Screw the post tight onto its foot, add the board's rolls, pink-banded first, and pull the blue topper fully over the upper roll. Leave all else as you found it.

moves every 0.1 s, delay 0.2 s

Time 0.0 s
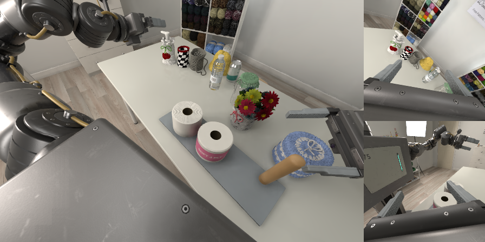C552 R562563291402517511509485598110e641585229 L475549397550531581584459463110e380540338 E538553

hold
E491499
E467497
E433493
E400490
E376487
E367487
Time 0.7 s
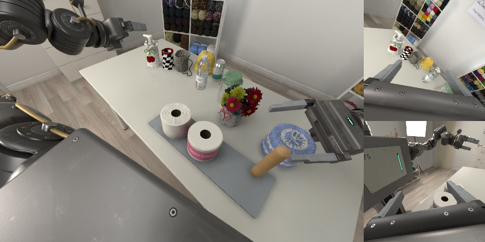C552 R553563299401517496494485599110e640586250 L450549390537531588588459477110e366540317 E529552

E375488
E398490
E433493
hold
hold
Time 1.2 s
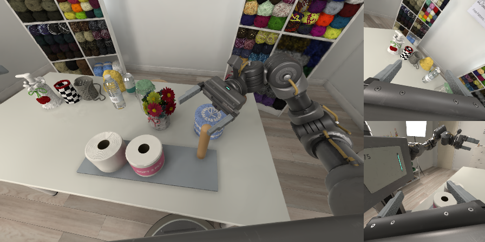C548 R506564316423517439437485576110e605587327 L369550329478531593585459533110e344541220 E493548

hold
hold
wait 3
R500498500 L500497500e500498500
R500493500e500493500 L500492500e500493500
R500485500e500486500 L500486500e500486500
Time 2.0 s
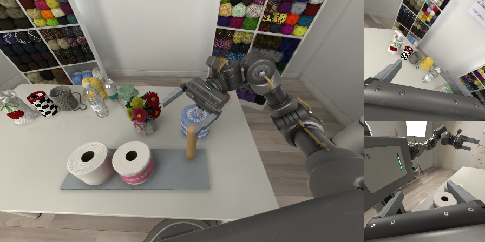C547 R499564315428517433431485571110e597587335 L362550318471531591582459540110e346541207 E488548

R500479500e500480500 L501480500e499482502
R500474499e500476501 L501474500e498483506
R500472500e499475501 L501472500e497488511
R501475500e500476501 L500475500e498484506
R500477500e500478500 L500476500e499482503
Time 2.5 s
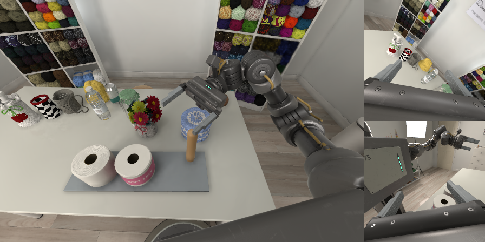C547 R499563316428517433431485571110e597586335 L362549318471531591582459540110e346542208 E488548

R500479499e500479500 L500479500e500477499
R500478499e500478500 L501478500e500481501
R500479500e500478500 L500479500e500478499
R500478501e500478500 L500477500e500479501
R500479500e500479500 L500478500e500478499
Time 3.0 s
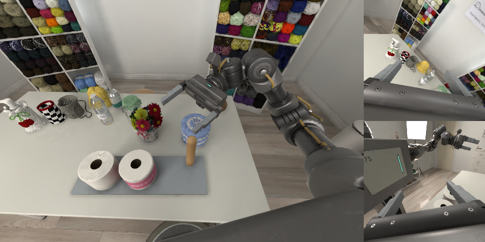C547 R499562315428517433431485571110e597586336 L362549318471531591582460540110e345544209 E488548

R501479500e500480500 L500480500e500479500
R501480500e500480499 L500480500e500478498
R500477500e500477500 L500477500e500479501
R500476500e500476500 L501475500e500478501
R500477500e500477500 L501477500e500476499
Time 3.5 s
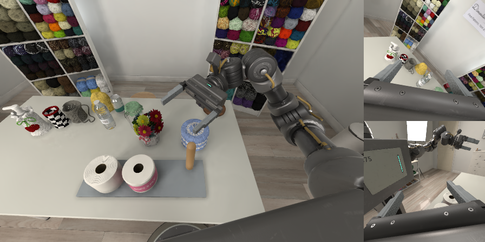C547 R499562316428517433431485571110e597586336 L362549318471531591582459540110e345543209 E488548

R500479500e500478499 L500478500e500477499
R500480500e501478499 L500479500e501472495
R500483499e502479498 L500482500e503467490
R500488500e501486498 L500489499e503475491
Le501489496
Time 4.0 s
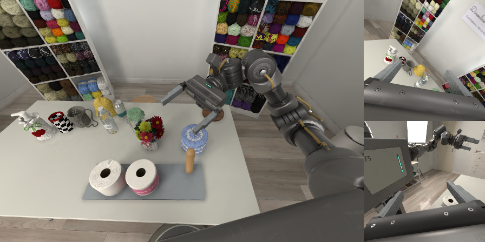C547 R499563316428517433431485571110e597586335 L362549318471531591582459540110e345543209 E488548

L501499500
hold
R500499500
hold
R501500499500500500460 L500499499500500500460
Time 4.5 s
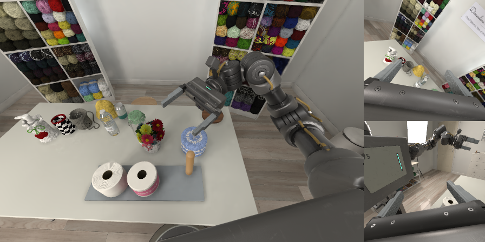C547 R499564316428517433431485571110e597587335 L362551318471531591582459540110e346542207 E488548

R502501502500501500460 L503503502500501500500
R503504506499503499460 L507508505499502499500
R505509513498507497460 L517517511497505499500
R508515521498511496460 L528526517496508498500e495536541
R512521530497515494462 L539536524495511497500e497538547
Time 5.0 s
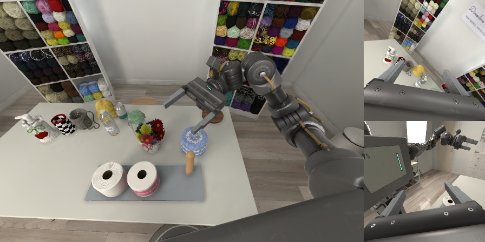C547 R500565316427517434432486572092e598587335 L363552318472531591582459539092e345543208 E488548

R516527537496518493500 L546541527493513497500e498528544
R519531542495521492500 L553543528492517497500
R520533544495521492500 L557542526491520499500
R521533544496521492500 L560541522491522500500
R520533545496521492500 L562537520491522502500
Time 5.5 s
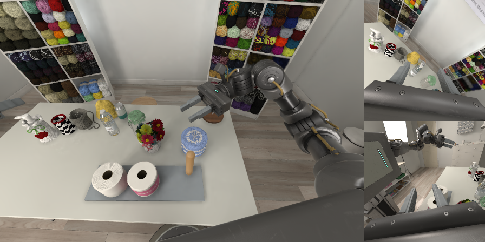C547 R506575331414521453451496587040e610589328 L382568329491541591587459527070e344558228 E488548

R521533545496521492500 L564535516492523504500e513520547
R522534545495522491500 L566533513492523507500e513510549
R523535546495523491500 L566534507493524509500e517506547
R523534546495523491500 L566534503493524511500e520503551
R523534546495523491500 L560536499493525514500e519496547
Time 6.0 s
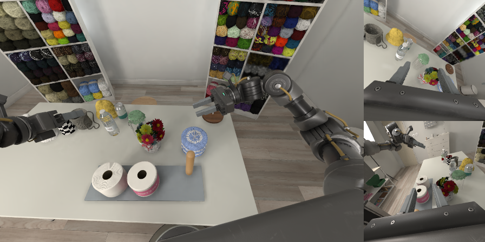C548 R516591352407531483484508598040e620590320 L412587339521554582594465499070e349570251 E488548

R523534546495524490500 L553537495493526518500e522486548
R524534546495525490500 L541536489492526521500e520476544
R524534545495526490500 L529534483492525523500e520469540
R524534544495526490500 L513526482489508516500e519458536
R524533543494526490500 L500516483485484505500e521444535
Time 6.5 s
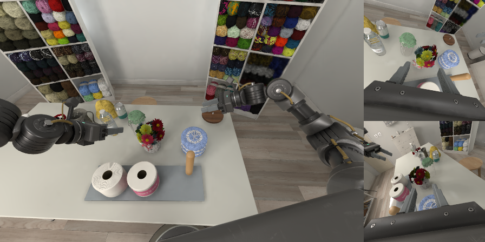C548 R527608375412545515525516596040e623592316 L439604338535570562592487462070e359567275 E488548

R524533542494526490500 L491508485483465497500e525434531
R525532542495526490500 L486505485482459494500e527428524
R525532542495525490500 L485504485483459494500e529432518
R525532542495525490500 L485505485483458494500e528449515
R525533542495525490500 L487508486482458494500e527462513
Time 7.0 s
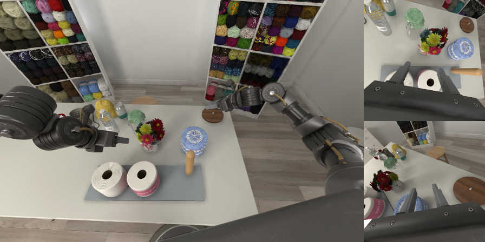C548 R539624396434561544564517575040e620594317 L440612330517586548598488487070e370541290 E488548

R524535542495524490500 L489511488482458494500e522476511
R522538538495524490500 L491513490483459494500e517488510
R520541531495525490500 L493516490483459494500
R515540521496523491500 L495519491483459494500
R509536512497519493500 L497521492483460494500
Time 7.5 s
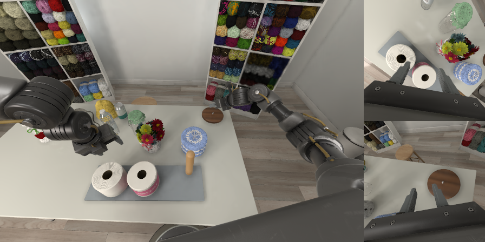C547 R551641416465574558590510542040e610596324 L434616324499596527581485557070e381524296 E488548

R504528506497513495500 L499518494486467495500
R502518502498509496500 L500513496490477497500
R501509501 L500508498495488499500
R499503499500502499500
L501501499500499500500
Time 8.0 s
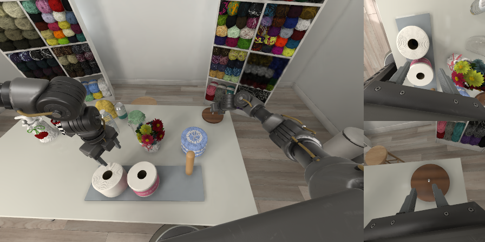C548 R557657422491580559599501514040e599600327 L433625321499600502535499594070e382531299 E488548

hold
R500500500
R500501501500500500496
R501504504
R502509508
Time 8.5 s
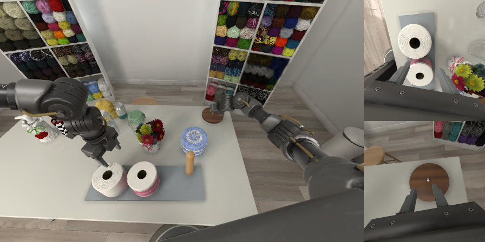C547 R556658422492580560599500513040e598600327 L433626321500600500531500595070e382532300 E488548

R503516514
R502522518
R502523520
R503523518
R503518514501500500500
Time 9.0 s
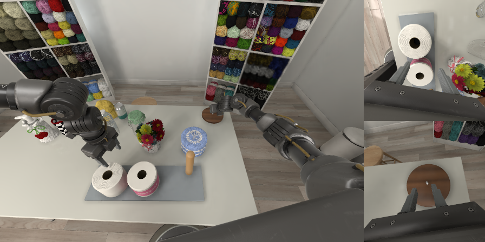C547 R557664427492580559599500513036e593600329 L433626321499600500531500595070e382532300 E488548

R501514510
R500511507
R499509505
hold
R499501501
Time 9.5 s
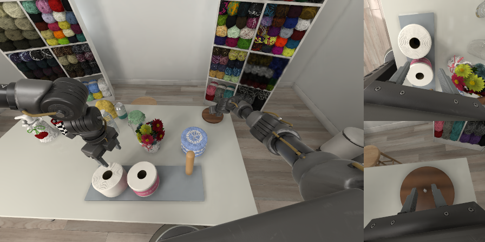C547 R558672433492580560599500513036e581598334 L433626321499600500531500595070e382532300 E488548

hold
R501499500500500500464
hold
hold
hold
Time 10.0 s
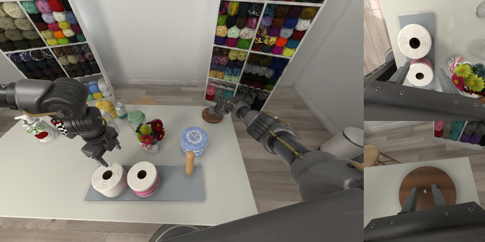C547 R558674434492580560599500513034e579598334 L433626321500600500531500595070e382532300 E488548

hold
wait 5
R500493500
R500485500
R500469501
R499456500
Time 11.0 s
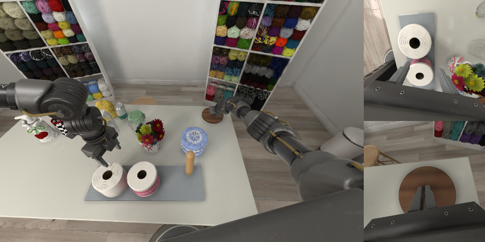C548 R558674434492580560599500513007e580598334 L433626320500600500531500595070e382532299 E488548

R500446500 L499498498
R499445499
R499444500e515486503
R499446500e510485505
R500445501 L500499499
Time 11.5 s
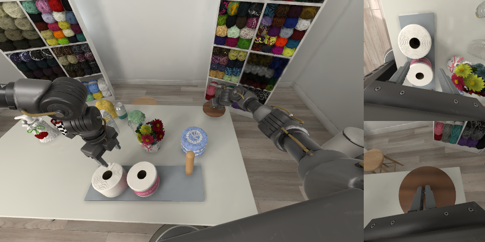C548 R558655434492580560599500513007e590593334 L433626320500600500531500595070e382531299 E488548

R500446500
R498444499
R496447495 L500499499
R488451487500499500500
R478459477500496500500 L500498500
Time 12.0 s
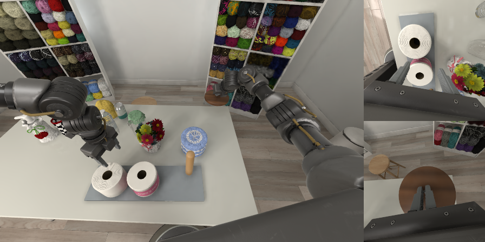C548 R558631434492580559599500513007e593584337 L433625320499600500531500595070e382531299 E488548

R467472466501494500500
R460485458501492500500e501505498 L500498499
R457495454500492500500e504500499 L500498499500500499500
R457498453500492500500e504490502 L500498499
R457499453500492500500e503485504 L500498499
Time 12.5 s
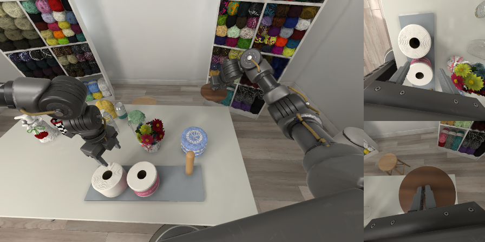C548 R547615422489580559598500519007e593581338 L433625321500600500531500595070e382531299 E488548

R456499452500491500500e500480506 L500498499
R456498453499492501500e497477508
R457498452499492501500e492475509
R457498452500492500500e485476510 L500499500
R457498452500491500500e481471511 L500498499
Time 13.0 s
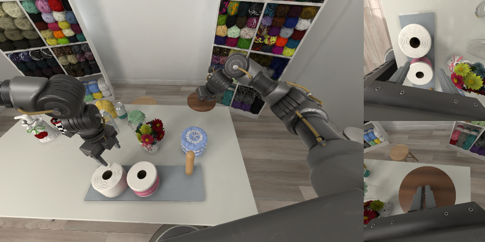C548 R526615400481580557595500532007e594574340 L433624320500600500531500595070e382530299 E488548

R456498452500491500500e475466512
R457498452500492500500e469464512
R456497452500492500500e463461512 L500499500
R457498452500492500500e457459509 L499499500
R457498453500492500500e451456504
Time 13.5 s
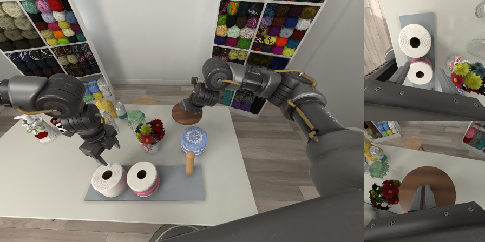C548 R506615377473580554589500545007e584560345 L433623320500600500531500595070e382530298 E488548

R458498453500492500500e446456501 L500499499
R461499455500492500500e445455496
R464496459500493500500e446453491
R474498469500495500500e458464490
R483498480500497500500e472479492
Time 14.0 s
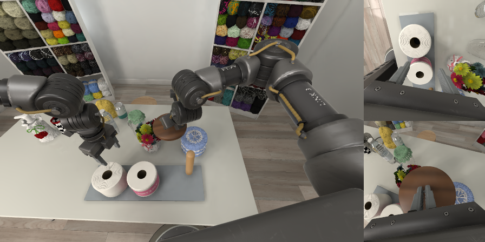C548 R486615355466580550583500556007e560540347 L433623320500600500531500595070e382530298 E488548

R493498491500498500500e488491496
R498498496e497497499
Re500499500
hold
hold
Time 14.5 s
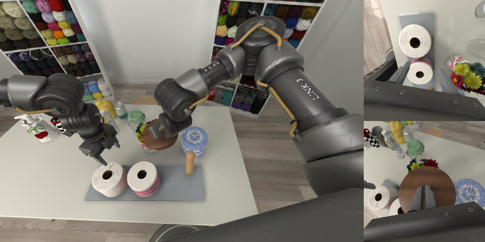C548 R478615346464580548580500561007e548531344 L433623321500600500531500595070e382530298 E488548

hold
hold
L500499499
hold
hold
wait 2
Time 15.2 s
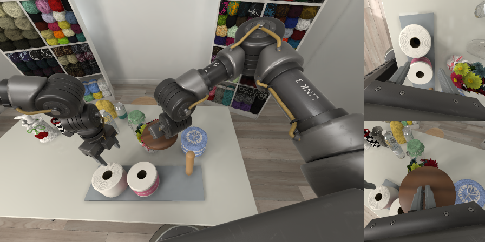C548 R478615346464580548580500561007e548531344 L433623320500600500531500595070e381530298 E488548

B499500493
B497500482
B494500467
R503498499 L503499500 B492500454
B491500443
R503498499 B490501435
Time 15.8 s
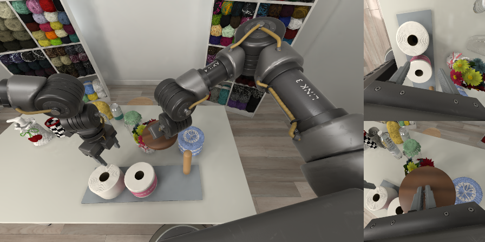C548 R478615346464580548580500561007e548531344 L433623320501600500531500595070e382530298 E488548

R502498500 B488501428
L501500499 B487501424
B487501422
L501499499 B487501421
B487501425
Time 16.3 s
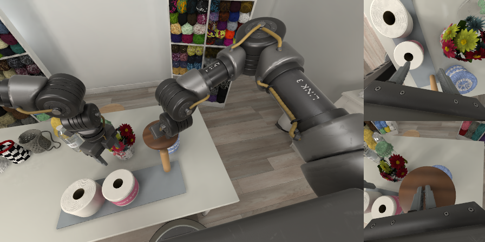C548 R478615347464580548580500561007e548531344 L433623320500600500531500595070e382530298 E488548

B488501430
B490501438
B492501448
R499498499 L499500499 B493500460
L498500499 B495500472
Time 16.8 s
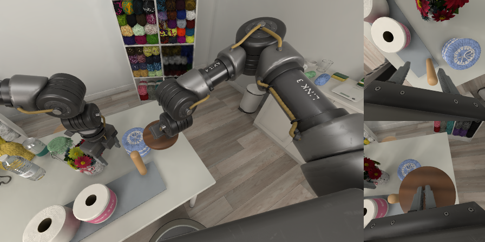C548 R478615347464580548580500561007e548531344 L433623321500600500531500595070e382530299 E488548

R498498499 B497500485
R497498499 L498500498
hold
hold
hold
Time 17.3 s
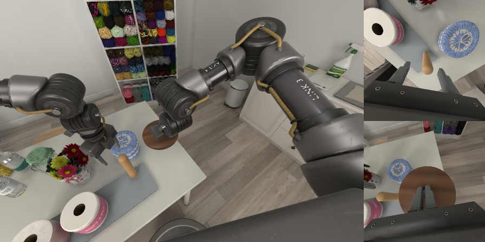C547 R478615347464580548580500561007e548531344 L433623321500600500531500595070e381530299 E488548

hold
hold
hold
hold
R500504499
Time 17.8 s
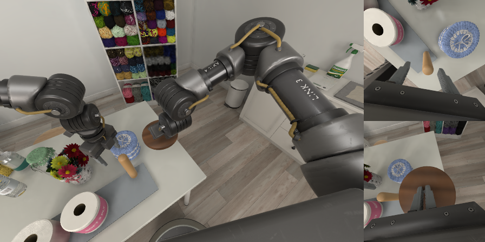C548 R478615347464580548580500561007e548531344 L433623320500600500531500595070e381530298 E488548

R500512499
R500526499
R499536499
R499545499
R499547499500499500500
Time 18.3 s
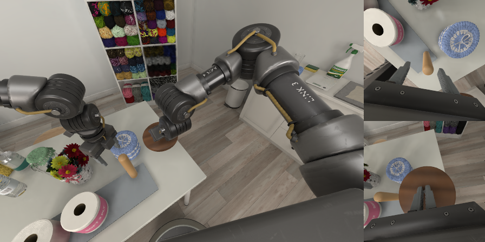C547 R478620347464580548580500561007e547536345 L433623320500600500531500595070e382530299 E488548

R500547499e504542502
R500548499e504542499
R499547499e503539498
R499547499e504539496
R499547499e503536495
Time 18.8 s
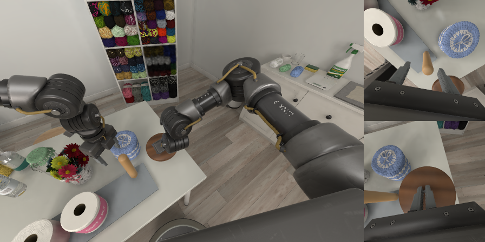C548 R477643346463580548579500561007e547557346 L433623320500600500531500595070e382530298 E488548

R500547499e503534494
R500542499e499528493
R500535499
R499524499
R499515499500499500527
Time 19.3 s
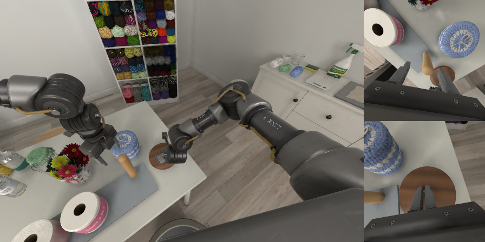C548 R476666346464580548579500561007e548574343 L433623320500600500531500595070e382530298 E488548

R500506500
hold
R501501499
hold
hold
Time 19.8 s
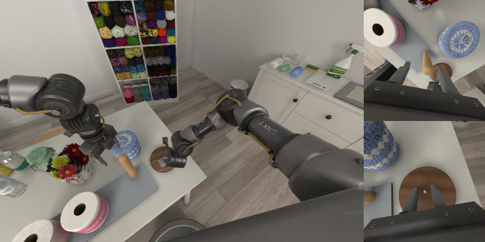C547 R476674347463580548579499562034e548579342 L433623320500600500531500595070e382530299 E488548

hold
R501495498500497501496e507497502 L502500500
R503489495501492501500e516494505 L504501501
R508481491502483502500e535490508 L509503502
R514478488502476503500e552490508 L513504503
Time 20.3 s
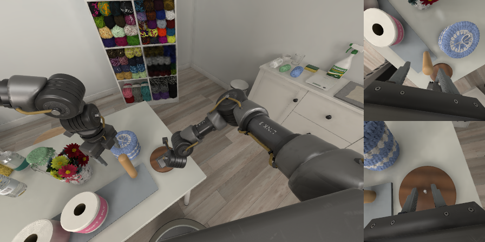C547 R476674346462580547578500563034e548578342 L433623320500600500531500595070e382530299 E488548

R523486488502471505500e568500502 L515504503
R528500490502472505500e571511495 L515504503
R526507493502478504500e558515491 L511504503
R518505497502486503500e538512491 L507502502
R508502498
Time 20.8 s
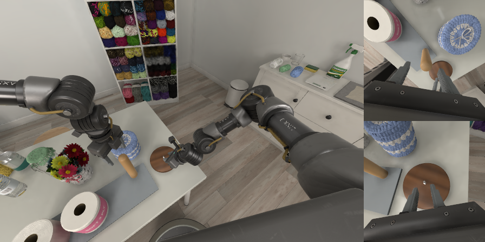C547 R484668341444577532550500587030e572577344 L438625322500600500531500595070e386531302 E488548

hold
hold
hold
L500500500
hold
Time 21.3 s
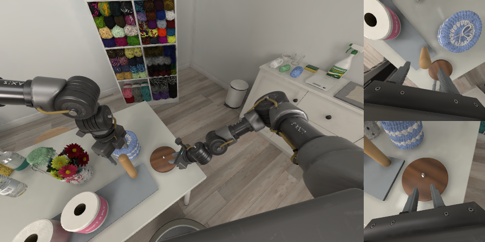C547 R489669340439574526539500592030e582581342 L440626322500600500531500595070e388532304 E488548

R500501500 L500501500
R500505500 L500505500
R500510500e504513495 L499511501500500500482
R501513500e506517493 L499520502
R501513500500499501500e506517492 L499526502
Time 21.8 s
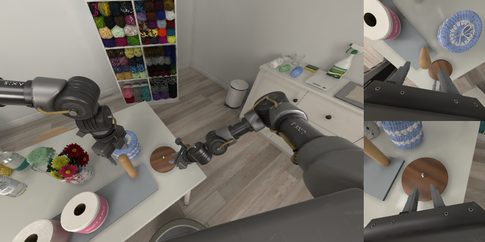C547 R489670341439574526539500592030e582581342 L440627322500600500531500595070e388532304 E488548

R501510500e505513493 L500529501
R500508500e504511494 L500529501
Re503508496 L500524500
R500502500 L499517500
L499509500
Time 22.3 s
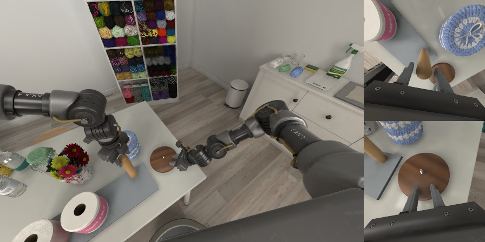C547 R489675340438574526538500592030e584588338 L440638323500600500531500595052e389541306 E488548

hold
hold
L501500500500500501473
hold
L500500501
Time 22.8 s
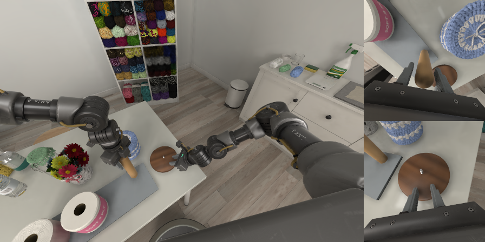C547 R489675341437574526538500592030e585589338 L440643323500600500531500595052e389545306 E488548

hold
hold
hold
hold
hold
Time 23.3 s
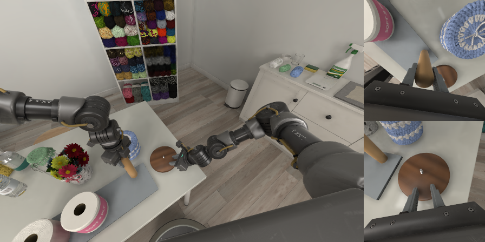C547 R489675341437574526538500592030e585589338 L440643323500600500531500595037e390545307 E488548

hold
hold
L500500501
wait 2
L500494501
L500487501
L502474502
L504466503500498499500
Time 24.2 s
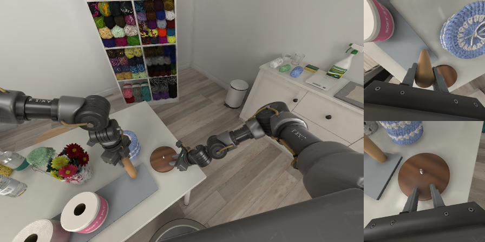C547 R489675341437574526538500592030e585589338 L440642323500600500531500595037e390544307 E488548

L511465507500490499500
L518472511500479500500
L525483515500469500500e524489511
L529491517500462500500e530489513
L532496519500459500500e534490514
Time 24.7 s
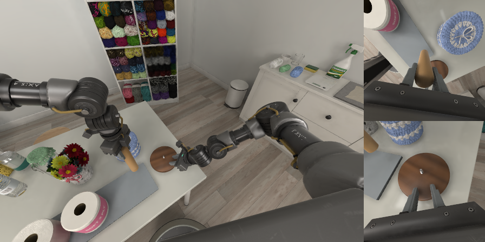C547 R489675341438574526538500592030e585589338 L445628326500600500513500599037e392535307 E488548

L533498521500458500500e534495514
L533500521500459500500
L534500521500459500500
L537501522500459500500e540501512
L538502523501460500500e541499510
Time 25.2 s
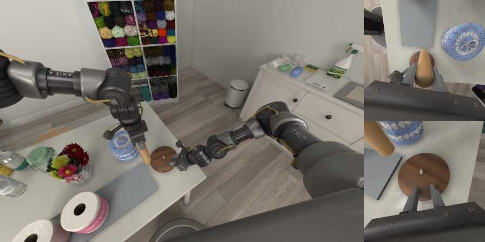C547 R489675341437574526538500592030e585589338 L460626336500600500448500586037e407533313 E488548

L533505520501461500500e535505508
L526507516501464499500
L515509510500475499500
L508509505500487500500
L503507502
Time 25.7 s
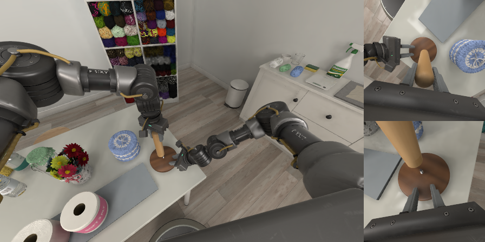C547 R488674341437574526538500592030e585588338 L475628345500600500407500538037e424535318 E488548

L501503501500499500500
hold
hold
hold
L500501500
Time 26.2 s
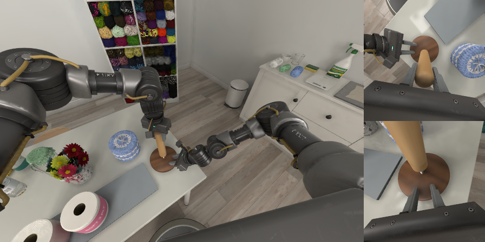C547 R489675341437574526538500592030e585588338 L477631346500600500405500531037e427539319 E488548

L500503500
L500505500
L500505500
L500506500
L500506500
L500506500
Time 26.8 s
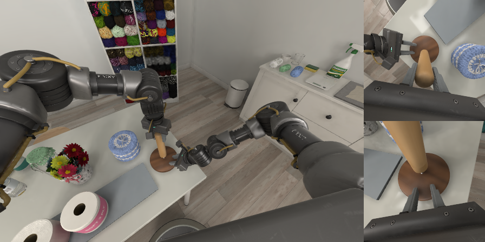C547 R489674341437574526538500592030e585588338 L477632346500600500405500531037e427540319 E488548

L500506500
L500506500
L500506500
L500506500
L500506500
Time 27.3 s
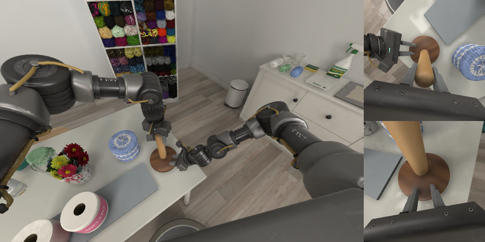C547 R489674341437574526538500592030e585588338 L477635346500600500405500531037e427542319 E488548

L500506500
L500506500
L500505500
hold
R500500500500500500500 L500499500
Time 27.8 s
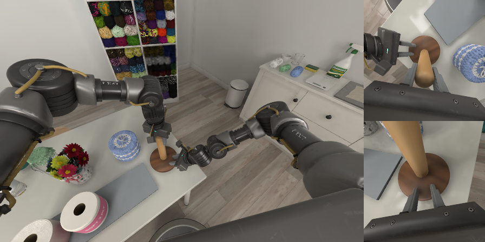C547 R489674341437574526538500592030e585588338 L477638346500600500405500531037e428544320 E488548

hold
hold
hold
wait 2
R500501500 L500499500500513500500
R500502500 L499500500500528500500
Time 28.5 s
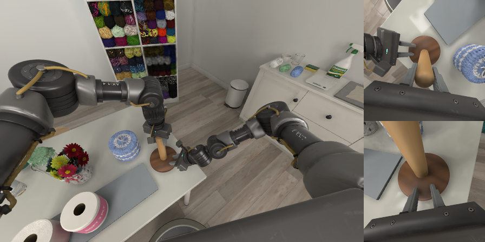C547 R489674341437574526538500592030e585588338 L477639346500600500405500531037e428545320 E488548

R500504500 L499500500500545500500
R500505500 L499500500500554500500e505484499
L499500500500559500500
L499500501500561500500
L499500501500562500500
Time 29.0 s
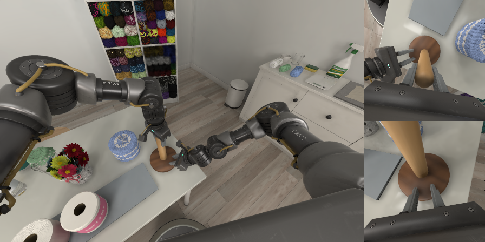C547 R489675341437573526538500592030e585589338 L477639346500600500432500574037e429542320 E488548

L498500501500562500500e509483498
L498500501501561500500
L498500501501561501500e507487498
L498500501501561501500
L498500502501561501500e502499500
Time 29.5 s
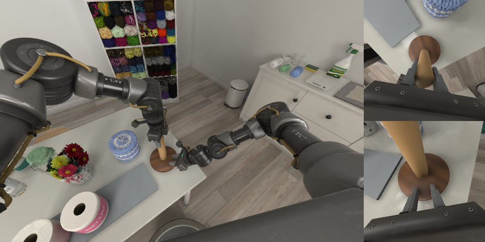C547 R488674341437573526538500592030e585589338 L477639346501600500527500596037e433534319 E488548

L498500502501561500500e499504501
L498500502501561500500e497501500
L499500502501561500500e499501500
L499500502501561500500e500500500
L499500502500561500500e499500500
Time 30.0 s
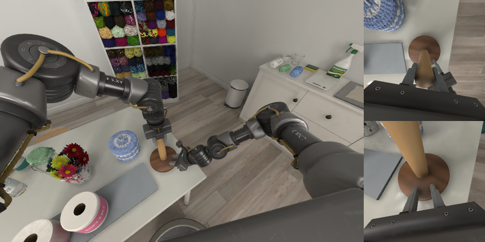C547 R488675341437573526538500592030e585589338 L477639346500600500596500527037e434533319 E488548

L499500502500562500500e500500500
L499500502500561500500e500500500
L499500502500561500500e499500500
L499500502500561500500e502499500
L500500502500561500500e500500500
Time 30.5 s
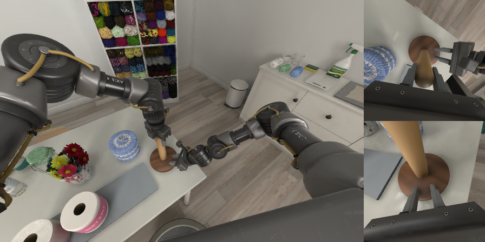C547 R489674341437573526538500592030e585589338 L477639346500600500574500432037e434533319 E488548

L500500502500561500500e500500500
L500500502500561500500
L500500502500561500500e501500500
L500500501500560500500
L500500501500552500500
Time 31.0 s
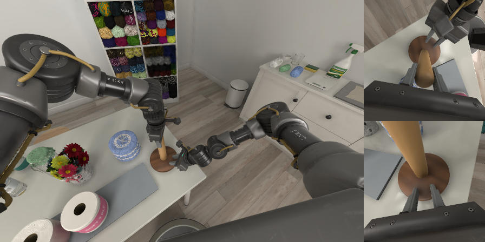C547 R489675341437573526538500592030e585589338 L477639346500600500481500402037e435533319 E488548

L500500501500541500513
L500500501500524500500
L500500501500511500500
hold
hold
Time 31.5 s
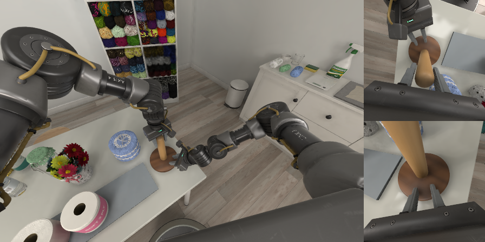C547 R489675341437573526538500592030e585589338 L477639346500600500418500442049e436530319 E488548

hold
L500500501500497500500
L500500501500486500500
L500501501500471500500
L499501500500455500500
L499501500500444500500
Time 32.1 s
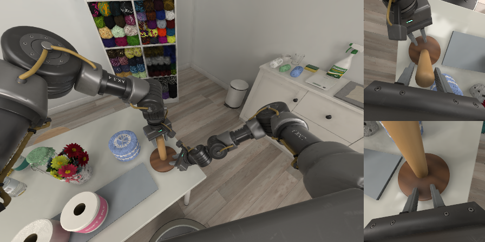C547 R489674341437573526538500592030e585589338 L477639346500600500421500439050e436530318 E488548

L499500501500438500500
L500500501500436500500
L500501501500436500500
L499501500500436500500
L499501500500437500500
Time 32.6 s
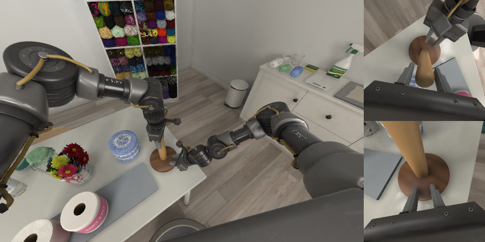C547 R489674341437573526538500592030e585589338 L477639346500600500497500400050e432537319 E488548

L500500501500437500500
L500501501500437500500
L500500501500436500500e498505500
L499501500500436500500
L500500500500437500500e500497500
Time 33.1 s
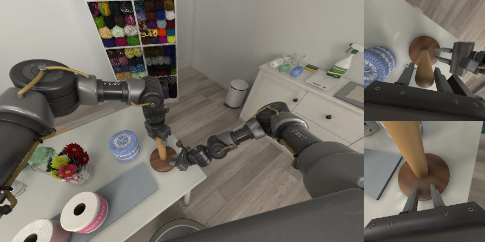C547 R489674341437573526538500592030e585589338 L477639346500600500586500449050e428545320 E488548

L500500500500437500500e500500500
L499500501500437500500e500496500
L500501501500437500500e501500500
L499501501500437500500e500499500
L500500500500437500500e500499500
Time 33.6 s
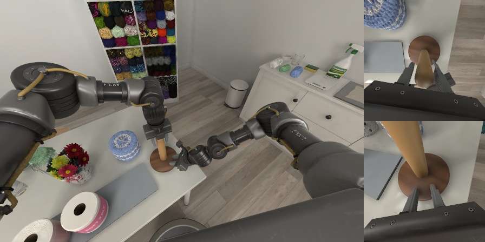C547 R489675341437573526538500592030e585589338 L477639346500600500587500550050e427546320 E488548

L499500500500437500500e499499500
L500500500500436500500e501500500
L499500501500438500500e500501500
L500501501500445500500e501501500
L500501501500457500475e502498500
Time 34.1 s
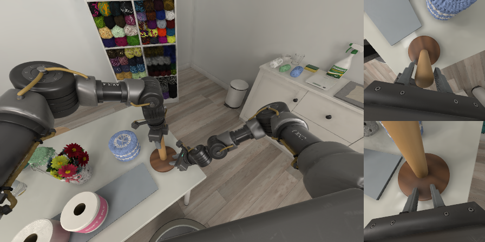C547 R489675341437573526538500592030e585589338 L477639346500600500500500600050e427545320 E488548

L500500501500475499500
hold
L499500501500498500500
hold
hold
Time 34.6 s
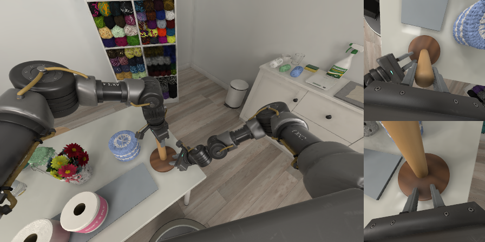C547 R488674341437573526538500592030e585589338 L477639346500600501442500582037e427545320 E488548

L499500501499514500500
L499500500499530500500e504490500
L498500500499546500500
L498500500500556500500
L498500500500562500500e509484499
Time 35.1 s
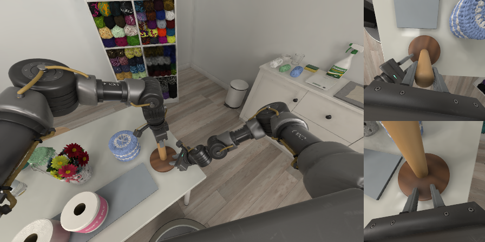C547 R489675341437573526538500592030e585589338 L477640346500600500464500593037e428544320 E488548

L498500500500564501500
L498500501500565501500
L498500501500565501500
L497500501500564500500
L497500501500565500500e505489498
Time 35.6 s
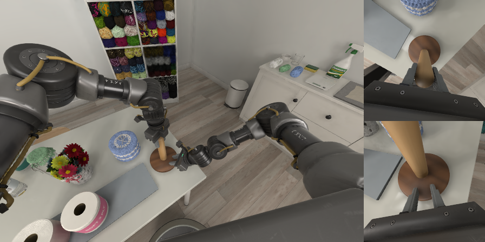C547 R488675341437573526538500592030e585589338 L477640346500600500560500580037e431537320 E488548

L497500501500564500500e502496499
L497500501500564500500e501500500
L497500502500564500500e500500500
L497500502500564500500e500499500
L497500502500565500500e500500500
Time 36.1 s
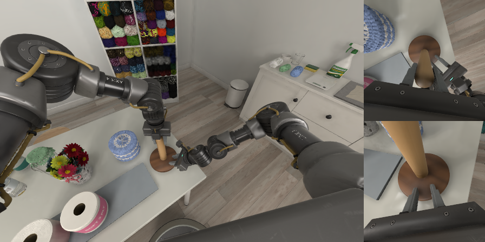C547 R488675341437573526538500592030e585589338 L477639346500600500599500487037e434533319 E488548

L498500502500564500500e499500500
L498500502500565500500e500500500
L498500502500564500500e500500500
L498500502500565500500e499500500
L498500502500564500500e500499500
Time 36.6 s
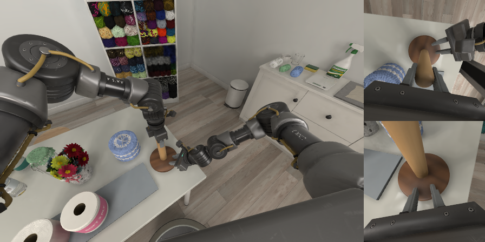C547 R489674341437573526538500592030e585589338 L477639346500600500537500407037e434533319 E488548

L499500502500564500500e502499500
L499500502500563500500
L499500502500555500500
L499500502500543500513
L499500502500526500500
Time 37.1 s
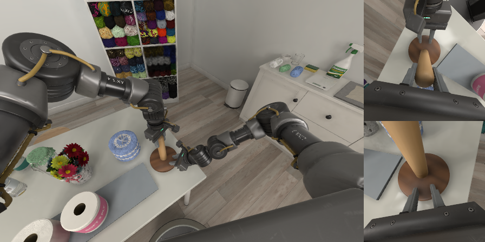C547 R489675341437573526538500592030e585589338 L477639346500600500438500422037e435533319 E488548

hold
hold
hold
hold
L500501500500498500500
L500501500499486500500
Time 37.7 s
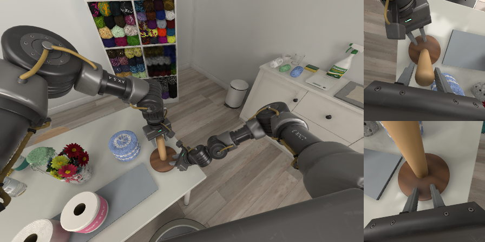C547 R489675341437573526538500592030e585589338 L477639346500600500417500444050e437530318 E488548

L499501500499471500500
L499500501500455500500
L500501501500444500500
L500501501500439500500
L499501500500437500500
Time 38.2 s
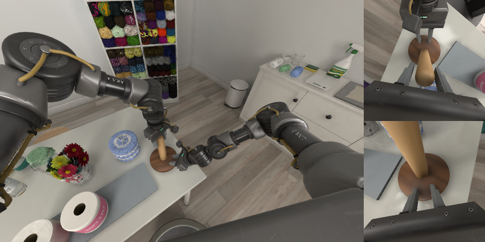C547 R489675341437573526538500592030e585589338 L477639346500600500448500415050e435532319 E488548

L500500500500437500500
L500500500500436500500
L500500501500436500500
L499501500500437501500
L499501500500437501500e495513501
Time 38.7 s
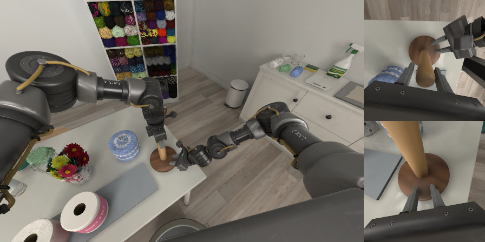C547 R489675341437573526538500592030e585589338 L477639346500600500549500413050e430541320 E488548

L500501500500437500500e498506500
L500501501500437500500e499503500
L500501501500437500500e500500500
L500500501500436500500e500500500
L500500500500437500500e500497500
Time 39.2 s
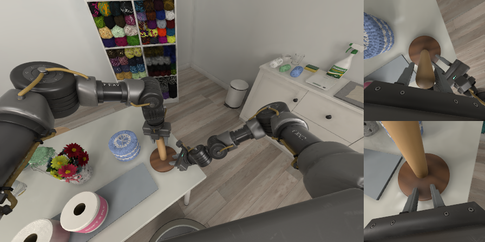C547 R489674341437573526538500592030e585589338 L476639346500600500600500499050e428545320 E488548

L500501500500436500500
L500500500500436500500e500499500
L499501501500436500500e499502500
L499500501500436500500e501497500
L500501500499436500500e501501500
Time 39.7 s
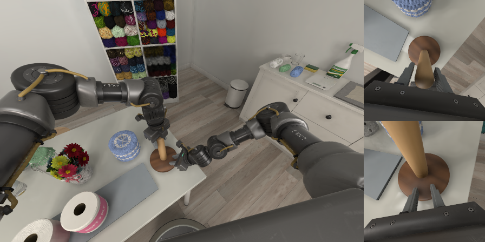C547 R489675341437573526538500592030e585589338 L477640346500600500550500586050e427547320 E488548

L500500500499438500500e501499500
L500501500500446500500
L500499501500456500475e499501500
L500501501500474500500
hold
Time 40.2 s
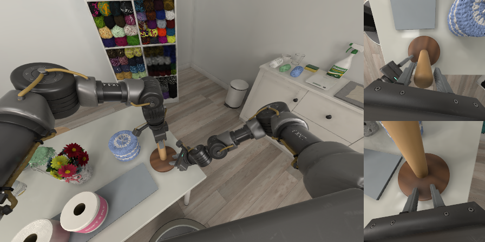C547 R489674341437573526538500592030e585589338 L477639346500600500456500590050e427546320 E488548

hold
hold
hold
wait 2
L499500501500514500500
L499501501500530500500e503491500
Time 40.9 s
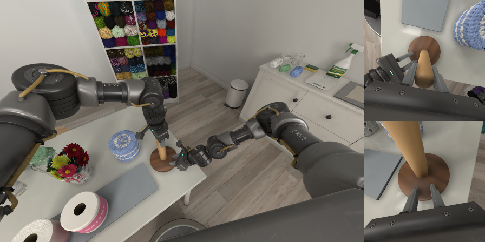C547 R489675341437573526538500592030e585589338 L477640346500600500442500582037e427547320 E488548

L499501501500547500500
L498501501500556500500
L498501501500562500500e507483499
L498501501500563500500
L498501501500564500500
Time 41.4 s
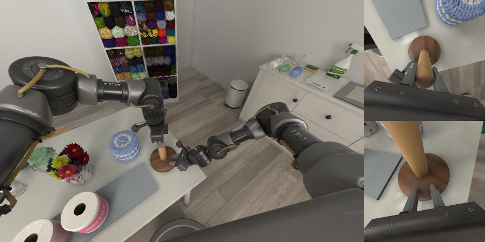C547 R488675341437573526538500592030e585589338 L477640346500600500502500600037e429543320 E488548

R500505500 L498501501500563500500
L498501501500564500500e511483498
L498501501500564500500e509490499
L498501501501564500500e502494499
L498501501501563500500e500500500
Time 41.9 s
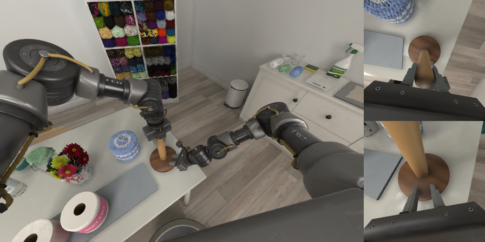C547 R488675341437573526538500592030e585589338 L477640346500600499588500547037e433535319 E488548

L498501502501563500500e500500500
L498501502500564500500e500500500
L498501502500564500500e500500500
L498501502500563500500e499501500
L498501502500563500500e499500500
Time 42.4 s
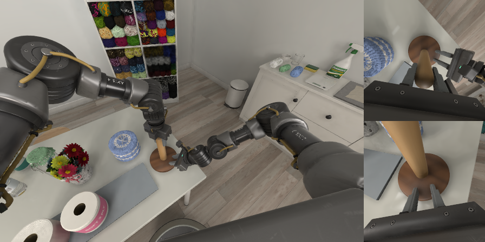C547 R488675341437573526538500592030e585589338 L477640346500600500584500446037e434534319 E488548

L498501502500564500500e499501500
L498501502500563500500e499500500
L498501502500563499500e500500500
L498501501500563500500e499500500
L499501501500562500500
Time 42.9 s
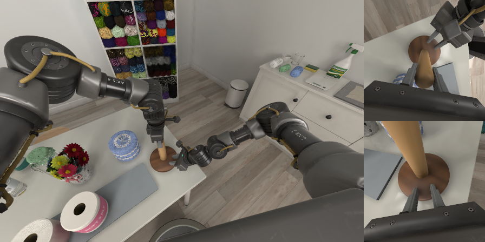C547 R488675341437573526538500592030e585589338 L477640346500600500495500400037e434534319 E488548

L499501502500554500500
L499501501500543500513
L499501502500526500500
hold
hold
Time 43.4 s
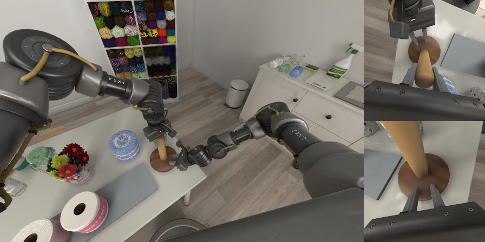C547 R488674341437573526538500592030e585589338 L477640346500600500420500440042e436531319 E488548

L499500500500500500500
hold
L500500500500498500500
L500500501500486500500
L500501501500471500500
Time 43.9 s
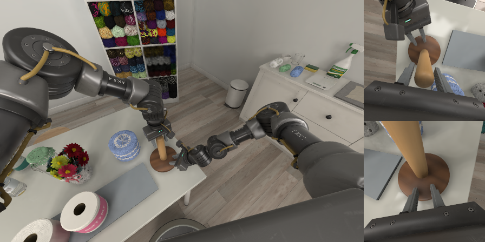C547 R489674341437573526538500592030e585589338 L477640346500600500417500444050e436531319 E488548

L500501501500455500500
L499501500500444500500
L499500501500438500500
L499500500500436500500
L500500501500437500500
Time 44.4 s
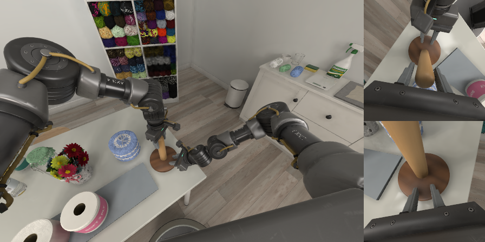C547 R489674341437573526538500592030e585589338 L477640346500600500467500406050e434535319 E488548

L500501500500436500500
L500501500500437500500
L500501501500436500500
L499500501500437500500
L499501500500436500500e497506500
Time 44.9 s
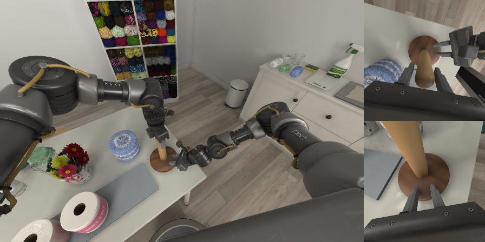C547 R489674341437573526538500592030e585589338 L477640346500600500566500425050e429543320 E488548

L500500500500437500500e499501500
L500500501500437500500e501496500
L500501501500437500500
L499501501500436500500e500499500
L499501500500436500500e500498500
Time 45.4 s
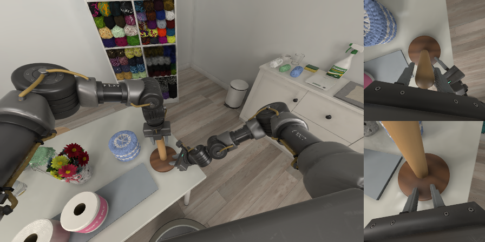C547 R488675341437573526538500592030e585589338 L476640346500600500598500520050e427546320 E488548

L500500500500437500500e501496500
L500501500499436500500e500502500
L500500501499437500500e501501500
L499500501499436500500e501498500
L500500500500438500500
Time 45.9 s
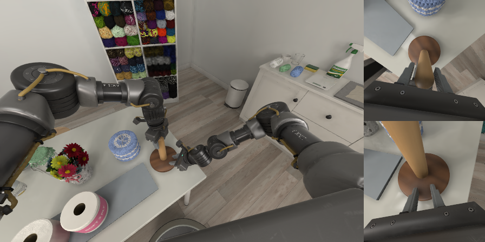C547 R489674341437573526538500592030e585589338 L476640346500600500531500595050e427546320 E488548

L500500501500446500500e500499500
L499501501500457500475e501497500
L499500501500474500500
hold
hold
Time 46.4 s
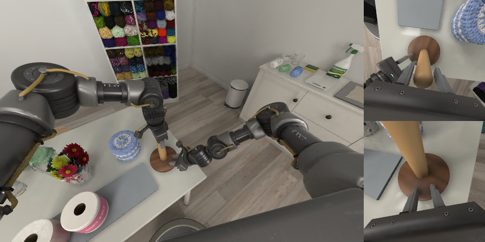C547 R489675341437573526538500592030e585589338 L476641346500600500446500584046e427546320 E488548

hold
hold
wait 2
L499501502500515500500
L499501502500531501500
L498501502500548501500
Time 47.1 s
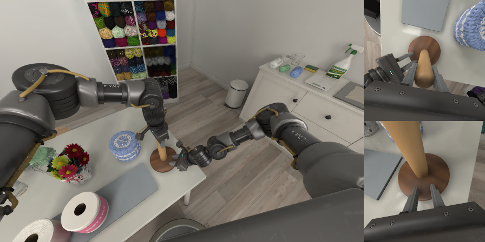C547 R488675341437573526538500592030e585589338 L477641346500600500443500582037e427547320 E488548

L498501502500558500500e507483499
L498501502500565500500
L498501502500566500500
L498501502500566501500
L498501502500566501500e512482498
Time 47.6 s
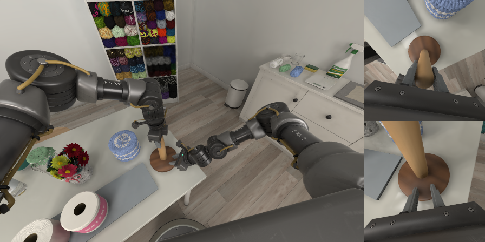C547 R488674341437573526538500592030e585589338 L476640346500600500524500597037e430540320 E488548

L498501502500567500500e510489499
L498501502500567500500
L499501503500567500500e503499500
L499501503500566500500e501501500
L499501502500566500500e499501500
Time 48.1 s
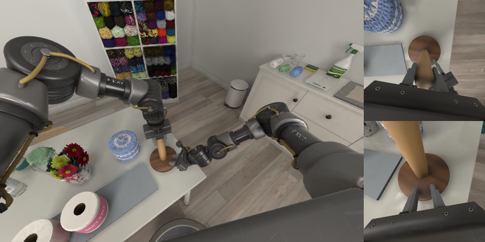C547 R488675341437573526538500592030e585589338 L477640346500600499597500523037e434534319 E488548

L499501502500566500500e500500500
L499501502500567500500e497501500
L499501502500567500500
L499501502500567500500e500500500
L499501502500564500500e499500500
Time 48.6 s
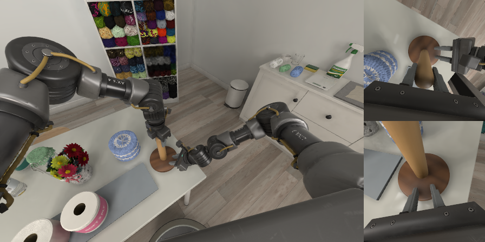C547 R488674341437573526538500592030e585589338 L477640346500600500566500425037e434534319 E488548

L499501502500556500500e498504501
L499501502500546500500
L499501502500534500500e499501500
L499501503500525500500
L499501503500522500500e499502500
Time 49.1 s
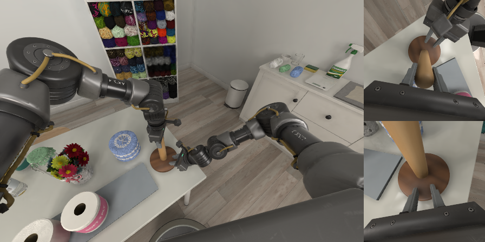C547 R489675341437573526538500592030e585589338 L477640346499600500481500402037e435535319 E488548

L499501502500524500500
L499501502500527500500
L499501502500527500500
L500501502499522500500
L500501502499515500500
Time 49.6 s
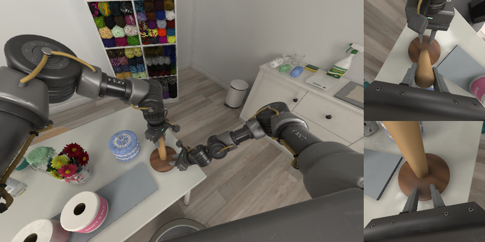C547 R488674341437573526538500592030e585589338 L477640346499600500446500416037e435533319 E488548

L500501501500511500500
L500501501500510500500
L500501501499511500500
L500500501499510500500
L500500501500509500500
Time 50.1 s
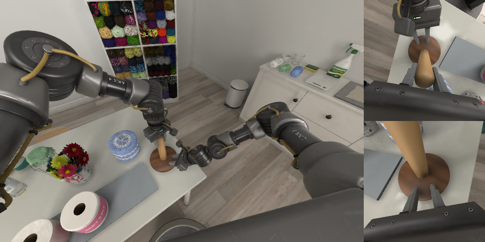C547 R488674341437573526538500592030e585589338 L477640346500600500429500430037e436532319 E488548

L501500501500508500500
L501500501499507500500
L501500501499507500500
L500500501500507500500
L500500500500506500500
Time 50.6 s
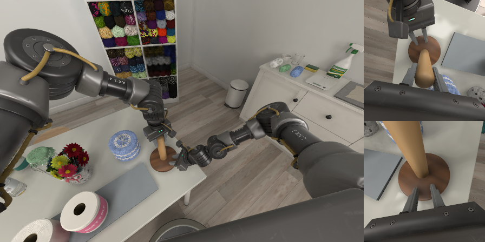C547 R488674341437573526538500592030e585589338 L477640346500600500421500439037e437531319 E488548

hold
hold
hold
R502501499499499499530 L500499501500501500533
R504495498499498498500 L500497501
R508483496499496497500 L501491500499499499500
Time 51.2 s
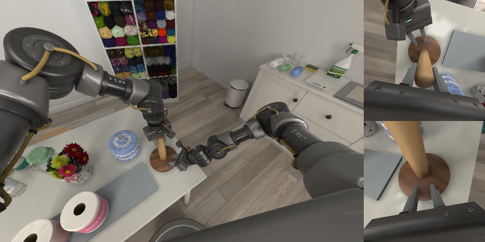C547 R488674341437573526538500592030e585589338 L477640346500600500418500443037e437531319 E488548

R511471495500494497500 L501484499498495497500
R512460492500492497500 L501471499496488493500
R509455489499491496530e507457511 L499461497495482490520
R500451486499490496500e495450514 L488461490493476487500
R490450482499489495500 L473470480492472485500
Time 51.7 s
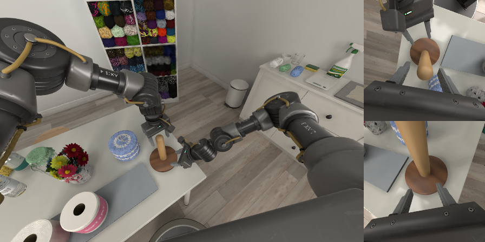C547 R493663338438576520530499595067e589580340 L477632346506600497424503435077e433527317 E488548

R480451478499488494500 L459484472491469483500
R472452476499487494500 L451494467490468482500
R469454476499487494500 L447501464490469483500
R471456477499489495500 L447502464491472484500e413522448
R476460480499492496500 L452501467493476487500
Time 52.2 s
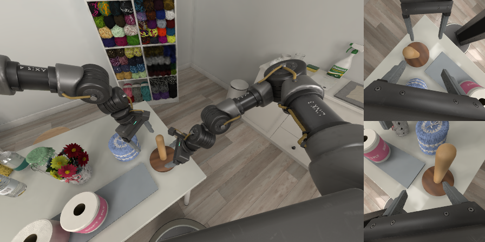C547 R486640329442581508511499599090e580556347 L462622335534594493464506407090e398526308 E488548

R481467483499494497500 L458501472494481489500
R486477488500495498500e478473497 L470501480496487493500
R491486493500497499500e487482498 L481501488497492496500
Re494491499 L492501495
R500498500
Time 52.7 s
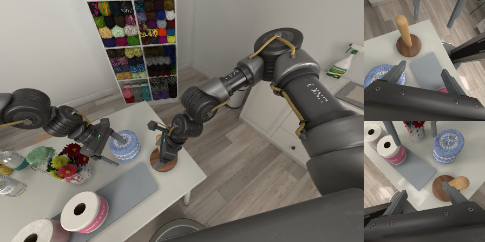C547 R476624321446584500499499600090e564537348 L442622322552585499498501400090e366535284 E488548

R501500500 L501501500500500500500
L500500500
hold
hold
B500500501
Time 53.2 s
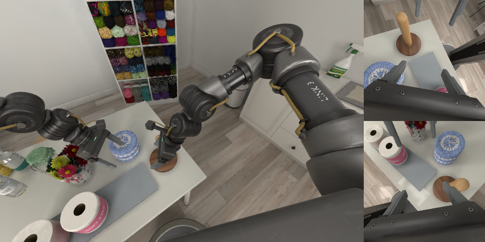C547 R475623320446584500499500600090e562535347 L440623321553585500500500400090e363536281 E488548

B501500507
B502500518
R499500500 B503500533
B503500546
L498500499 B504500557
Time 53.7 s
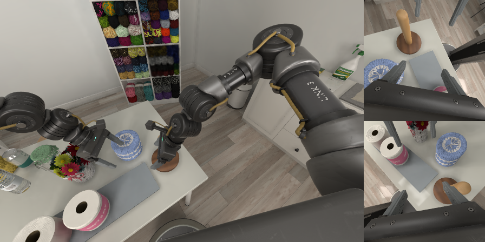C548 R475623320446584500499500600090e563535346 L440623321553585500500500400090e363536282 E488548

R498500499 L498500498 B506500566
B507500573
R500500500500499500500 B507500577
B506501578
B506501578
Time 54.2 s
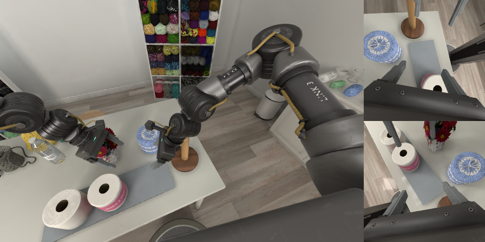C548 R475623320446584500499500600090e565535345 L440623320553585500500500400090e364536284 E488548

B506501575
B506500568
B505500561
B504500549
B504500538
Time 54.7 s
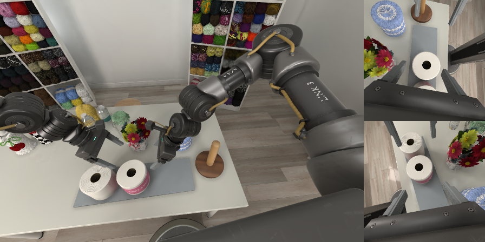C547 R475623320446584499498500600090e565535345 L440623320553585500500500400090e364536283 E488548

L502499500 B503500524
R502500500500501500500 B501500512
L502500502
hold
hold
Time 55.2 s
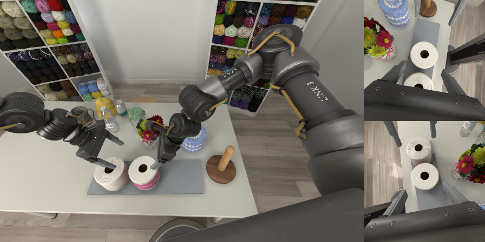C548 R476623320446584500499500600090e562535347 L440623320553585500500500400090e363536281 E488548

L500500499
hold
hold
hold
R500505500 L501505500
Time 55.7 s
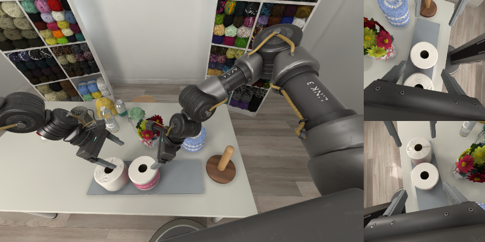C547 R475623320446584500499500600090e562535347 L440623321553585500500500400090e363536281 E488548

R500513500 L500512499
R499526500 L500526499
R499536500 L500536499
R499542500500500499500 L500543499
R499541500e495534502 L500541499501499500500
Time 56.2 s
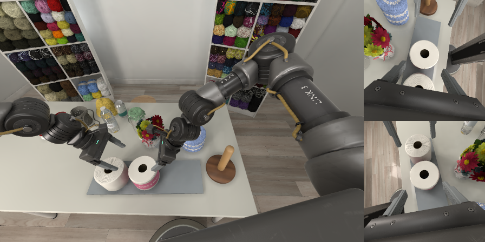C547 R475629320446584500499500600090e561540348 L440629320553585500500500400090e363539282 E488548

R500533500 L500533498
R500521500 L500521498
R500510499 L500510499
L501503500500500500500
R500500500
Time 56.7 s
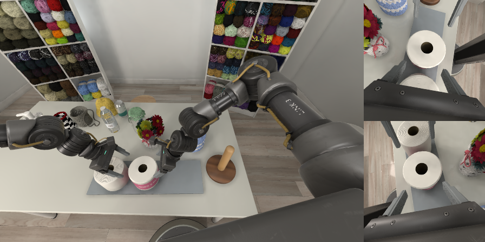C547 R475645320447585500499500600090e560554348 L440645320553585500501500400090e364551285 E488548

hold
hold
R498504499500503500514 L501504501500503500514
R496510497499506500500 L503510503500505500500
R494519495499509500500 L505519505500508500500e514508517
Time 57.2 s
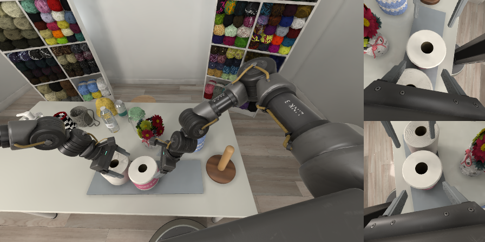C547 R475645320447585500499500600090e560555348 L441645320553585500500500400090e364551285 E488548

R494525495500510500500 L506526505500509500500
R495528497500507500500 L505529504500507500500
R497527499500503500486 L504528501500503500486
R496521500 L504521499
R494514500 L505514498
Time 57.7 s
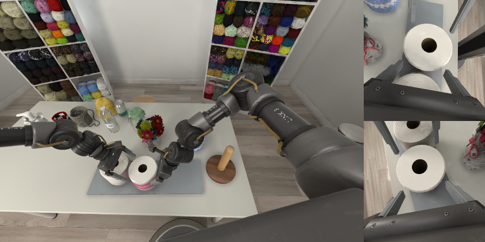C548 R472656318447585505511501599104e555565346 L443656322553585494489500401104e370556291 E488548

R492506501 L507506499
R492502500 L508502500
R492496500 L508496500
R493488501 L508488500
R496474501e497478503 L509475500
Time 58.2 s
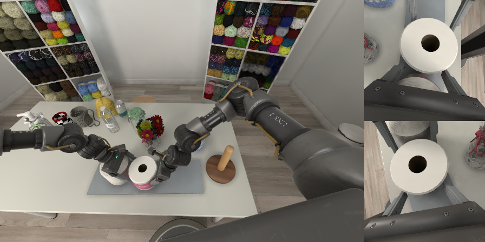C547 R471661319448585506512500599092e554570346 L444661322552585494489500401092e372560293 E488548

R501462500e501466505 L513462499
R510453502500499502500 L522453500500499498500
R521451503500497502500 L531451501500497498500
R532455507500496502500 L542456503500496498500
R541460508500495502500 L550461504500496499500e521478519
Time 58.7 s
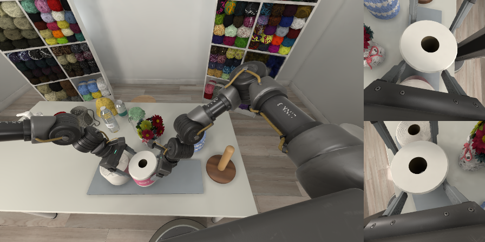C547 R474646319449586506511500599091e555558347 L448646322551586495490500401091e372552293 E488548

R546466508500494502500 L555466503500496498500e529481523
R548468508500494501500 L557467503500496498500e533483524
R548469508500495501500 L556469502500496498500
R548469508500495501500 L556469503500496498500
R548469508500495502500 L556469503500496498500
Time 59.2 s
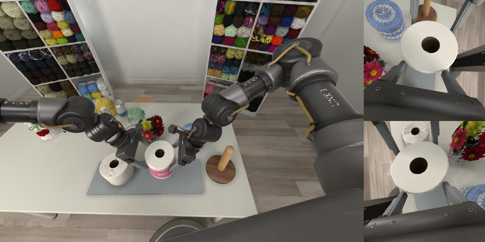C548 R495629323448585501503500600092e579542347 L470630324552586499498500400091e381542301 E488548

R549470508500495502500e565480470 L557469503500496498500
R549470508500495501500 L557469503500496498500
R549471508500495501500 L557470503500495499500
R549474508500495501500 L558473503500495498500e550481514
R550478507500495501500 L559476503500496498500
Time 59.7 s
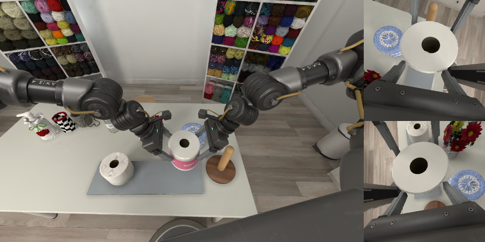C548 R520616327448585497494500600092e610532334 L495616326552586504507500400091e399535311 E488548

R551482508500495501500 L559481503500496498500
R549487508500495501500e542504459 L558486503500496498500
R547492507500495501500 L556491503500496498500
R546495507500496501500 L554494504500496498500
R543499506500496501500e526521470 L552497503501496498500
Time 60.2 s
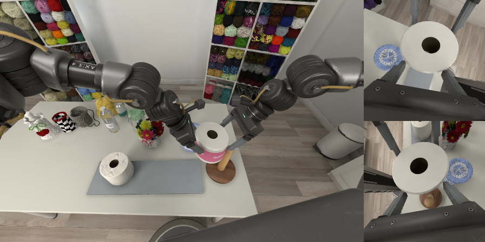C547 R545607331448585492485501599092e635531315 L520607328551586508516500401092e423527316 E488548

R540502506500496501500e521518475 L548500503501497498500
R530502504 L537501502500498498500
R518501502 L525500502500499498500
R505500500 L513499501
R499500499500500501500
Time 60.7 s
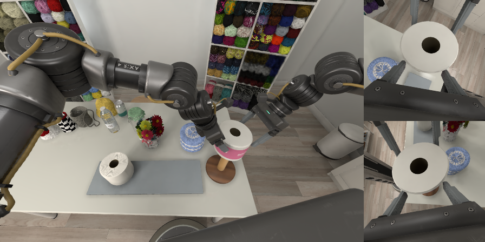C547 R564607334449585489479501598091e645537301 L540607330550586511521500402091e444528317 E488548

hold
R497499499
hold
R497501499 L504501500
R497505498 L504505500
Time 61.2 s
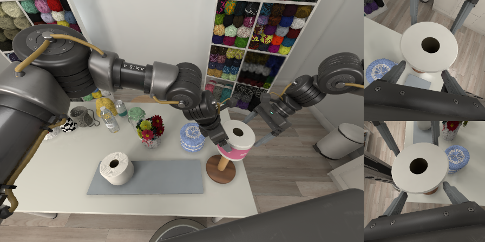C547 R566607335449585489480501598091e647538299 L542607330551586511521500402091e448529317 E488548

R497510498 L504509500
R497514498500499501500 L504513500
R497517499 L504516501
R497519499 L503519501
R496526498 L503526501
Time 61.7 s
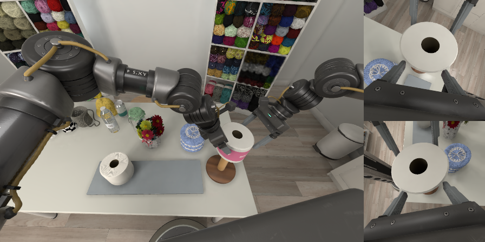C547 R567611335449585489479501598092e647540300 L542612330551585511521500402092e448531318 E488548

R496534498 L503534501
R497542498 L504541501
R497544499 L504543501
R497545498e494521510 L504544501e507531502
R496545497500499501507e493523511 L504544501501499499507
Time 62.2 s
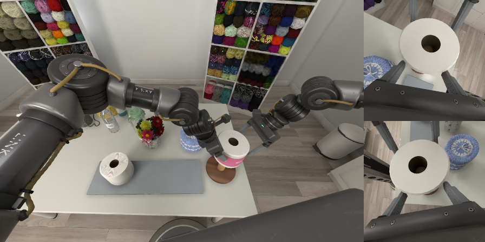C547 R567627335449585489480501598093e646544303 L542627329551585510520500402093e449542319 E488548

R496545497 L505544501
R495544497500499501500 L505544502e503544497
R495540497 L505540502e500544496
R494534497 L504533502e500538495
R494524497 L505523502501498498500
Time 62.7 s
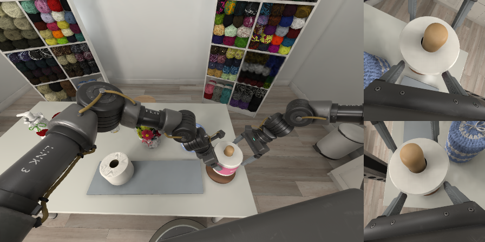C547 R567648335449585489480500598094e643553308 L542649329550586510520500402095e451558319 E488548

R494516497 L505515502
R495509497 L505508502e499515497
L505502502e498510498
Le500505499
hold
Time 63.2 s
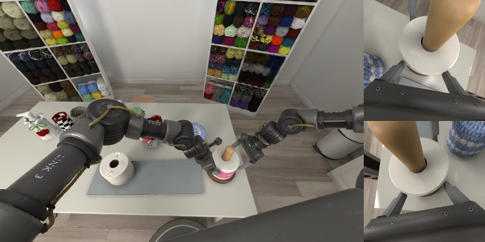C547 R567658335449586489480500598094e640558311 L542659329550586510520500402095e451570317 E488548

hold
R499498498500499502516 L500497501500499498515
R504498499 L495496500
R509496501 L489495499
R512492503 L487491497
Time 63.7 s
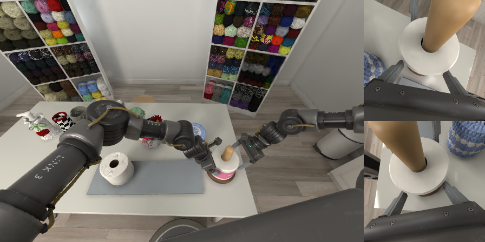C548 R567658335449585489480500598096e640558311 L542658329551585511521500402107e451571317 E488548

R509478502 L491478498
R505464501 L495463499500499500500
R501449500 L498448500
R500440500 L499439499
R500434500499499500500 L499435500
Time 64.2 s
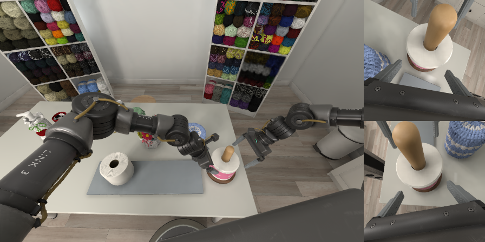C548 R572648336448585489479500598110e644555306 L538648328552585511522500402110e445565319 E488548

R496437500499499500480 L495438500500501500480
R478452498499501500500e497482503 L476454499500502500500
R456473496500502500500 L455475499500503500500
R438494495500503500500 L438496499500503500500e440490495
R430506495500504500500e466497546 L430508500500504500500
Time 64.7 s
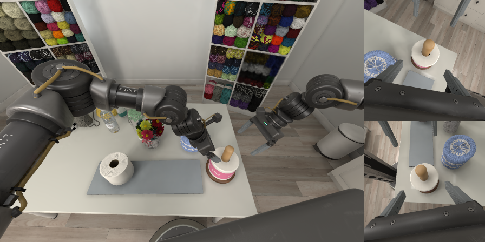C547 R567622335448585489480500598093e647547300 L532621328552585511521500402097e438545321 E488548

R428513494499504500500 L429514499499504500500
R429514494500504500500 L431515498499505500500
R430516493500505500500 L431517497500505500500
R429515493500505501500e440509548 L430515497500505500500
R429515493500505501500e433509544 L429515498500504500500
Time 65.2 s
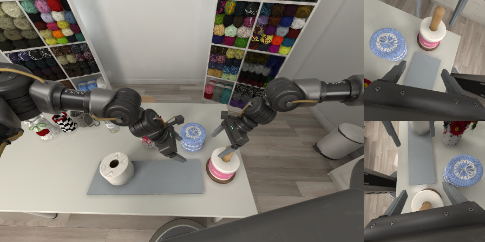C547 R535625332448585492486500599090e630545322 L500625327552585507514500401090e409544315 E488548

R429515494500504501500 L430515498499504500500
R429515494500504500500 L430515498500504500500
R429515494501504500500 L431515498500504500500
R429515494501505500500 L430515498500504501500e459500464
R429515493501504501500 L430515498500504501500
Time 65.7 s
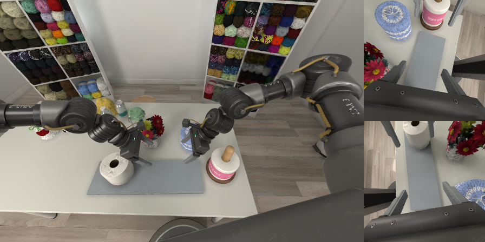C547 R501632329448585495493501600090e599550342 L466632327553585504507500400090e380548300 E488548

R429514494500504501500e426514507 L430514499500504501500
R431515494500504500500e427514501 L432515498499503500500
R430515494500504500500e426513495 L431514498500503500500
R431515494501504500500 L432514498500503500500
R436513494501503500500 L437513499500504500500
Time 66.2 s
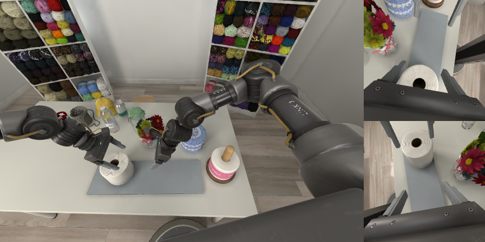C547 R467639326447585499500501600090e562557348 L433639326553585500501500400090e363549283 E488548

R446511495501503500500 L446511499500503501500
R461508497 L462508499500502501500
R476506499500502501500 L476505500500501501500
R489502500 L490502500
L497501500
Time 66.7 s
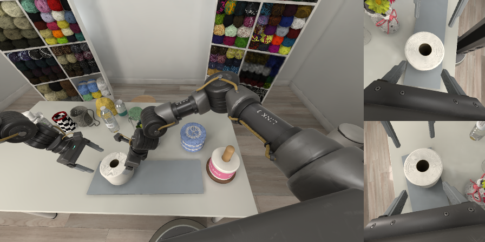C547 R441645323448585502504500600090e534563342 L407645325553585498496500400090e357549274 E488548

L500500500
hold
hold
R501506502 L501505501500501500500
R502513503 L503512503
R501523504 L505522504
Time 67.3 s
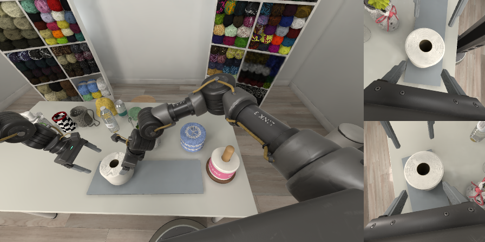C547 R439645323447585502505500600090e531564341 L405645325553585498496500400090e357549274 E488548

R500529504501500500500 L505528504
R498531502 L505530502
R497528500 L505528500
R494518500 L507519499
R492510500 L508510499
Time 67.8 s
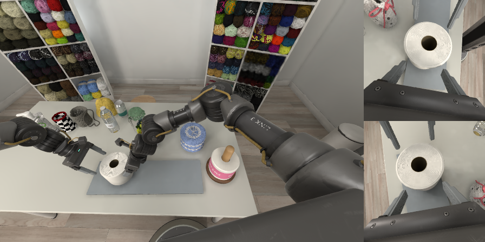C548 R439656325447585503505500600090e531571339 L407655326553585497495500400090e360556278 E488548

R490503500 L510503500
R491500500 L509500499e502498503
R493494501500500500500 L508494499
R493486501 L507487499
R493471500 L507473500
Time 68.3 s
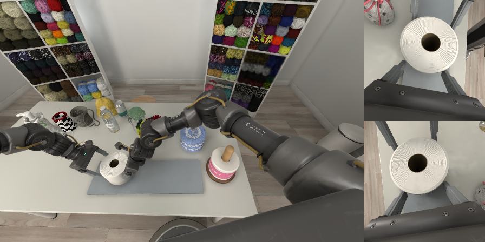C547 R437661325448585503505500600091e528575337 L409661326552585498496500400091e361559280 E488548

R494458499 L507460499
R495445498 L507447499
R494438498e501457507 L506440499
R494435499e500452505 L506437500
R494435499 L506436500
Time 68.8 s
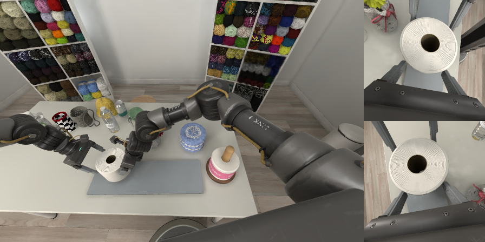C547 R436648325449586503505500600091e528566339 L410647326551586498496500400091e359551277 E488548

R495435499 L506437499
R497435499 L508436500
R506440501 L517442501500500498500e502470493
R518448504500497502500 L529449504500499498500
R534464508499496502500 L545466506500497498500
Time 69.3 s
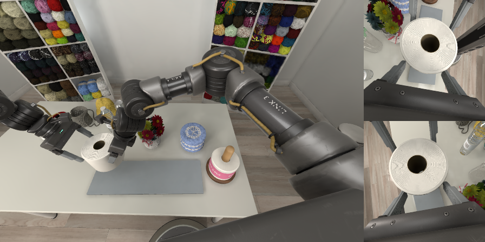C547 R436618325449586503505499600091e529543340 L410618326551586498495500400091e356535270 E488548

R547481512499494503500 L558482508500496498500
R555492514499494503500 L565494509500495498500
R556495516500494502500 L566496510500496498500
R556495515500495502500 L566497509500496498500e526498534
R556496514500495501500 L566496508500497498500
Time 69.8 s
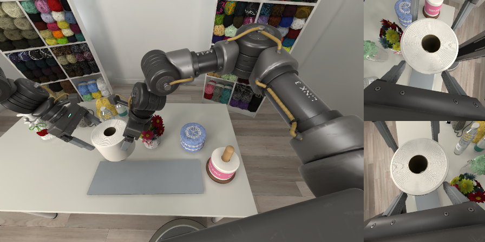C547 R455604329448586500499500600092e549534345 L428603329551586501502500400092e361528275 E488548

R556497514500495501500 L566497507500497498500
R556498515500495501500e561500493 L566498507500497498500
R554499515500496502500 L563500508500497498500
R551500514500496502497 L561501507500497498500
R549500513500496501500 L558501507500497498500
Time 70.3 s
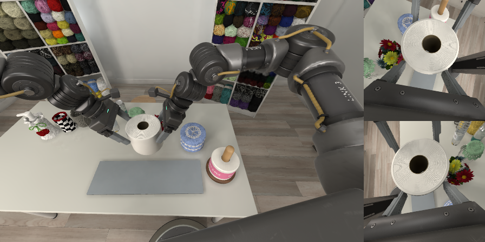C547 R483603336449586494489500599092e579534346 L457602335551586506512500401092e374527291 E488548

R547502512500496501500 L557501506500497498500e542501529
R545502512500496501500 L555503506500498498500e541500526
R540503511500497501500 L550503505501498498500e539502522
R530502508501498501500 L539502504501499498500
R518501505 L528500502
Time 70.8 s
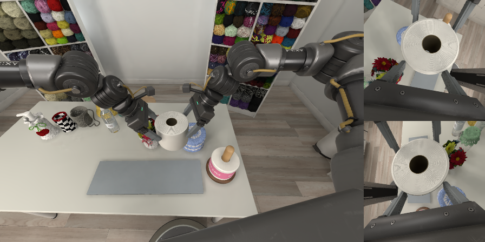C547 R508604343449585490481500598092e604536339 L482604339551586510520500402092e393527305 E488548

R506500502 L515499501
R499499500500500501500 L508499500500501498497
hold
hold
hold
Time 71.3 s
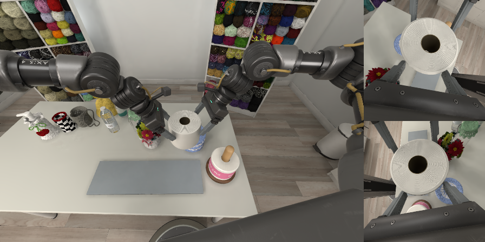C547 R518605346449585489479500598092e612537335 L493605340551585511521500402092e401528310 E488548

hold
hold
hold
B500500499
B500500492
B500500477
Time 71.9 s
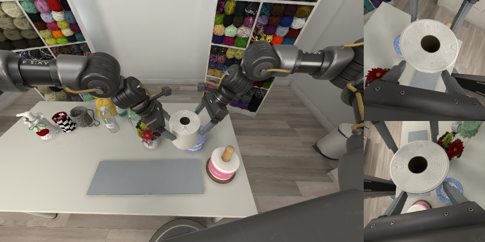C547 R518605345449585489479500598091e612537335 L493605340551585511521500402091e402528310 E488548

B500500459
L506499500 B500500445
R500499499 L507499500 B500500436
B500500430
R498498498 B500500428
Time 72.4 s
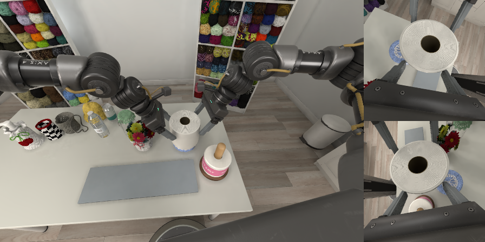C547 R518605345449586489479500598091e613537335 L493605340551585511521500402090e402528310 E488548

B500500431
B500500439
L503499499 B500500450
R495499499 B500500464
B500500481
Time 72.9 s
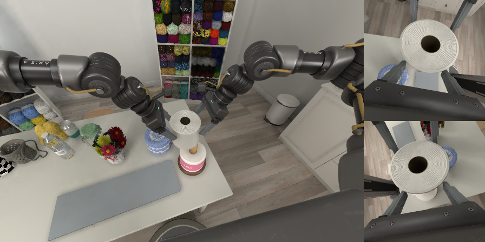C547 R518605345449585489479500598091e612537334 L493605340551585511521500402090e402528310 E488548

L500499500
R493499498
hold
hold
hold
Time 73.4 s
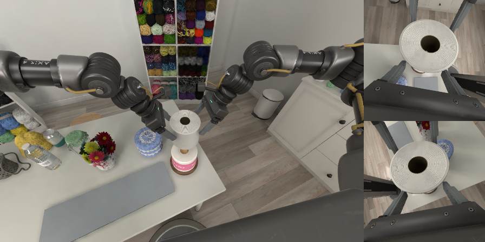C547 R518605345449585489479500598091e612537335 L493605340551585511521500402090e402528310 E488548

hold
hold
hold
R496503499 L503503499
R497508498 L504508499
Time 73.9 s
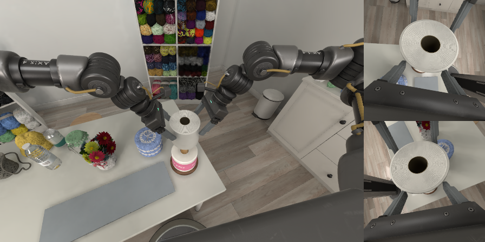C547 R518605345449585489479500598090e612537335 L493605340551585511521500402090e401528310 E488548

R497513498 L504513499
R497515498 L504515499
R497516498 L503516500
R497516498 L503516500
R497518499 L503518500
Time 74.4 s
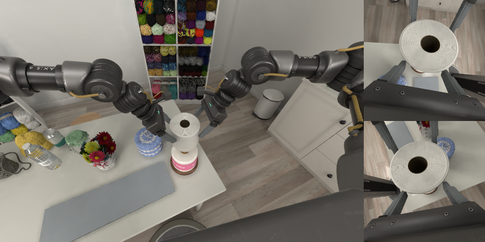C547 R518609345449585489479500598090e612540335 L493609340551585511521500402090e402532311 E488548

R496523499 L503522500
R496530499 L503530500
R496535499 L504535500
R496532499 L504532500
R495524499 L504524500
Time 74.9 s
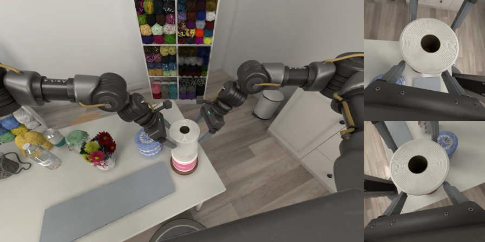C547 R518620345449585489479500598093e611547336 L493620340551585511521500402093e402539312 E488548

R495515499 L505515500
R495510499501499502504 L505510500
R495505499 L505505500501500499504
hold
R495499499500500501500
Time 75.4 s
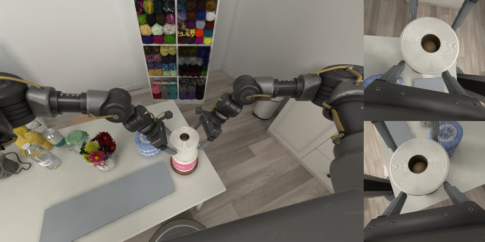C547 R518631345449586489479500598094e611554336 L493631340551585511521500402094e403548313 E488548

hold
hold
R494499499
hold
hold
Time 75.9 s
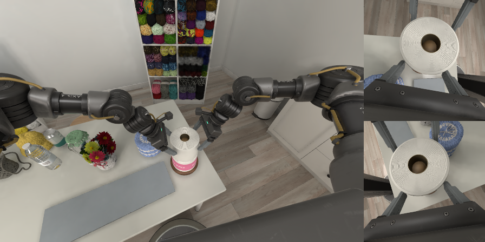C547 R518632345450586489479500598094e611554337 L493632340550586511522500402094e403548314 E488548

R499498500499500502516 L502499499500501498516
R504497501 L498499498
R509496502e509495496 L494498498
R512494502 L490497497
R510484502 L490492498
R505472501500500500460 L492486498e492485496
R497462503499502500460 L495476499
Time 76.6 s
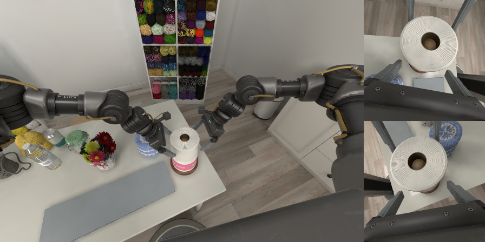C547 R521631346448585489479500598110e613553335 L491631339552585511521500402110e400548312 E488548

R488460506495506501460 L496469500500500500476
R472475515488515502460 L490468507500499500500
R457495523480523503460 L481475514500499501500
R446511528475529503460 L472493523500498501500
R441516531473531504460 L466510528499498501500
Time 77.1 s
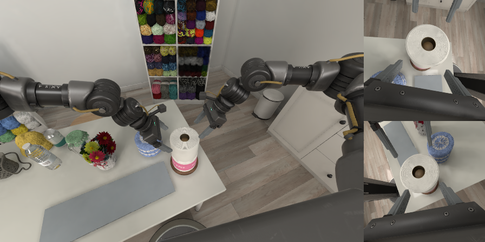C547 R518616349446583488487506599070e612546336 L487620339552585511521500402099e397539310 E488548

R440517532473532504460 L463522531499498501500
R441517532474532504465 L463523530500498501500
R441516531475532504500 L464524529500497501500
R442517531475532504500 L466525528500497501500
R444521531474533504500 L470531524500497501500
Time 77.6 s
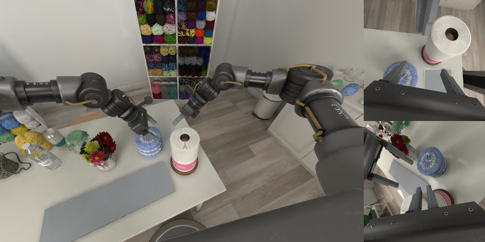C548 R491622363434573483533548581006e591558344 L472623352550586512524500403086e391541307 E488548

R448526530473533504500 L477535519500498501500
R461533523475532504500 L485535512500498501500
R475536516478528503500 L493529506500498501500
R489532508484521502500 L498521502
R496522504490513502500 L500513500
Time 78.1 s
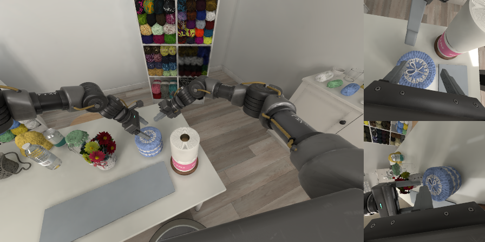C548 R466633376423563490559576528000e568575345 L459638362549586513528499404086e391551307 E488548

R500511501496506501500
L500502500
hold
hold
hold
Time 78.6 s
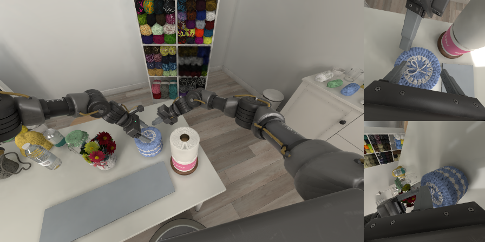C547 R462642379420560496560580503000e565584342 L458645363548587514529500404086e392555308 E488548

R500500500
L500500500
R499501500 L500504500
R498501500 L500509500
R497502499 L501514501501500500500
R496502499 L501517501501499500500
R495504500 L501516501
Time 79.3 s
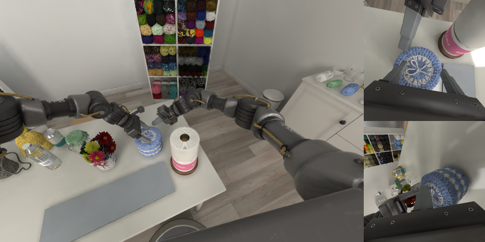C547 R462643379420560497560580503000e564584342 L458647363548587514529500404086e392556308 E488548

R494504500500501500500 L500513500
R494504500 L500511500
R495504499 L500511500
L500510500
R498502500 L500513500
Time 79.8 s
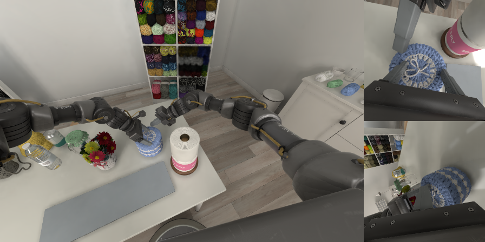C547 R459644379420560497560580502000e562585341 L459653364548586515530500405086e393561308 E488548

hold
hold
hold
L500513499500500501490
L500513499500500501490
L500513500500500502490
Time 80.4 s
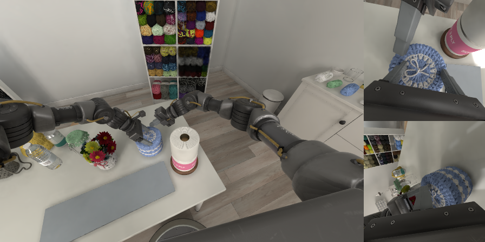C547 R459645379420560497560580502000e560586342 L459653364549586515530500405086e393562309 E488548

L500513500500500502490
L499513500500500502490
L499513499500500501490
L499513500500500501490
L499513500500500502490
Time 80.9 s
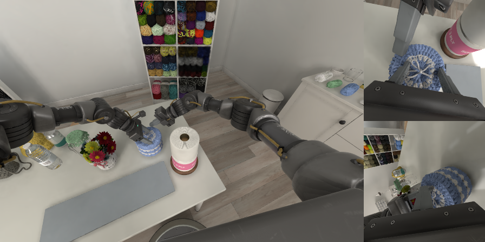C547 R459645379420560497560580502000e560586342 L459653364549586515530500405070e393562309 E488548

L499513500500500502490
L499513499500500502490
L499513500500500501490
L498513500500500502490
L498513501500499502490
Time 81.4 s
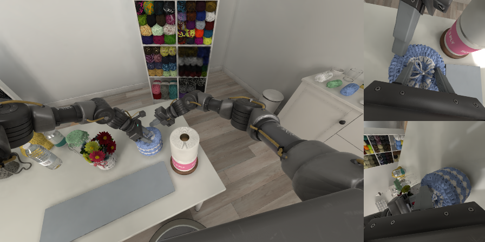C547 R459645379420560497560580502000e560586342 L459653364549586515529500404050e393562309 E488548

L498513502500499502490
L497513503501499502490
L497513503501500502490
L497513503501500502490
L497513503501500502490
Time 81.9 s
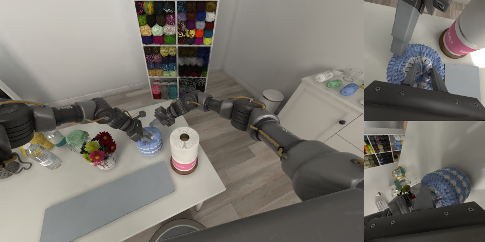C547 R459645379420560498560580503000e560586342 L459653364549586514530499404033e394562310 E488548

L497513503502499502490
L497513503501499502490
L497513502501499502490
L497513502501499502490
L497513502501499502492
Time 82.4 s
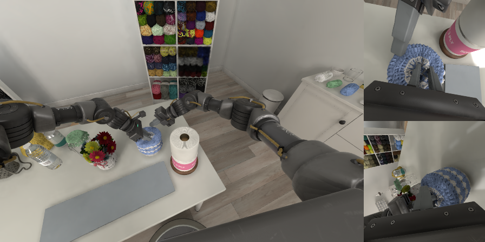C547 R459645379420560498560580503000e560586342 L459653364549586514529499404015e393562310 E488548

L497513502500500502493
R497504502 L497513502500500502494
R493506502 L497512502500499502495
R487509502 L498510501500499502495
R481512502 L498507501500499502495
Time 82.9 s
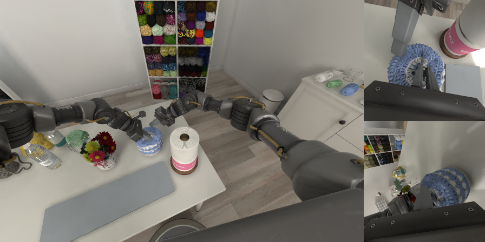C547 R458645379420560498560580502000e560586342 L459653364549586515529500404009e393562310 E488548

R481515501 L498504501500500501495e502497502
R486516500 L498501501
R494515500 L498499500500500501500
R499513501 L499498500
R500509500 L499495501
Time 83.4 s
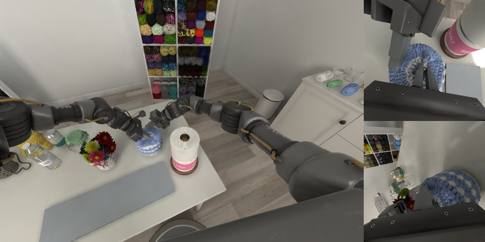C547 R452651379420560497560580502000e551587340 L459653363548586515529500404007e394560309 E488548

L499492503
L497488507
L494485511
L492482516
L491482520
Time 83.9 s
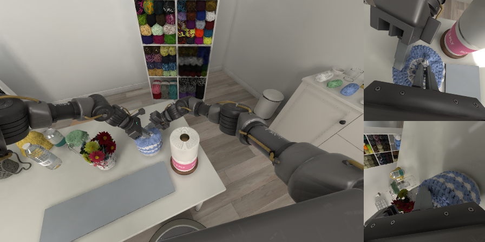C547 R451652379420559498559580503000e549589339 L458650365548587515529500404007e393558309 E488548

L491484522
L490487524
L490490526
L491492527
L492493528
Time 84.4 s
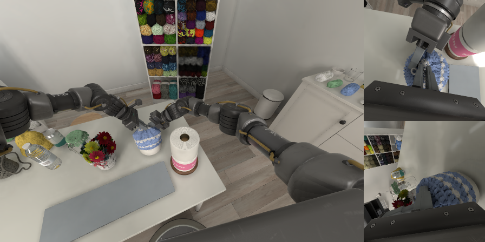C547 R451652380419559498559581503000e549589339 L454643373548587514529500404007e396554311 E488548

L492493529
L491493529502499501490
L490492527
L492493522
hold
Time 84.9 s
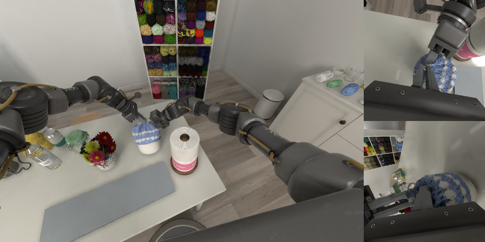C547 R451651381419559499559581502000e549588339 L452641383548587512528498404007e406555315 E488548

hold
hold
hold
L498496505502499500500
hold
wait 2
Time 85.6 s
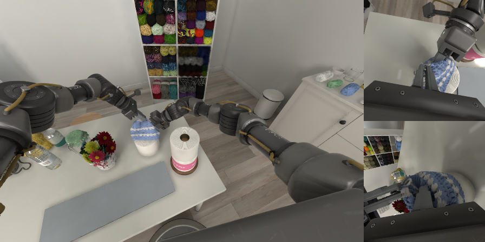C547 R451652380419559498559581502000e549589339 L451640386548587513529499404006e409555316 E488548

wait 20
R504502495 L498493505
R509498496 L497490504
R519492499 L497487504
R528486505 L498487501
R539484512 L499480499
R545484516500499501526 L501472497
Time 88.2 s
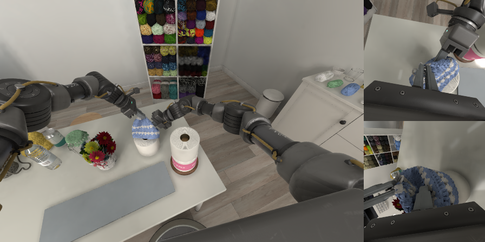C548 R456650379420560498560580502000e553588339 L450637387548587515530500405006e408553315 E488548

R545478515500501504500 L501464496
R539467509501502509500 L502460495
R529453502502504515500e558500493 L505458492499498499500
R520442496504506520500 L509457488498496498500
R514439492504507523500 L515456481495491497500
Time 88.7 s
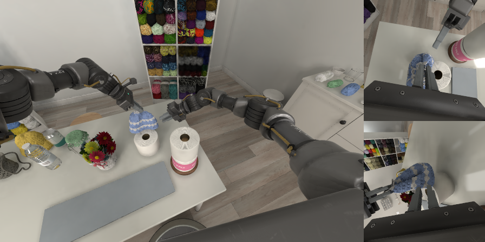C548 R475639385416554500554584502022e573585341 L450622385548587515530500405006e404543313 E488548

R512440489504507525500 L520453476493487495500
R512445485504507526500 L524452472491483493500
R514450478505508528500 L525452471490480492500
R518456469505508529500 L526453470490480492500
R522461460504508529500 L527453471490480492500
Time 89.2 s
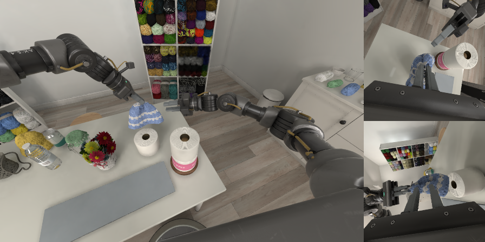C547 R482611381403519513519598504026e597591333 L459600375551584517548489413006e396531308 E488548

R525467453504508528500 L527454471491482492500
R527474449504508526500 L527453471491483493500
R527480447504508524500 L526454470492485494500
R526484447504507522500e515529452 L526454471492485494500e501477492
R524490451503505519500e511523457 L524457472493486494500
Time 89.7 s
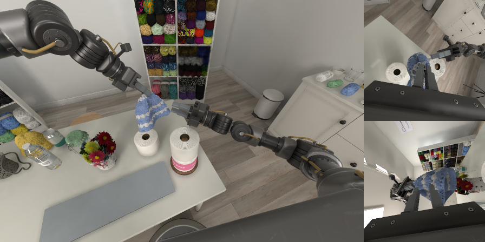C547 R493595360407475525477597511026e612608312 L472578362555581521569470435006e389524302 E488548

R520494460502504515500e508518465 L522460475494489495500
R513497471501503511500 L516471482495492496500
R507498482501502507500 L510482489497495498500
R503499491 L505491495498497499500
hold
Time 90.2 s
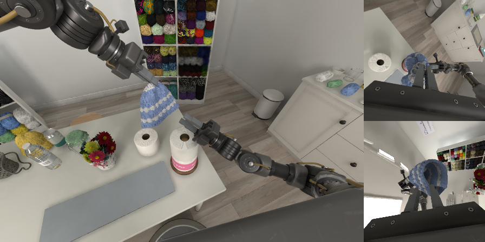C547 R503591341418452531455588517026e618618294 L482559350557579525578459452006e390514299 E488548

R500501500
hold
hold
hold
hold
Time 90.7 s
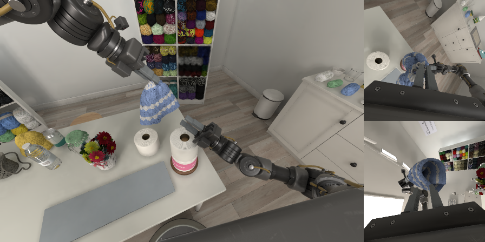C547 R504591340419450531453587518026e618619291 L483558349557579525578458454006e391513299 E488548

hold
hold
hold
hold
hold
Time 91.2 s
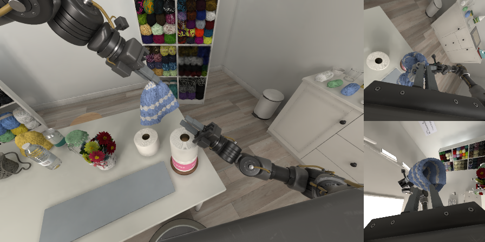C547 R504591340419450531453587518026e618619291 L483558349557579525578458454006e391513299 E488548

hold
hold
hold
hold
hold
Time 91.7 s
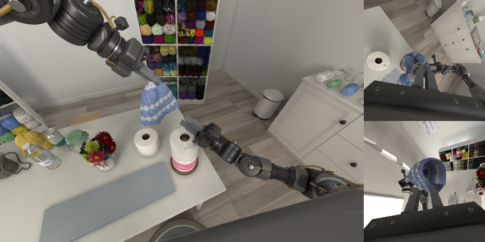C547 R504591340419450531453587518026e618619291 L483558349557579525578458454006e391513299 E488548

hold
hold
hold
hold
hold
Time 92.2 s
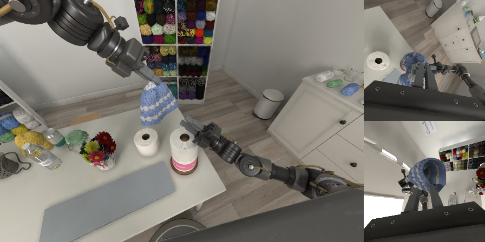C547 R504591340419450531453587518026e618619291 L483558349557579525578458454006e391513299 E488548

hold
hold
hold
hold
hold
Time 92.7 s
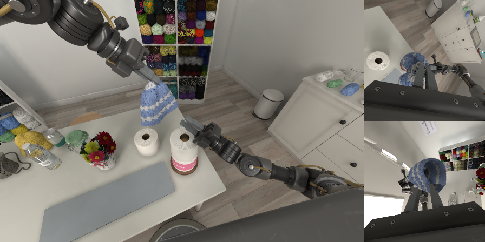C547 R504591340419450531453587518026e618619291 L483558349557579525578458454006e391513299 E488548

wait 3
R494499499
R488499499
R481499499
R476499500
R473499499
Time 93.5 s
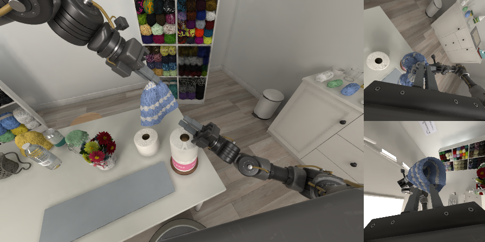C547 R502590339419450531453587518026e617620292 L483558349557579525578458454006e391513299 E488548

R473499499
R476497499
R479495500
R485491500
R490488501
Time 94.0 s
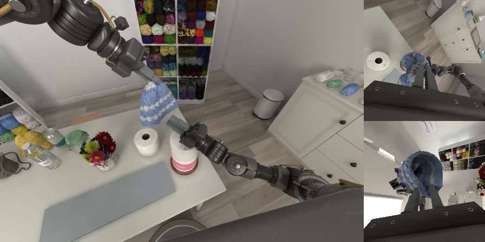C547 R490590339419450531453587518026e606626295 L483558349557579525578458454006e391513299 E488548

R494487502
R496489502
R498493501
R499497500
hold
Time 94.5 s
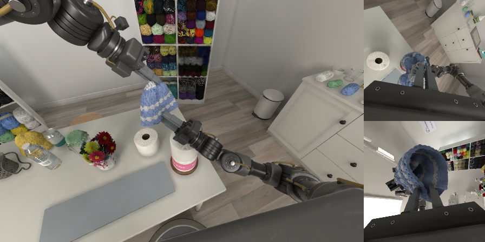C547 R485585340419450531453587518026e601626298 L483558349557579525578458454006e391513299 E488548

R500500499500500500490
R500500499500500500490
R500500500500500500490
R500500500500500500492
R500500500500500500494
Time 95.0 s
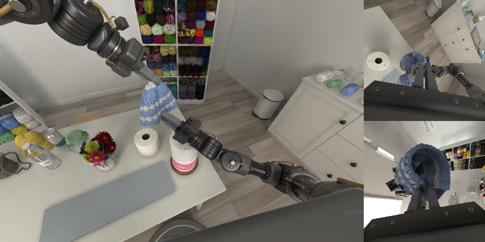C547 R484584340419450531453587518016e601626298 L483558349557579525578458454006e391513299 E488548

hold
R500500500500500500495
hold
hold
hold
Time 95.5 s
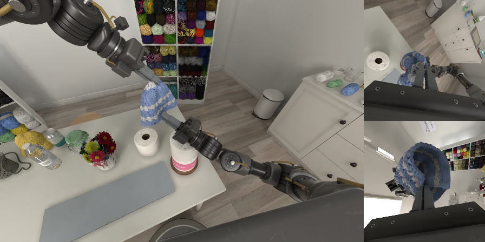C547 R484584340419450531453587518003e601626298 L483558349557579525578458454006e391513299 E488548

hold
R501501500500500498500 L500502500
R501503500499500495500 L499505501500498501500
R502507501497499491500 L499509501499497502500
R503511502495499487500 L499512502499496503500
R505515503494499483500 L499517502499494505500
R505516503493499480500 L498520503499493506500
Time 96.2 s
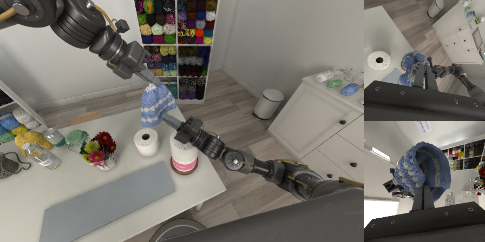C547 R485586340415457532460590515002e603624299 L483560350555580526580459456006e392513299 E488548

R505518503492498478500 L499523503499492506500
R506520504492498476500e522463524 L498524504498492507500
R507522504491498476500e519460526 L498527504499492508500
R508523504491499475500 L499527505499492508500
R509523505492499476500 L499528505499492508500
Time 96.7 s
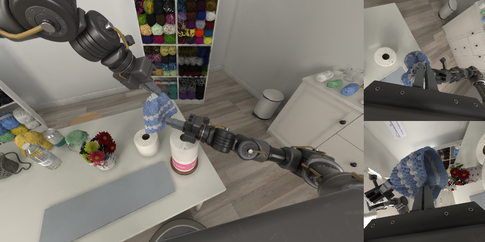C547 R487595342406493533493600503002e613612307 L482571351543585530588467467005e396514302 E488548

R509522505493499478500 L499525506500493508500
R509521505493499481500 L499525506500494508500
R509520504494499483500 L500524506501495508500
R510519504496499487500 L501522505501496507500
R511517505497499492500 L502519506502498507500
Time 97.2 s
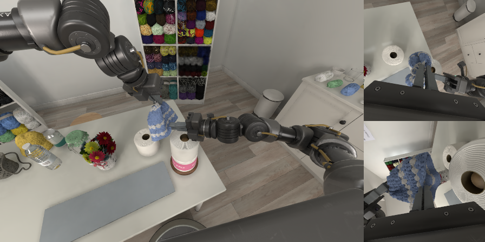C547 R491606344409530530529595491002e618595318 L481584354528590533595479477005e405516307 E488548

R512515504499501498500 L507517509503501508500
R514513504501502503500 L513515513504503509500
R517513504503504507500 L519514517506506511500
R519512505503505509500 L523513519507507511500e543499508
R516510504503505509500 L521511517507507510500
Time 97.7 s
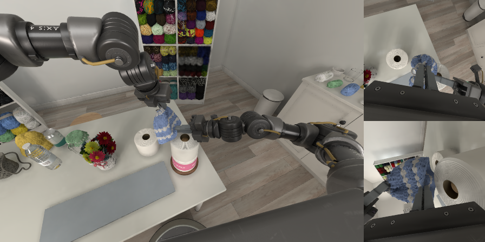C547 R497613346412537530535593488002e621592318 L485593359516591537597492477005e416518312 E488548

R512506503503504507500 L516506513505505507500
R505504501502503504500 L508503506503503504500
L502501502
R499500500
hold
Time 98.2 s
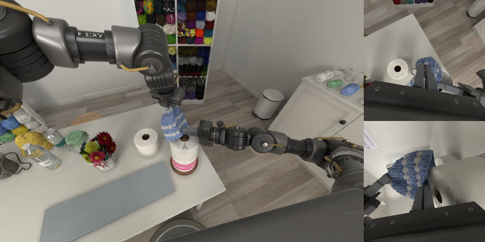C547 R503617348411526537524597490002e627598307 L492597365508590543594507468005e431518314 E488548

hold
hold
hold
hold
hold
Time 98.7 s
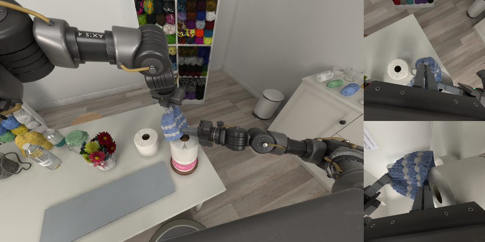C547 R503617348411526537524597490002e627599307 L492597365508590544594507468005e432518314 E488548

L500500499
R498500494500499500500 L498501493500502501500
R493501484500498501500 L493504483500504504500
R487503470500497501500 L485508470499507507500
R482504457500495501500 L479513457498509510500
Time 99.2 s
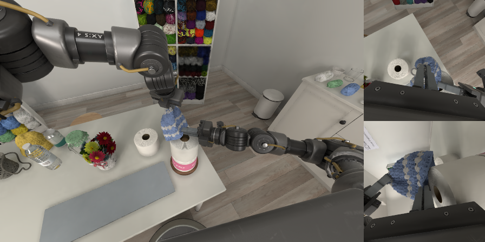C548 R503617347411526537524597491002e627599307 L492597363508590543594507467005e431518314 E488548

R481504454500493501500 L478515454497509510500
R483504459500492501500e493512497 L481514459498508509500e499487494
R495503475500492500500 L493512473498505505500e506487495
R512502493500493499500 L509509486497501499500e511493498
R529500507500492498500 L525507495497496494500
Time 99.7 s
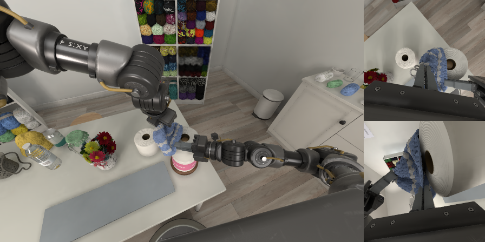C547 R495619328407524528523597493002e624606304 L483603345501591541587519454004e428515313 E488548

R539500513499492498500 L535504499498494489500
R542499514499490497500 L534499499501493487500
R540498511499488495500 L528490499504493485500
R533496509500487494500 L519484499507493486500
R526495506500489495500 L512482500508494487500
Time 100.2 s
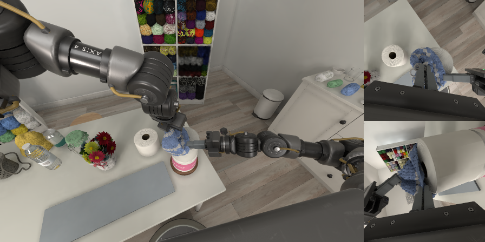C548 R510619331405528514527596496002e634593303 L495605343511591540592506461004e433516313 E488548

R517496504500492496500 L508486500506495490500
R509498502 L504492501
hold
hold
R500500500500500500500
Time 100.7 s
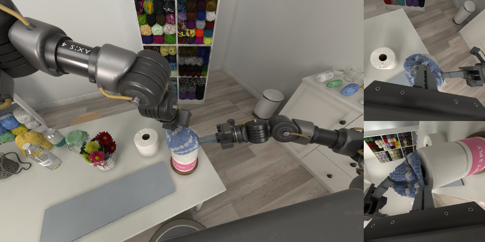C547 R520618334406534501534594500002e640582303 L501599343521585549595495468004e431515313 E488548

hold
hold
hold
L499500500
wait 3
R496500505500500502500 L500498502502499499500
R492502511500500504500 L500495504505498499500
R486503519500501506500 L499491507508496499500
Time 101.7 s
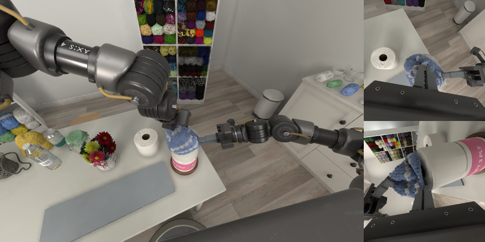C547 R520618334406534501534594500002e640582303 L500599343521585549595495468004e430515313 E488548

R483504523500502507500 L499489509510495499500
R485503521500502508500 L500490511510496499500
R489503517501503507500 L502494511508497500500
R495501510501507505500 L506507510502499503500
R499500504501511504500 L511520509496501506500
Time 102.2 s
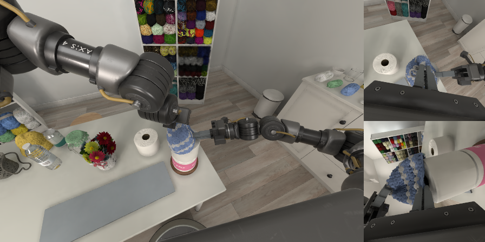C547 R513619342403525503525597499002e634588307 L500595346519578560596497473004e433513312 E488548

R503499500500513503500 L514529507493504507500
R504499499500512503500 L515529504492506507500
R504499496501508503500 L513518499494507504500
R504499491501503503500 L509505495496507500500e499501500
R505499486501499503500 L506495492497507498500e491496499
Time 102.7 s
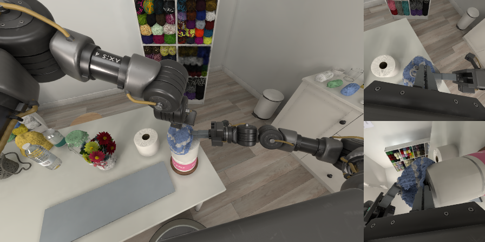C547 R513619345403518518518598496002e635593302 L505604351514582555595504469004e441519315 E488548

R505499483501497503500 L504492490498508497500e487496499
R504500485501497503500 L503493491498507498500
R503500488 L502496494499505498500
L501498497499502499500
R501499497500500501500
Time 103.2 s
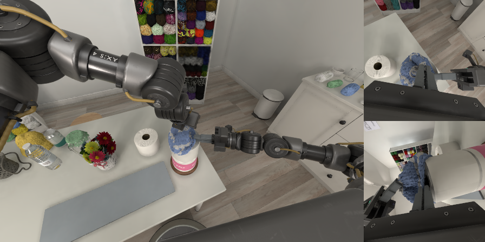C547 R515619339403514519513599498002e638593298 L508604347522584549591501458004e438519315 E488548

R500500499
L500499500
hold
hold
R499501505500499499500 L498498504501500500500
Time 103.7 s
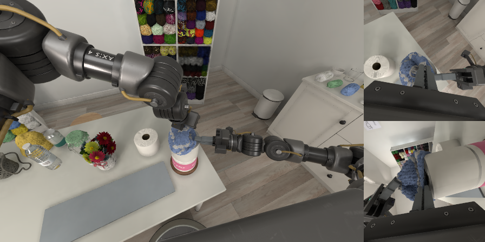C547 R516619337402512519512599498002e638593297 L509603347523585548590500457004e437519315 E488548

R498501510500498498500 L497496508503500499500
R497501514499497496500 L496495511505500499500
R498501514499497495500 L495496510505500499500
R502500508499498495500 L496499506505500500500
R508500500499500496500 L498502501505500500500
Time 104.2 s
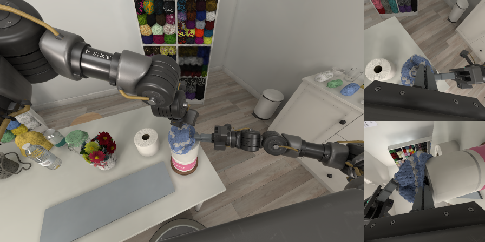C547 R515620341402516516515599497002e637592299 L508602350524582552590501457004e436519315 E488548

R514499495499501496500 L499506496504499500500
R517500492500502496500 L499508494504498501500
R515499493500502497500 L498509494503497501500
R512501495500502498500 L497509494502496500500
R508508498500503502500 L496507492499494499500
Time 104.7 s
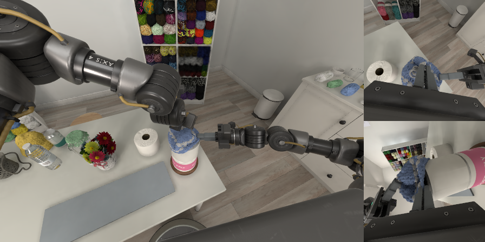C547 R520620341404523516523597496002e640588299 L506604349523578558591505458004e437520315 E488548

R504516501501504505500e501508493 L496506491496494499500
R502519501501503507500 L498505492496495499500
R501517500502500507500 L500505494498498500500
R501515500501498505500 L501504496500499501500
R499514499500497503500 L501504498
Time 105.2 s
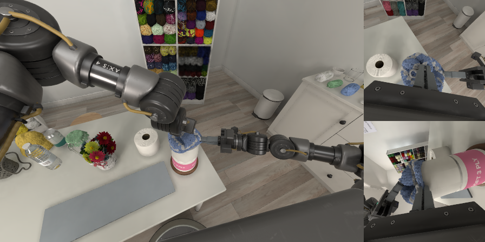C547 R523624340404516521516599497002e641589296 L505607346519580557594502466004e440520316 E488548

R499507501 L501502500500500501500
L500501500
R500501500
hold
hold
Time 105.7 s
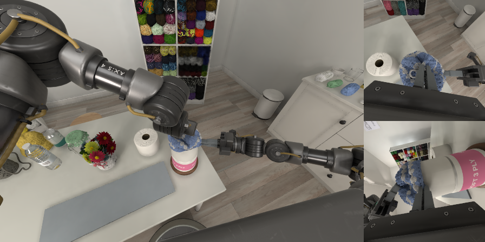C547 R523628340402512518512599498002e639592295 L505608345518580557594504466004e442521316 E488548

R500492500500505500500 L504499502496500502500
R500484500501510501500 L508499503492500504500
R499479500501515501500 L511499504489501505500
R498479500501517502500 L511498504489501505500
R491485498500517500500 L508495504491500504500
R483492497499515498500 L503492503494500503500
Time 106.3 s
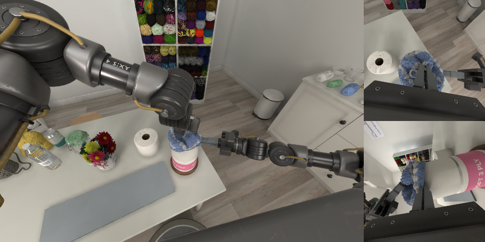C547 R523624340405512528511599497002e641592293 L508608346514585550594505466004e444520315 E488548

R478497495498511497500 L499492502497500501500
R480499495498509497500 L498493501
R493499493501507501500 L497498501503500499500
R508500491503504505500 L496504500507500498500
R519500490505503508500 L496508498510501497500
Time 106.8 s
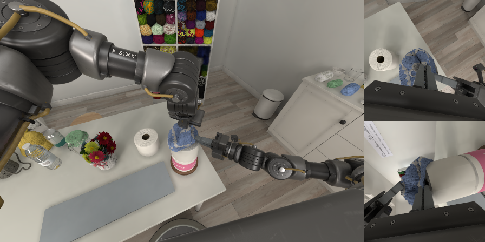C547 R516619339414515549513599493002e637601291 L510605347511590542593505465004e446519314 E488548

R519502490506503509500 L498507497512501498500
R509510489505503508500 L503502500512499500500
R497519488504504505500 L509497502510497502500
R490524487502504503500 L512493503508495503500
R489524488501504502500 L513493503506495503500
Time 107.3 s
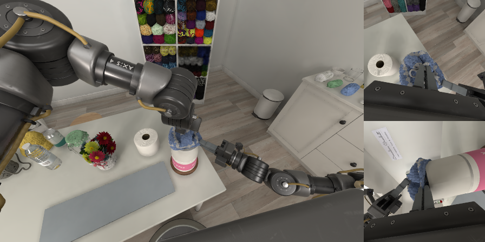C547 R521621334416502555502600499002e639604282 L509607347514582555593508465004e447520315 E488548

R492520491 L508495502504497502500
L503498501
hold
hold
hold
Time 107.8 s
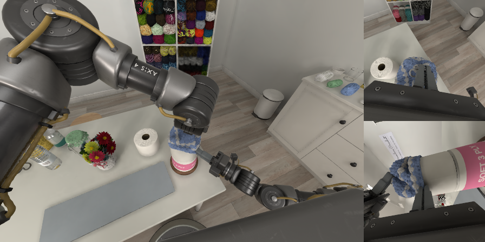C547 R517629330419498559498600501002e632614276 L513605348508578563595514471004e457519313 E488548

hold
L497503500500499499500e498499500
L495506500499499497520e494502502
L494509500499500496500
L493510499499500496500
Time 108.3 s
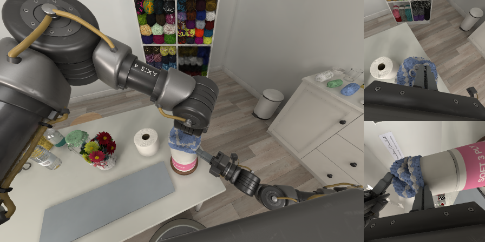C547 R518629330419498559498600501002e632614276 L513606348508578563595513472004e457518313 E488548

L493510499499500497500
L495508499499500497500
L497505500499500498500
L498501499
L497496496499500499500
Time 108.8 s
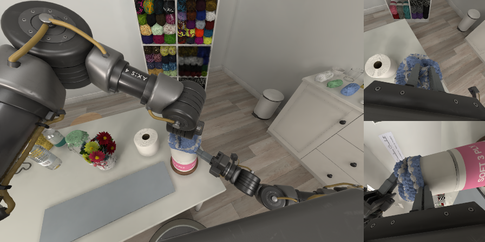C547 R518629330419498559498600501002e633614276 L510610348512578561596507472024e452522315 E488548

L496491492499500498500
L493486486499500496500
L491484480499500496500
L488490475499500496500
L487500470
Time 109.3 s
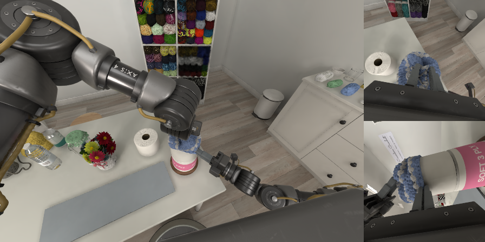C547 R518629330419498559498600501002e632614276 L508606344515578560596503472024e448520315 E488548

L486511468499500499500
L487517468
L488521471e520502498
L490522475e524502497
L493522486e518507500
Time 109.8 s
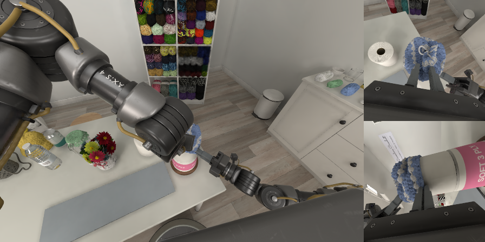C547 R518629330419498559498600501002e633614276 L502609330518578559596500471024e448517314 E488548

L497522497e509515504
L500519505
L501514506
L501508504
hold
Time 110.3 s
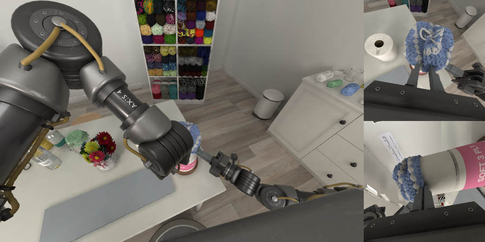C547 R518629330419498559498600501002e633613276 L500619326517579559596500472024e455522314 E488548

hold
L499500500
hold
L498500498
L497500493
L496502488
L496507486
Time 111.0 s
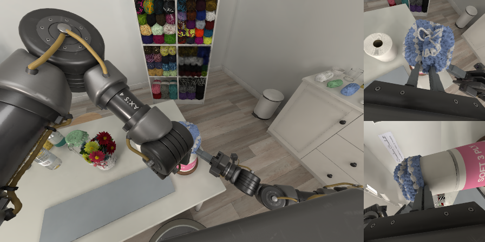C547 R518629330419498559498600501002e633613276 L500620326518579559596500472024e455524315 E488548

L496512488499500500488
L498513492
L499510498500500500500
L500505503
L502500506
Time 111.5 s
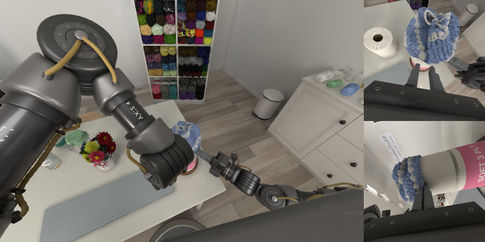C547 R517629330419498559498600501002e633614276 L499624321518579559596500471024e460526315 E488548

L502496509
L502493510
L502491511
L503491510
L503492509
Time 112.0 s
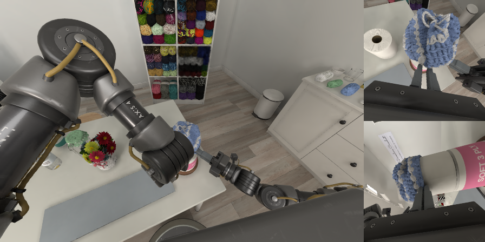C547 R518629330419498559498600501002e633613276 L500624324518579559596500471012e457527315 E488548

L502494506
L500497503
hold
hold
L500501501
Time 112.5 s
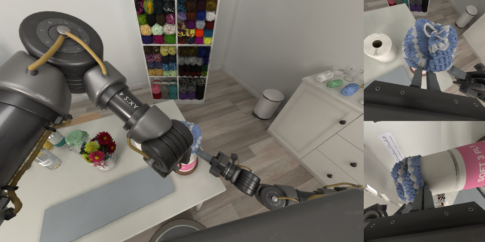C547 R518629330419498559498600501002e633613276 L501620327518579559596500471012e454525316 E488548

L501503502
L500504502
L500505500
L499505498
L498505496
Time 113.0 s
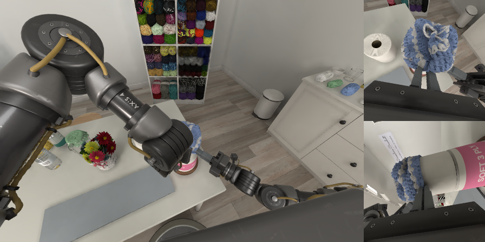C547 R518629330419498559498600501002e633613276 L501621328518579559596500471012e453526316 E488548

L498505494
L498505493
L498505494
L498506496
L498507498
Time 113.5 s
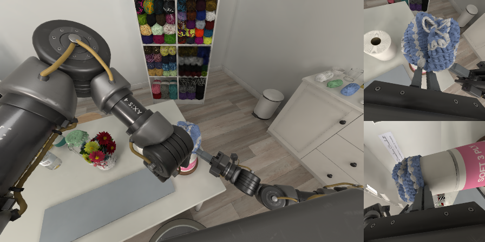C547 R518629330419498559498600501002e633613276 L500624325518579559596500471012e455527316 E488548

L499508499
L500510500
L500513501
L500512502
L500509501
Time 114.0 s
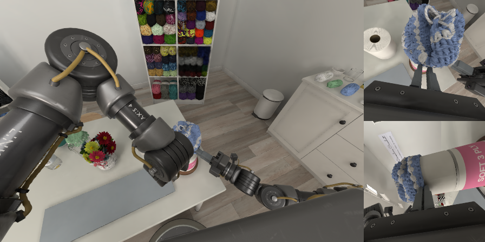C547 R518629330419498559499600501002e633614276 L500627325518579559596500471012e457530317 E488548

hold
L501502501
hold
hold
hold
R500500500 L499498498499501500540
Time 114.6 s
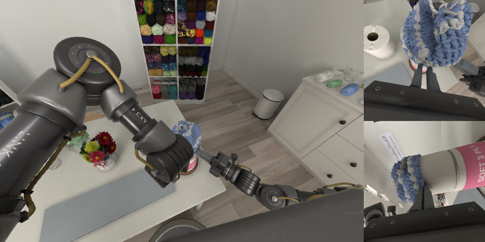C547 R518629330419498559499600501002e633613276 L500630325518579559596500471012e457534317 E488548

L497496495498502500540
L494496493497505500540
L491496494498508501540
L487496497498514501540e450502506
L483496500498520501540e424509505
L480497505498524501533
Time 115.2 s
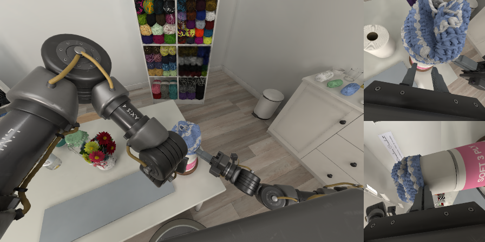C547 R517629330419498559499600501002e633613276 L498629322520581556594500466044e451533318 E488548

L479498509498527501500
L480497514498530501500
L481497519499533500500
L484497523499535500500
L486497526499537500500
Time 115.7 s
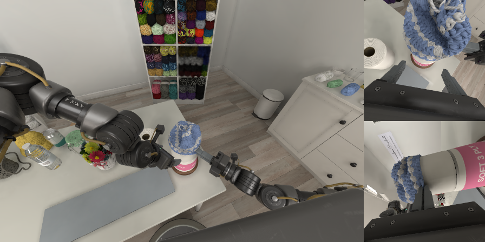C547 R518629330419499559499600501002e633613276 L490628325537583541574500432092e411541316 E488548

R501500501 L490497528500538500500e481497490
R501501501500500499500 L494498529500538500500
R502501502499500498500 L498498528500536501500
R502501502 L502498526500535501500
R501501502499500499500 L506499523500532501500
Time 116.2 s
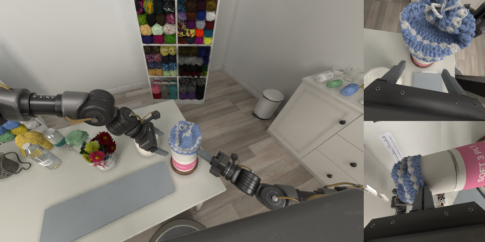C547 R518629330419499559499600501002e633613276 L483627338553584512522500402092e393544308 E488548

R501501502499500499500 L509499520500529500500
R501501502499500498500 L512499515500525500500
R501501502499500498500 L513500511501522500500
R500501502 L514500507501518501500
R500501502499500499500 L513500504501514501500
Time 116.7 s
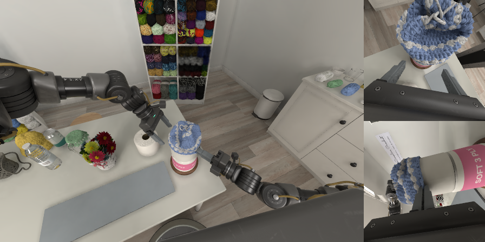C547 R518630331419502559502600499002e634612277 L486626348552584484471500404092e409541315 E488548

R501501502498500498500 L510500500500508500500
R500501502 L507501498
L505501497500501500500
R499501501 L504501497
hold
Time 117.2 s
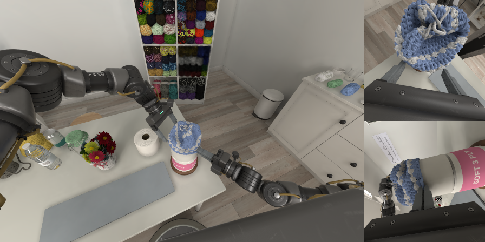C547 R519630332419505559504600497002e634611278 L491626350547584474452500412092e422539318 E488548

hold
hold
R499502500 L502500499
R498504501 L503501498
R498506501499499499500 L503505498
R498509500e498500504 L503509498
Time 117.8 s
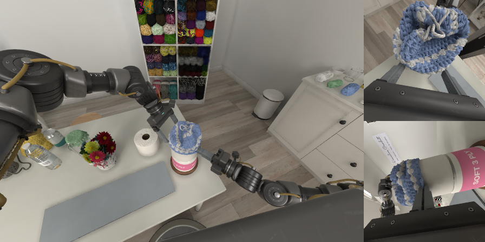C547 R519630332419505559504600497002e634611278 L493626349547585475452500412092e423539319 E488548

R498512501 L502513498
R498515501500500500500 L502516498
R498516501 L502517498
R498515501 L502517498
R499511501 L502512498
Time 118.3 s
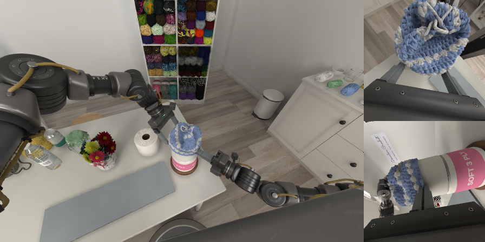C547 R519634332419505558504600497002e634612278 L493630349547585475452501412093e424542319 E488548

L502507498
hold
hold
hold
R498504502 L502506498
R498506502 L503510498
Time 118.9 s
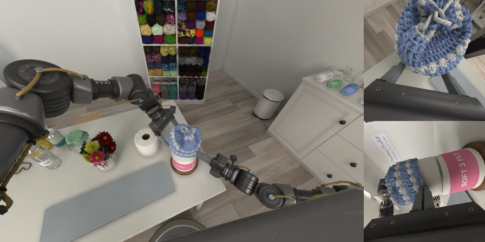C547 R519638332419505558504600497002e633613277 L493634349547585475453501412093e424545319 E488548

R498509502 L503515498
R498513502 L503518498
R499516502 L503520498
R499517502 L503520498
R499517502 L503520498
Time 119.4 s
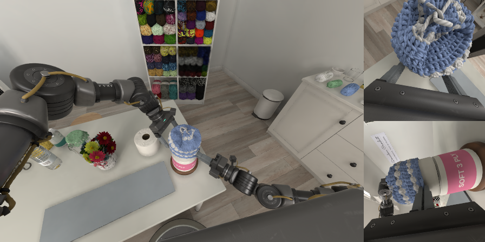C547 R519640332419505558504600498002e632614277 L493637350547585475453501412093e425547320 E488548

R498517502 L503519498
R498515502 L502518498
R498513502 L502515498
R499510502 L502511498
hold
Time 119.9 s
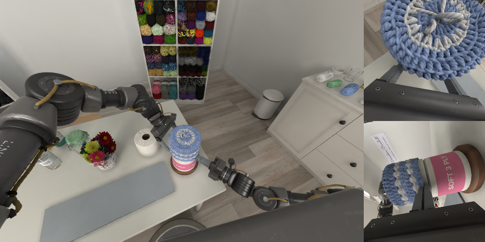C547 R519647332419504558503600498002e630617276 L493645350547585475452501412093e427553320 E488548

hold
hold
R500505500 L500503499
R501504500498500498513 L498502500499501500507
R501504499 L495502502
R502504499 L492501504499500501500
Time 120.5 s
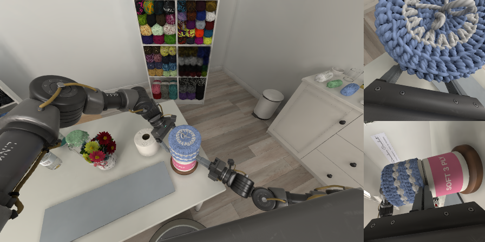C547 R519648332419503558503600498002e629617276 L493646350547585475452501412093e427554320 E488548

R502502499 L489497506
R502500498 L486493508
R506499494 L481488510
R511498490500500500510 L478482512
R519496485 L476476513
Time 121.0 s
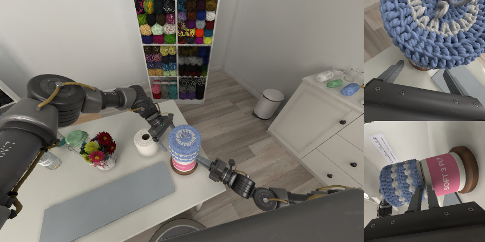C547 R520649331419506558504600497015e630617275 L489646351547585474452500412100e426553319 E488548

R525494481500500500515 L478472512
R528491478 L480469510
R526488479 L483470509
R521489484 L487475506
R515491489 L491482505
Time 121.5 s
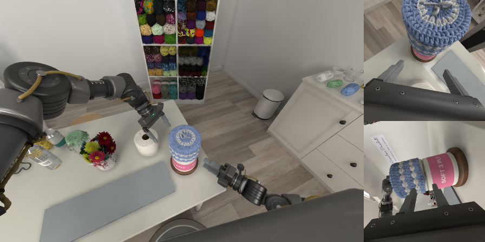C547 R529647324419506558505600496040e638610270 L479634357547585474452500412100e421545319 E488548

R508495494 L495490503
hold
hold
hold
hold
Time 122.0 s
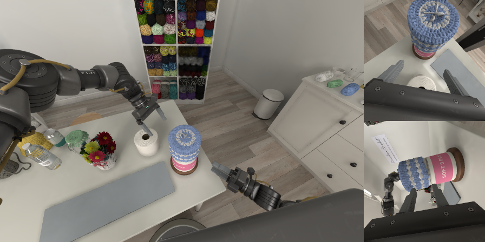C547 R536643319419506558505600496040e643603268 L475626359547585474452500412100e420539318 E488548

hold
hold
hold
hold
hold
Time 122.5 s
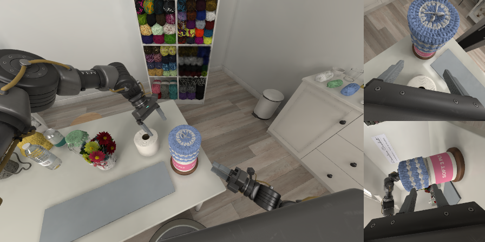C547 R536643319419506558505600496040e643603268 L475626359547585474452500412100e420539318 E488548

hold
hold
hold
hold
hold
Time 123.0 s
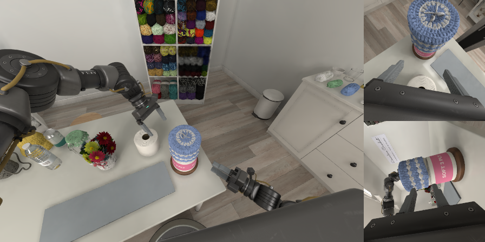C547 R536643319419506558505600496040e643603268 L475626359547585474452500412100e420539318 E488548

done
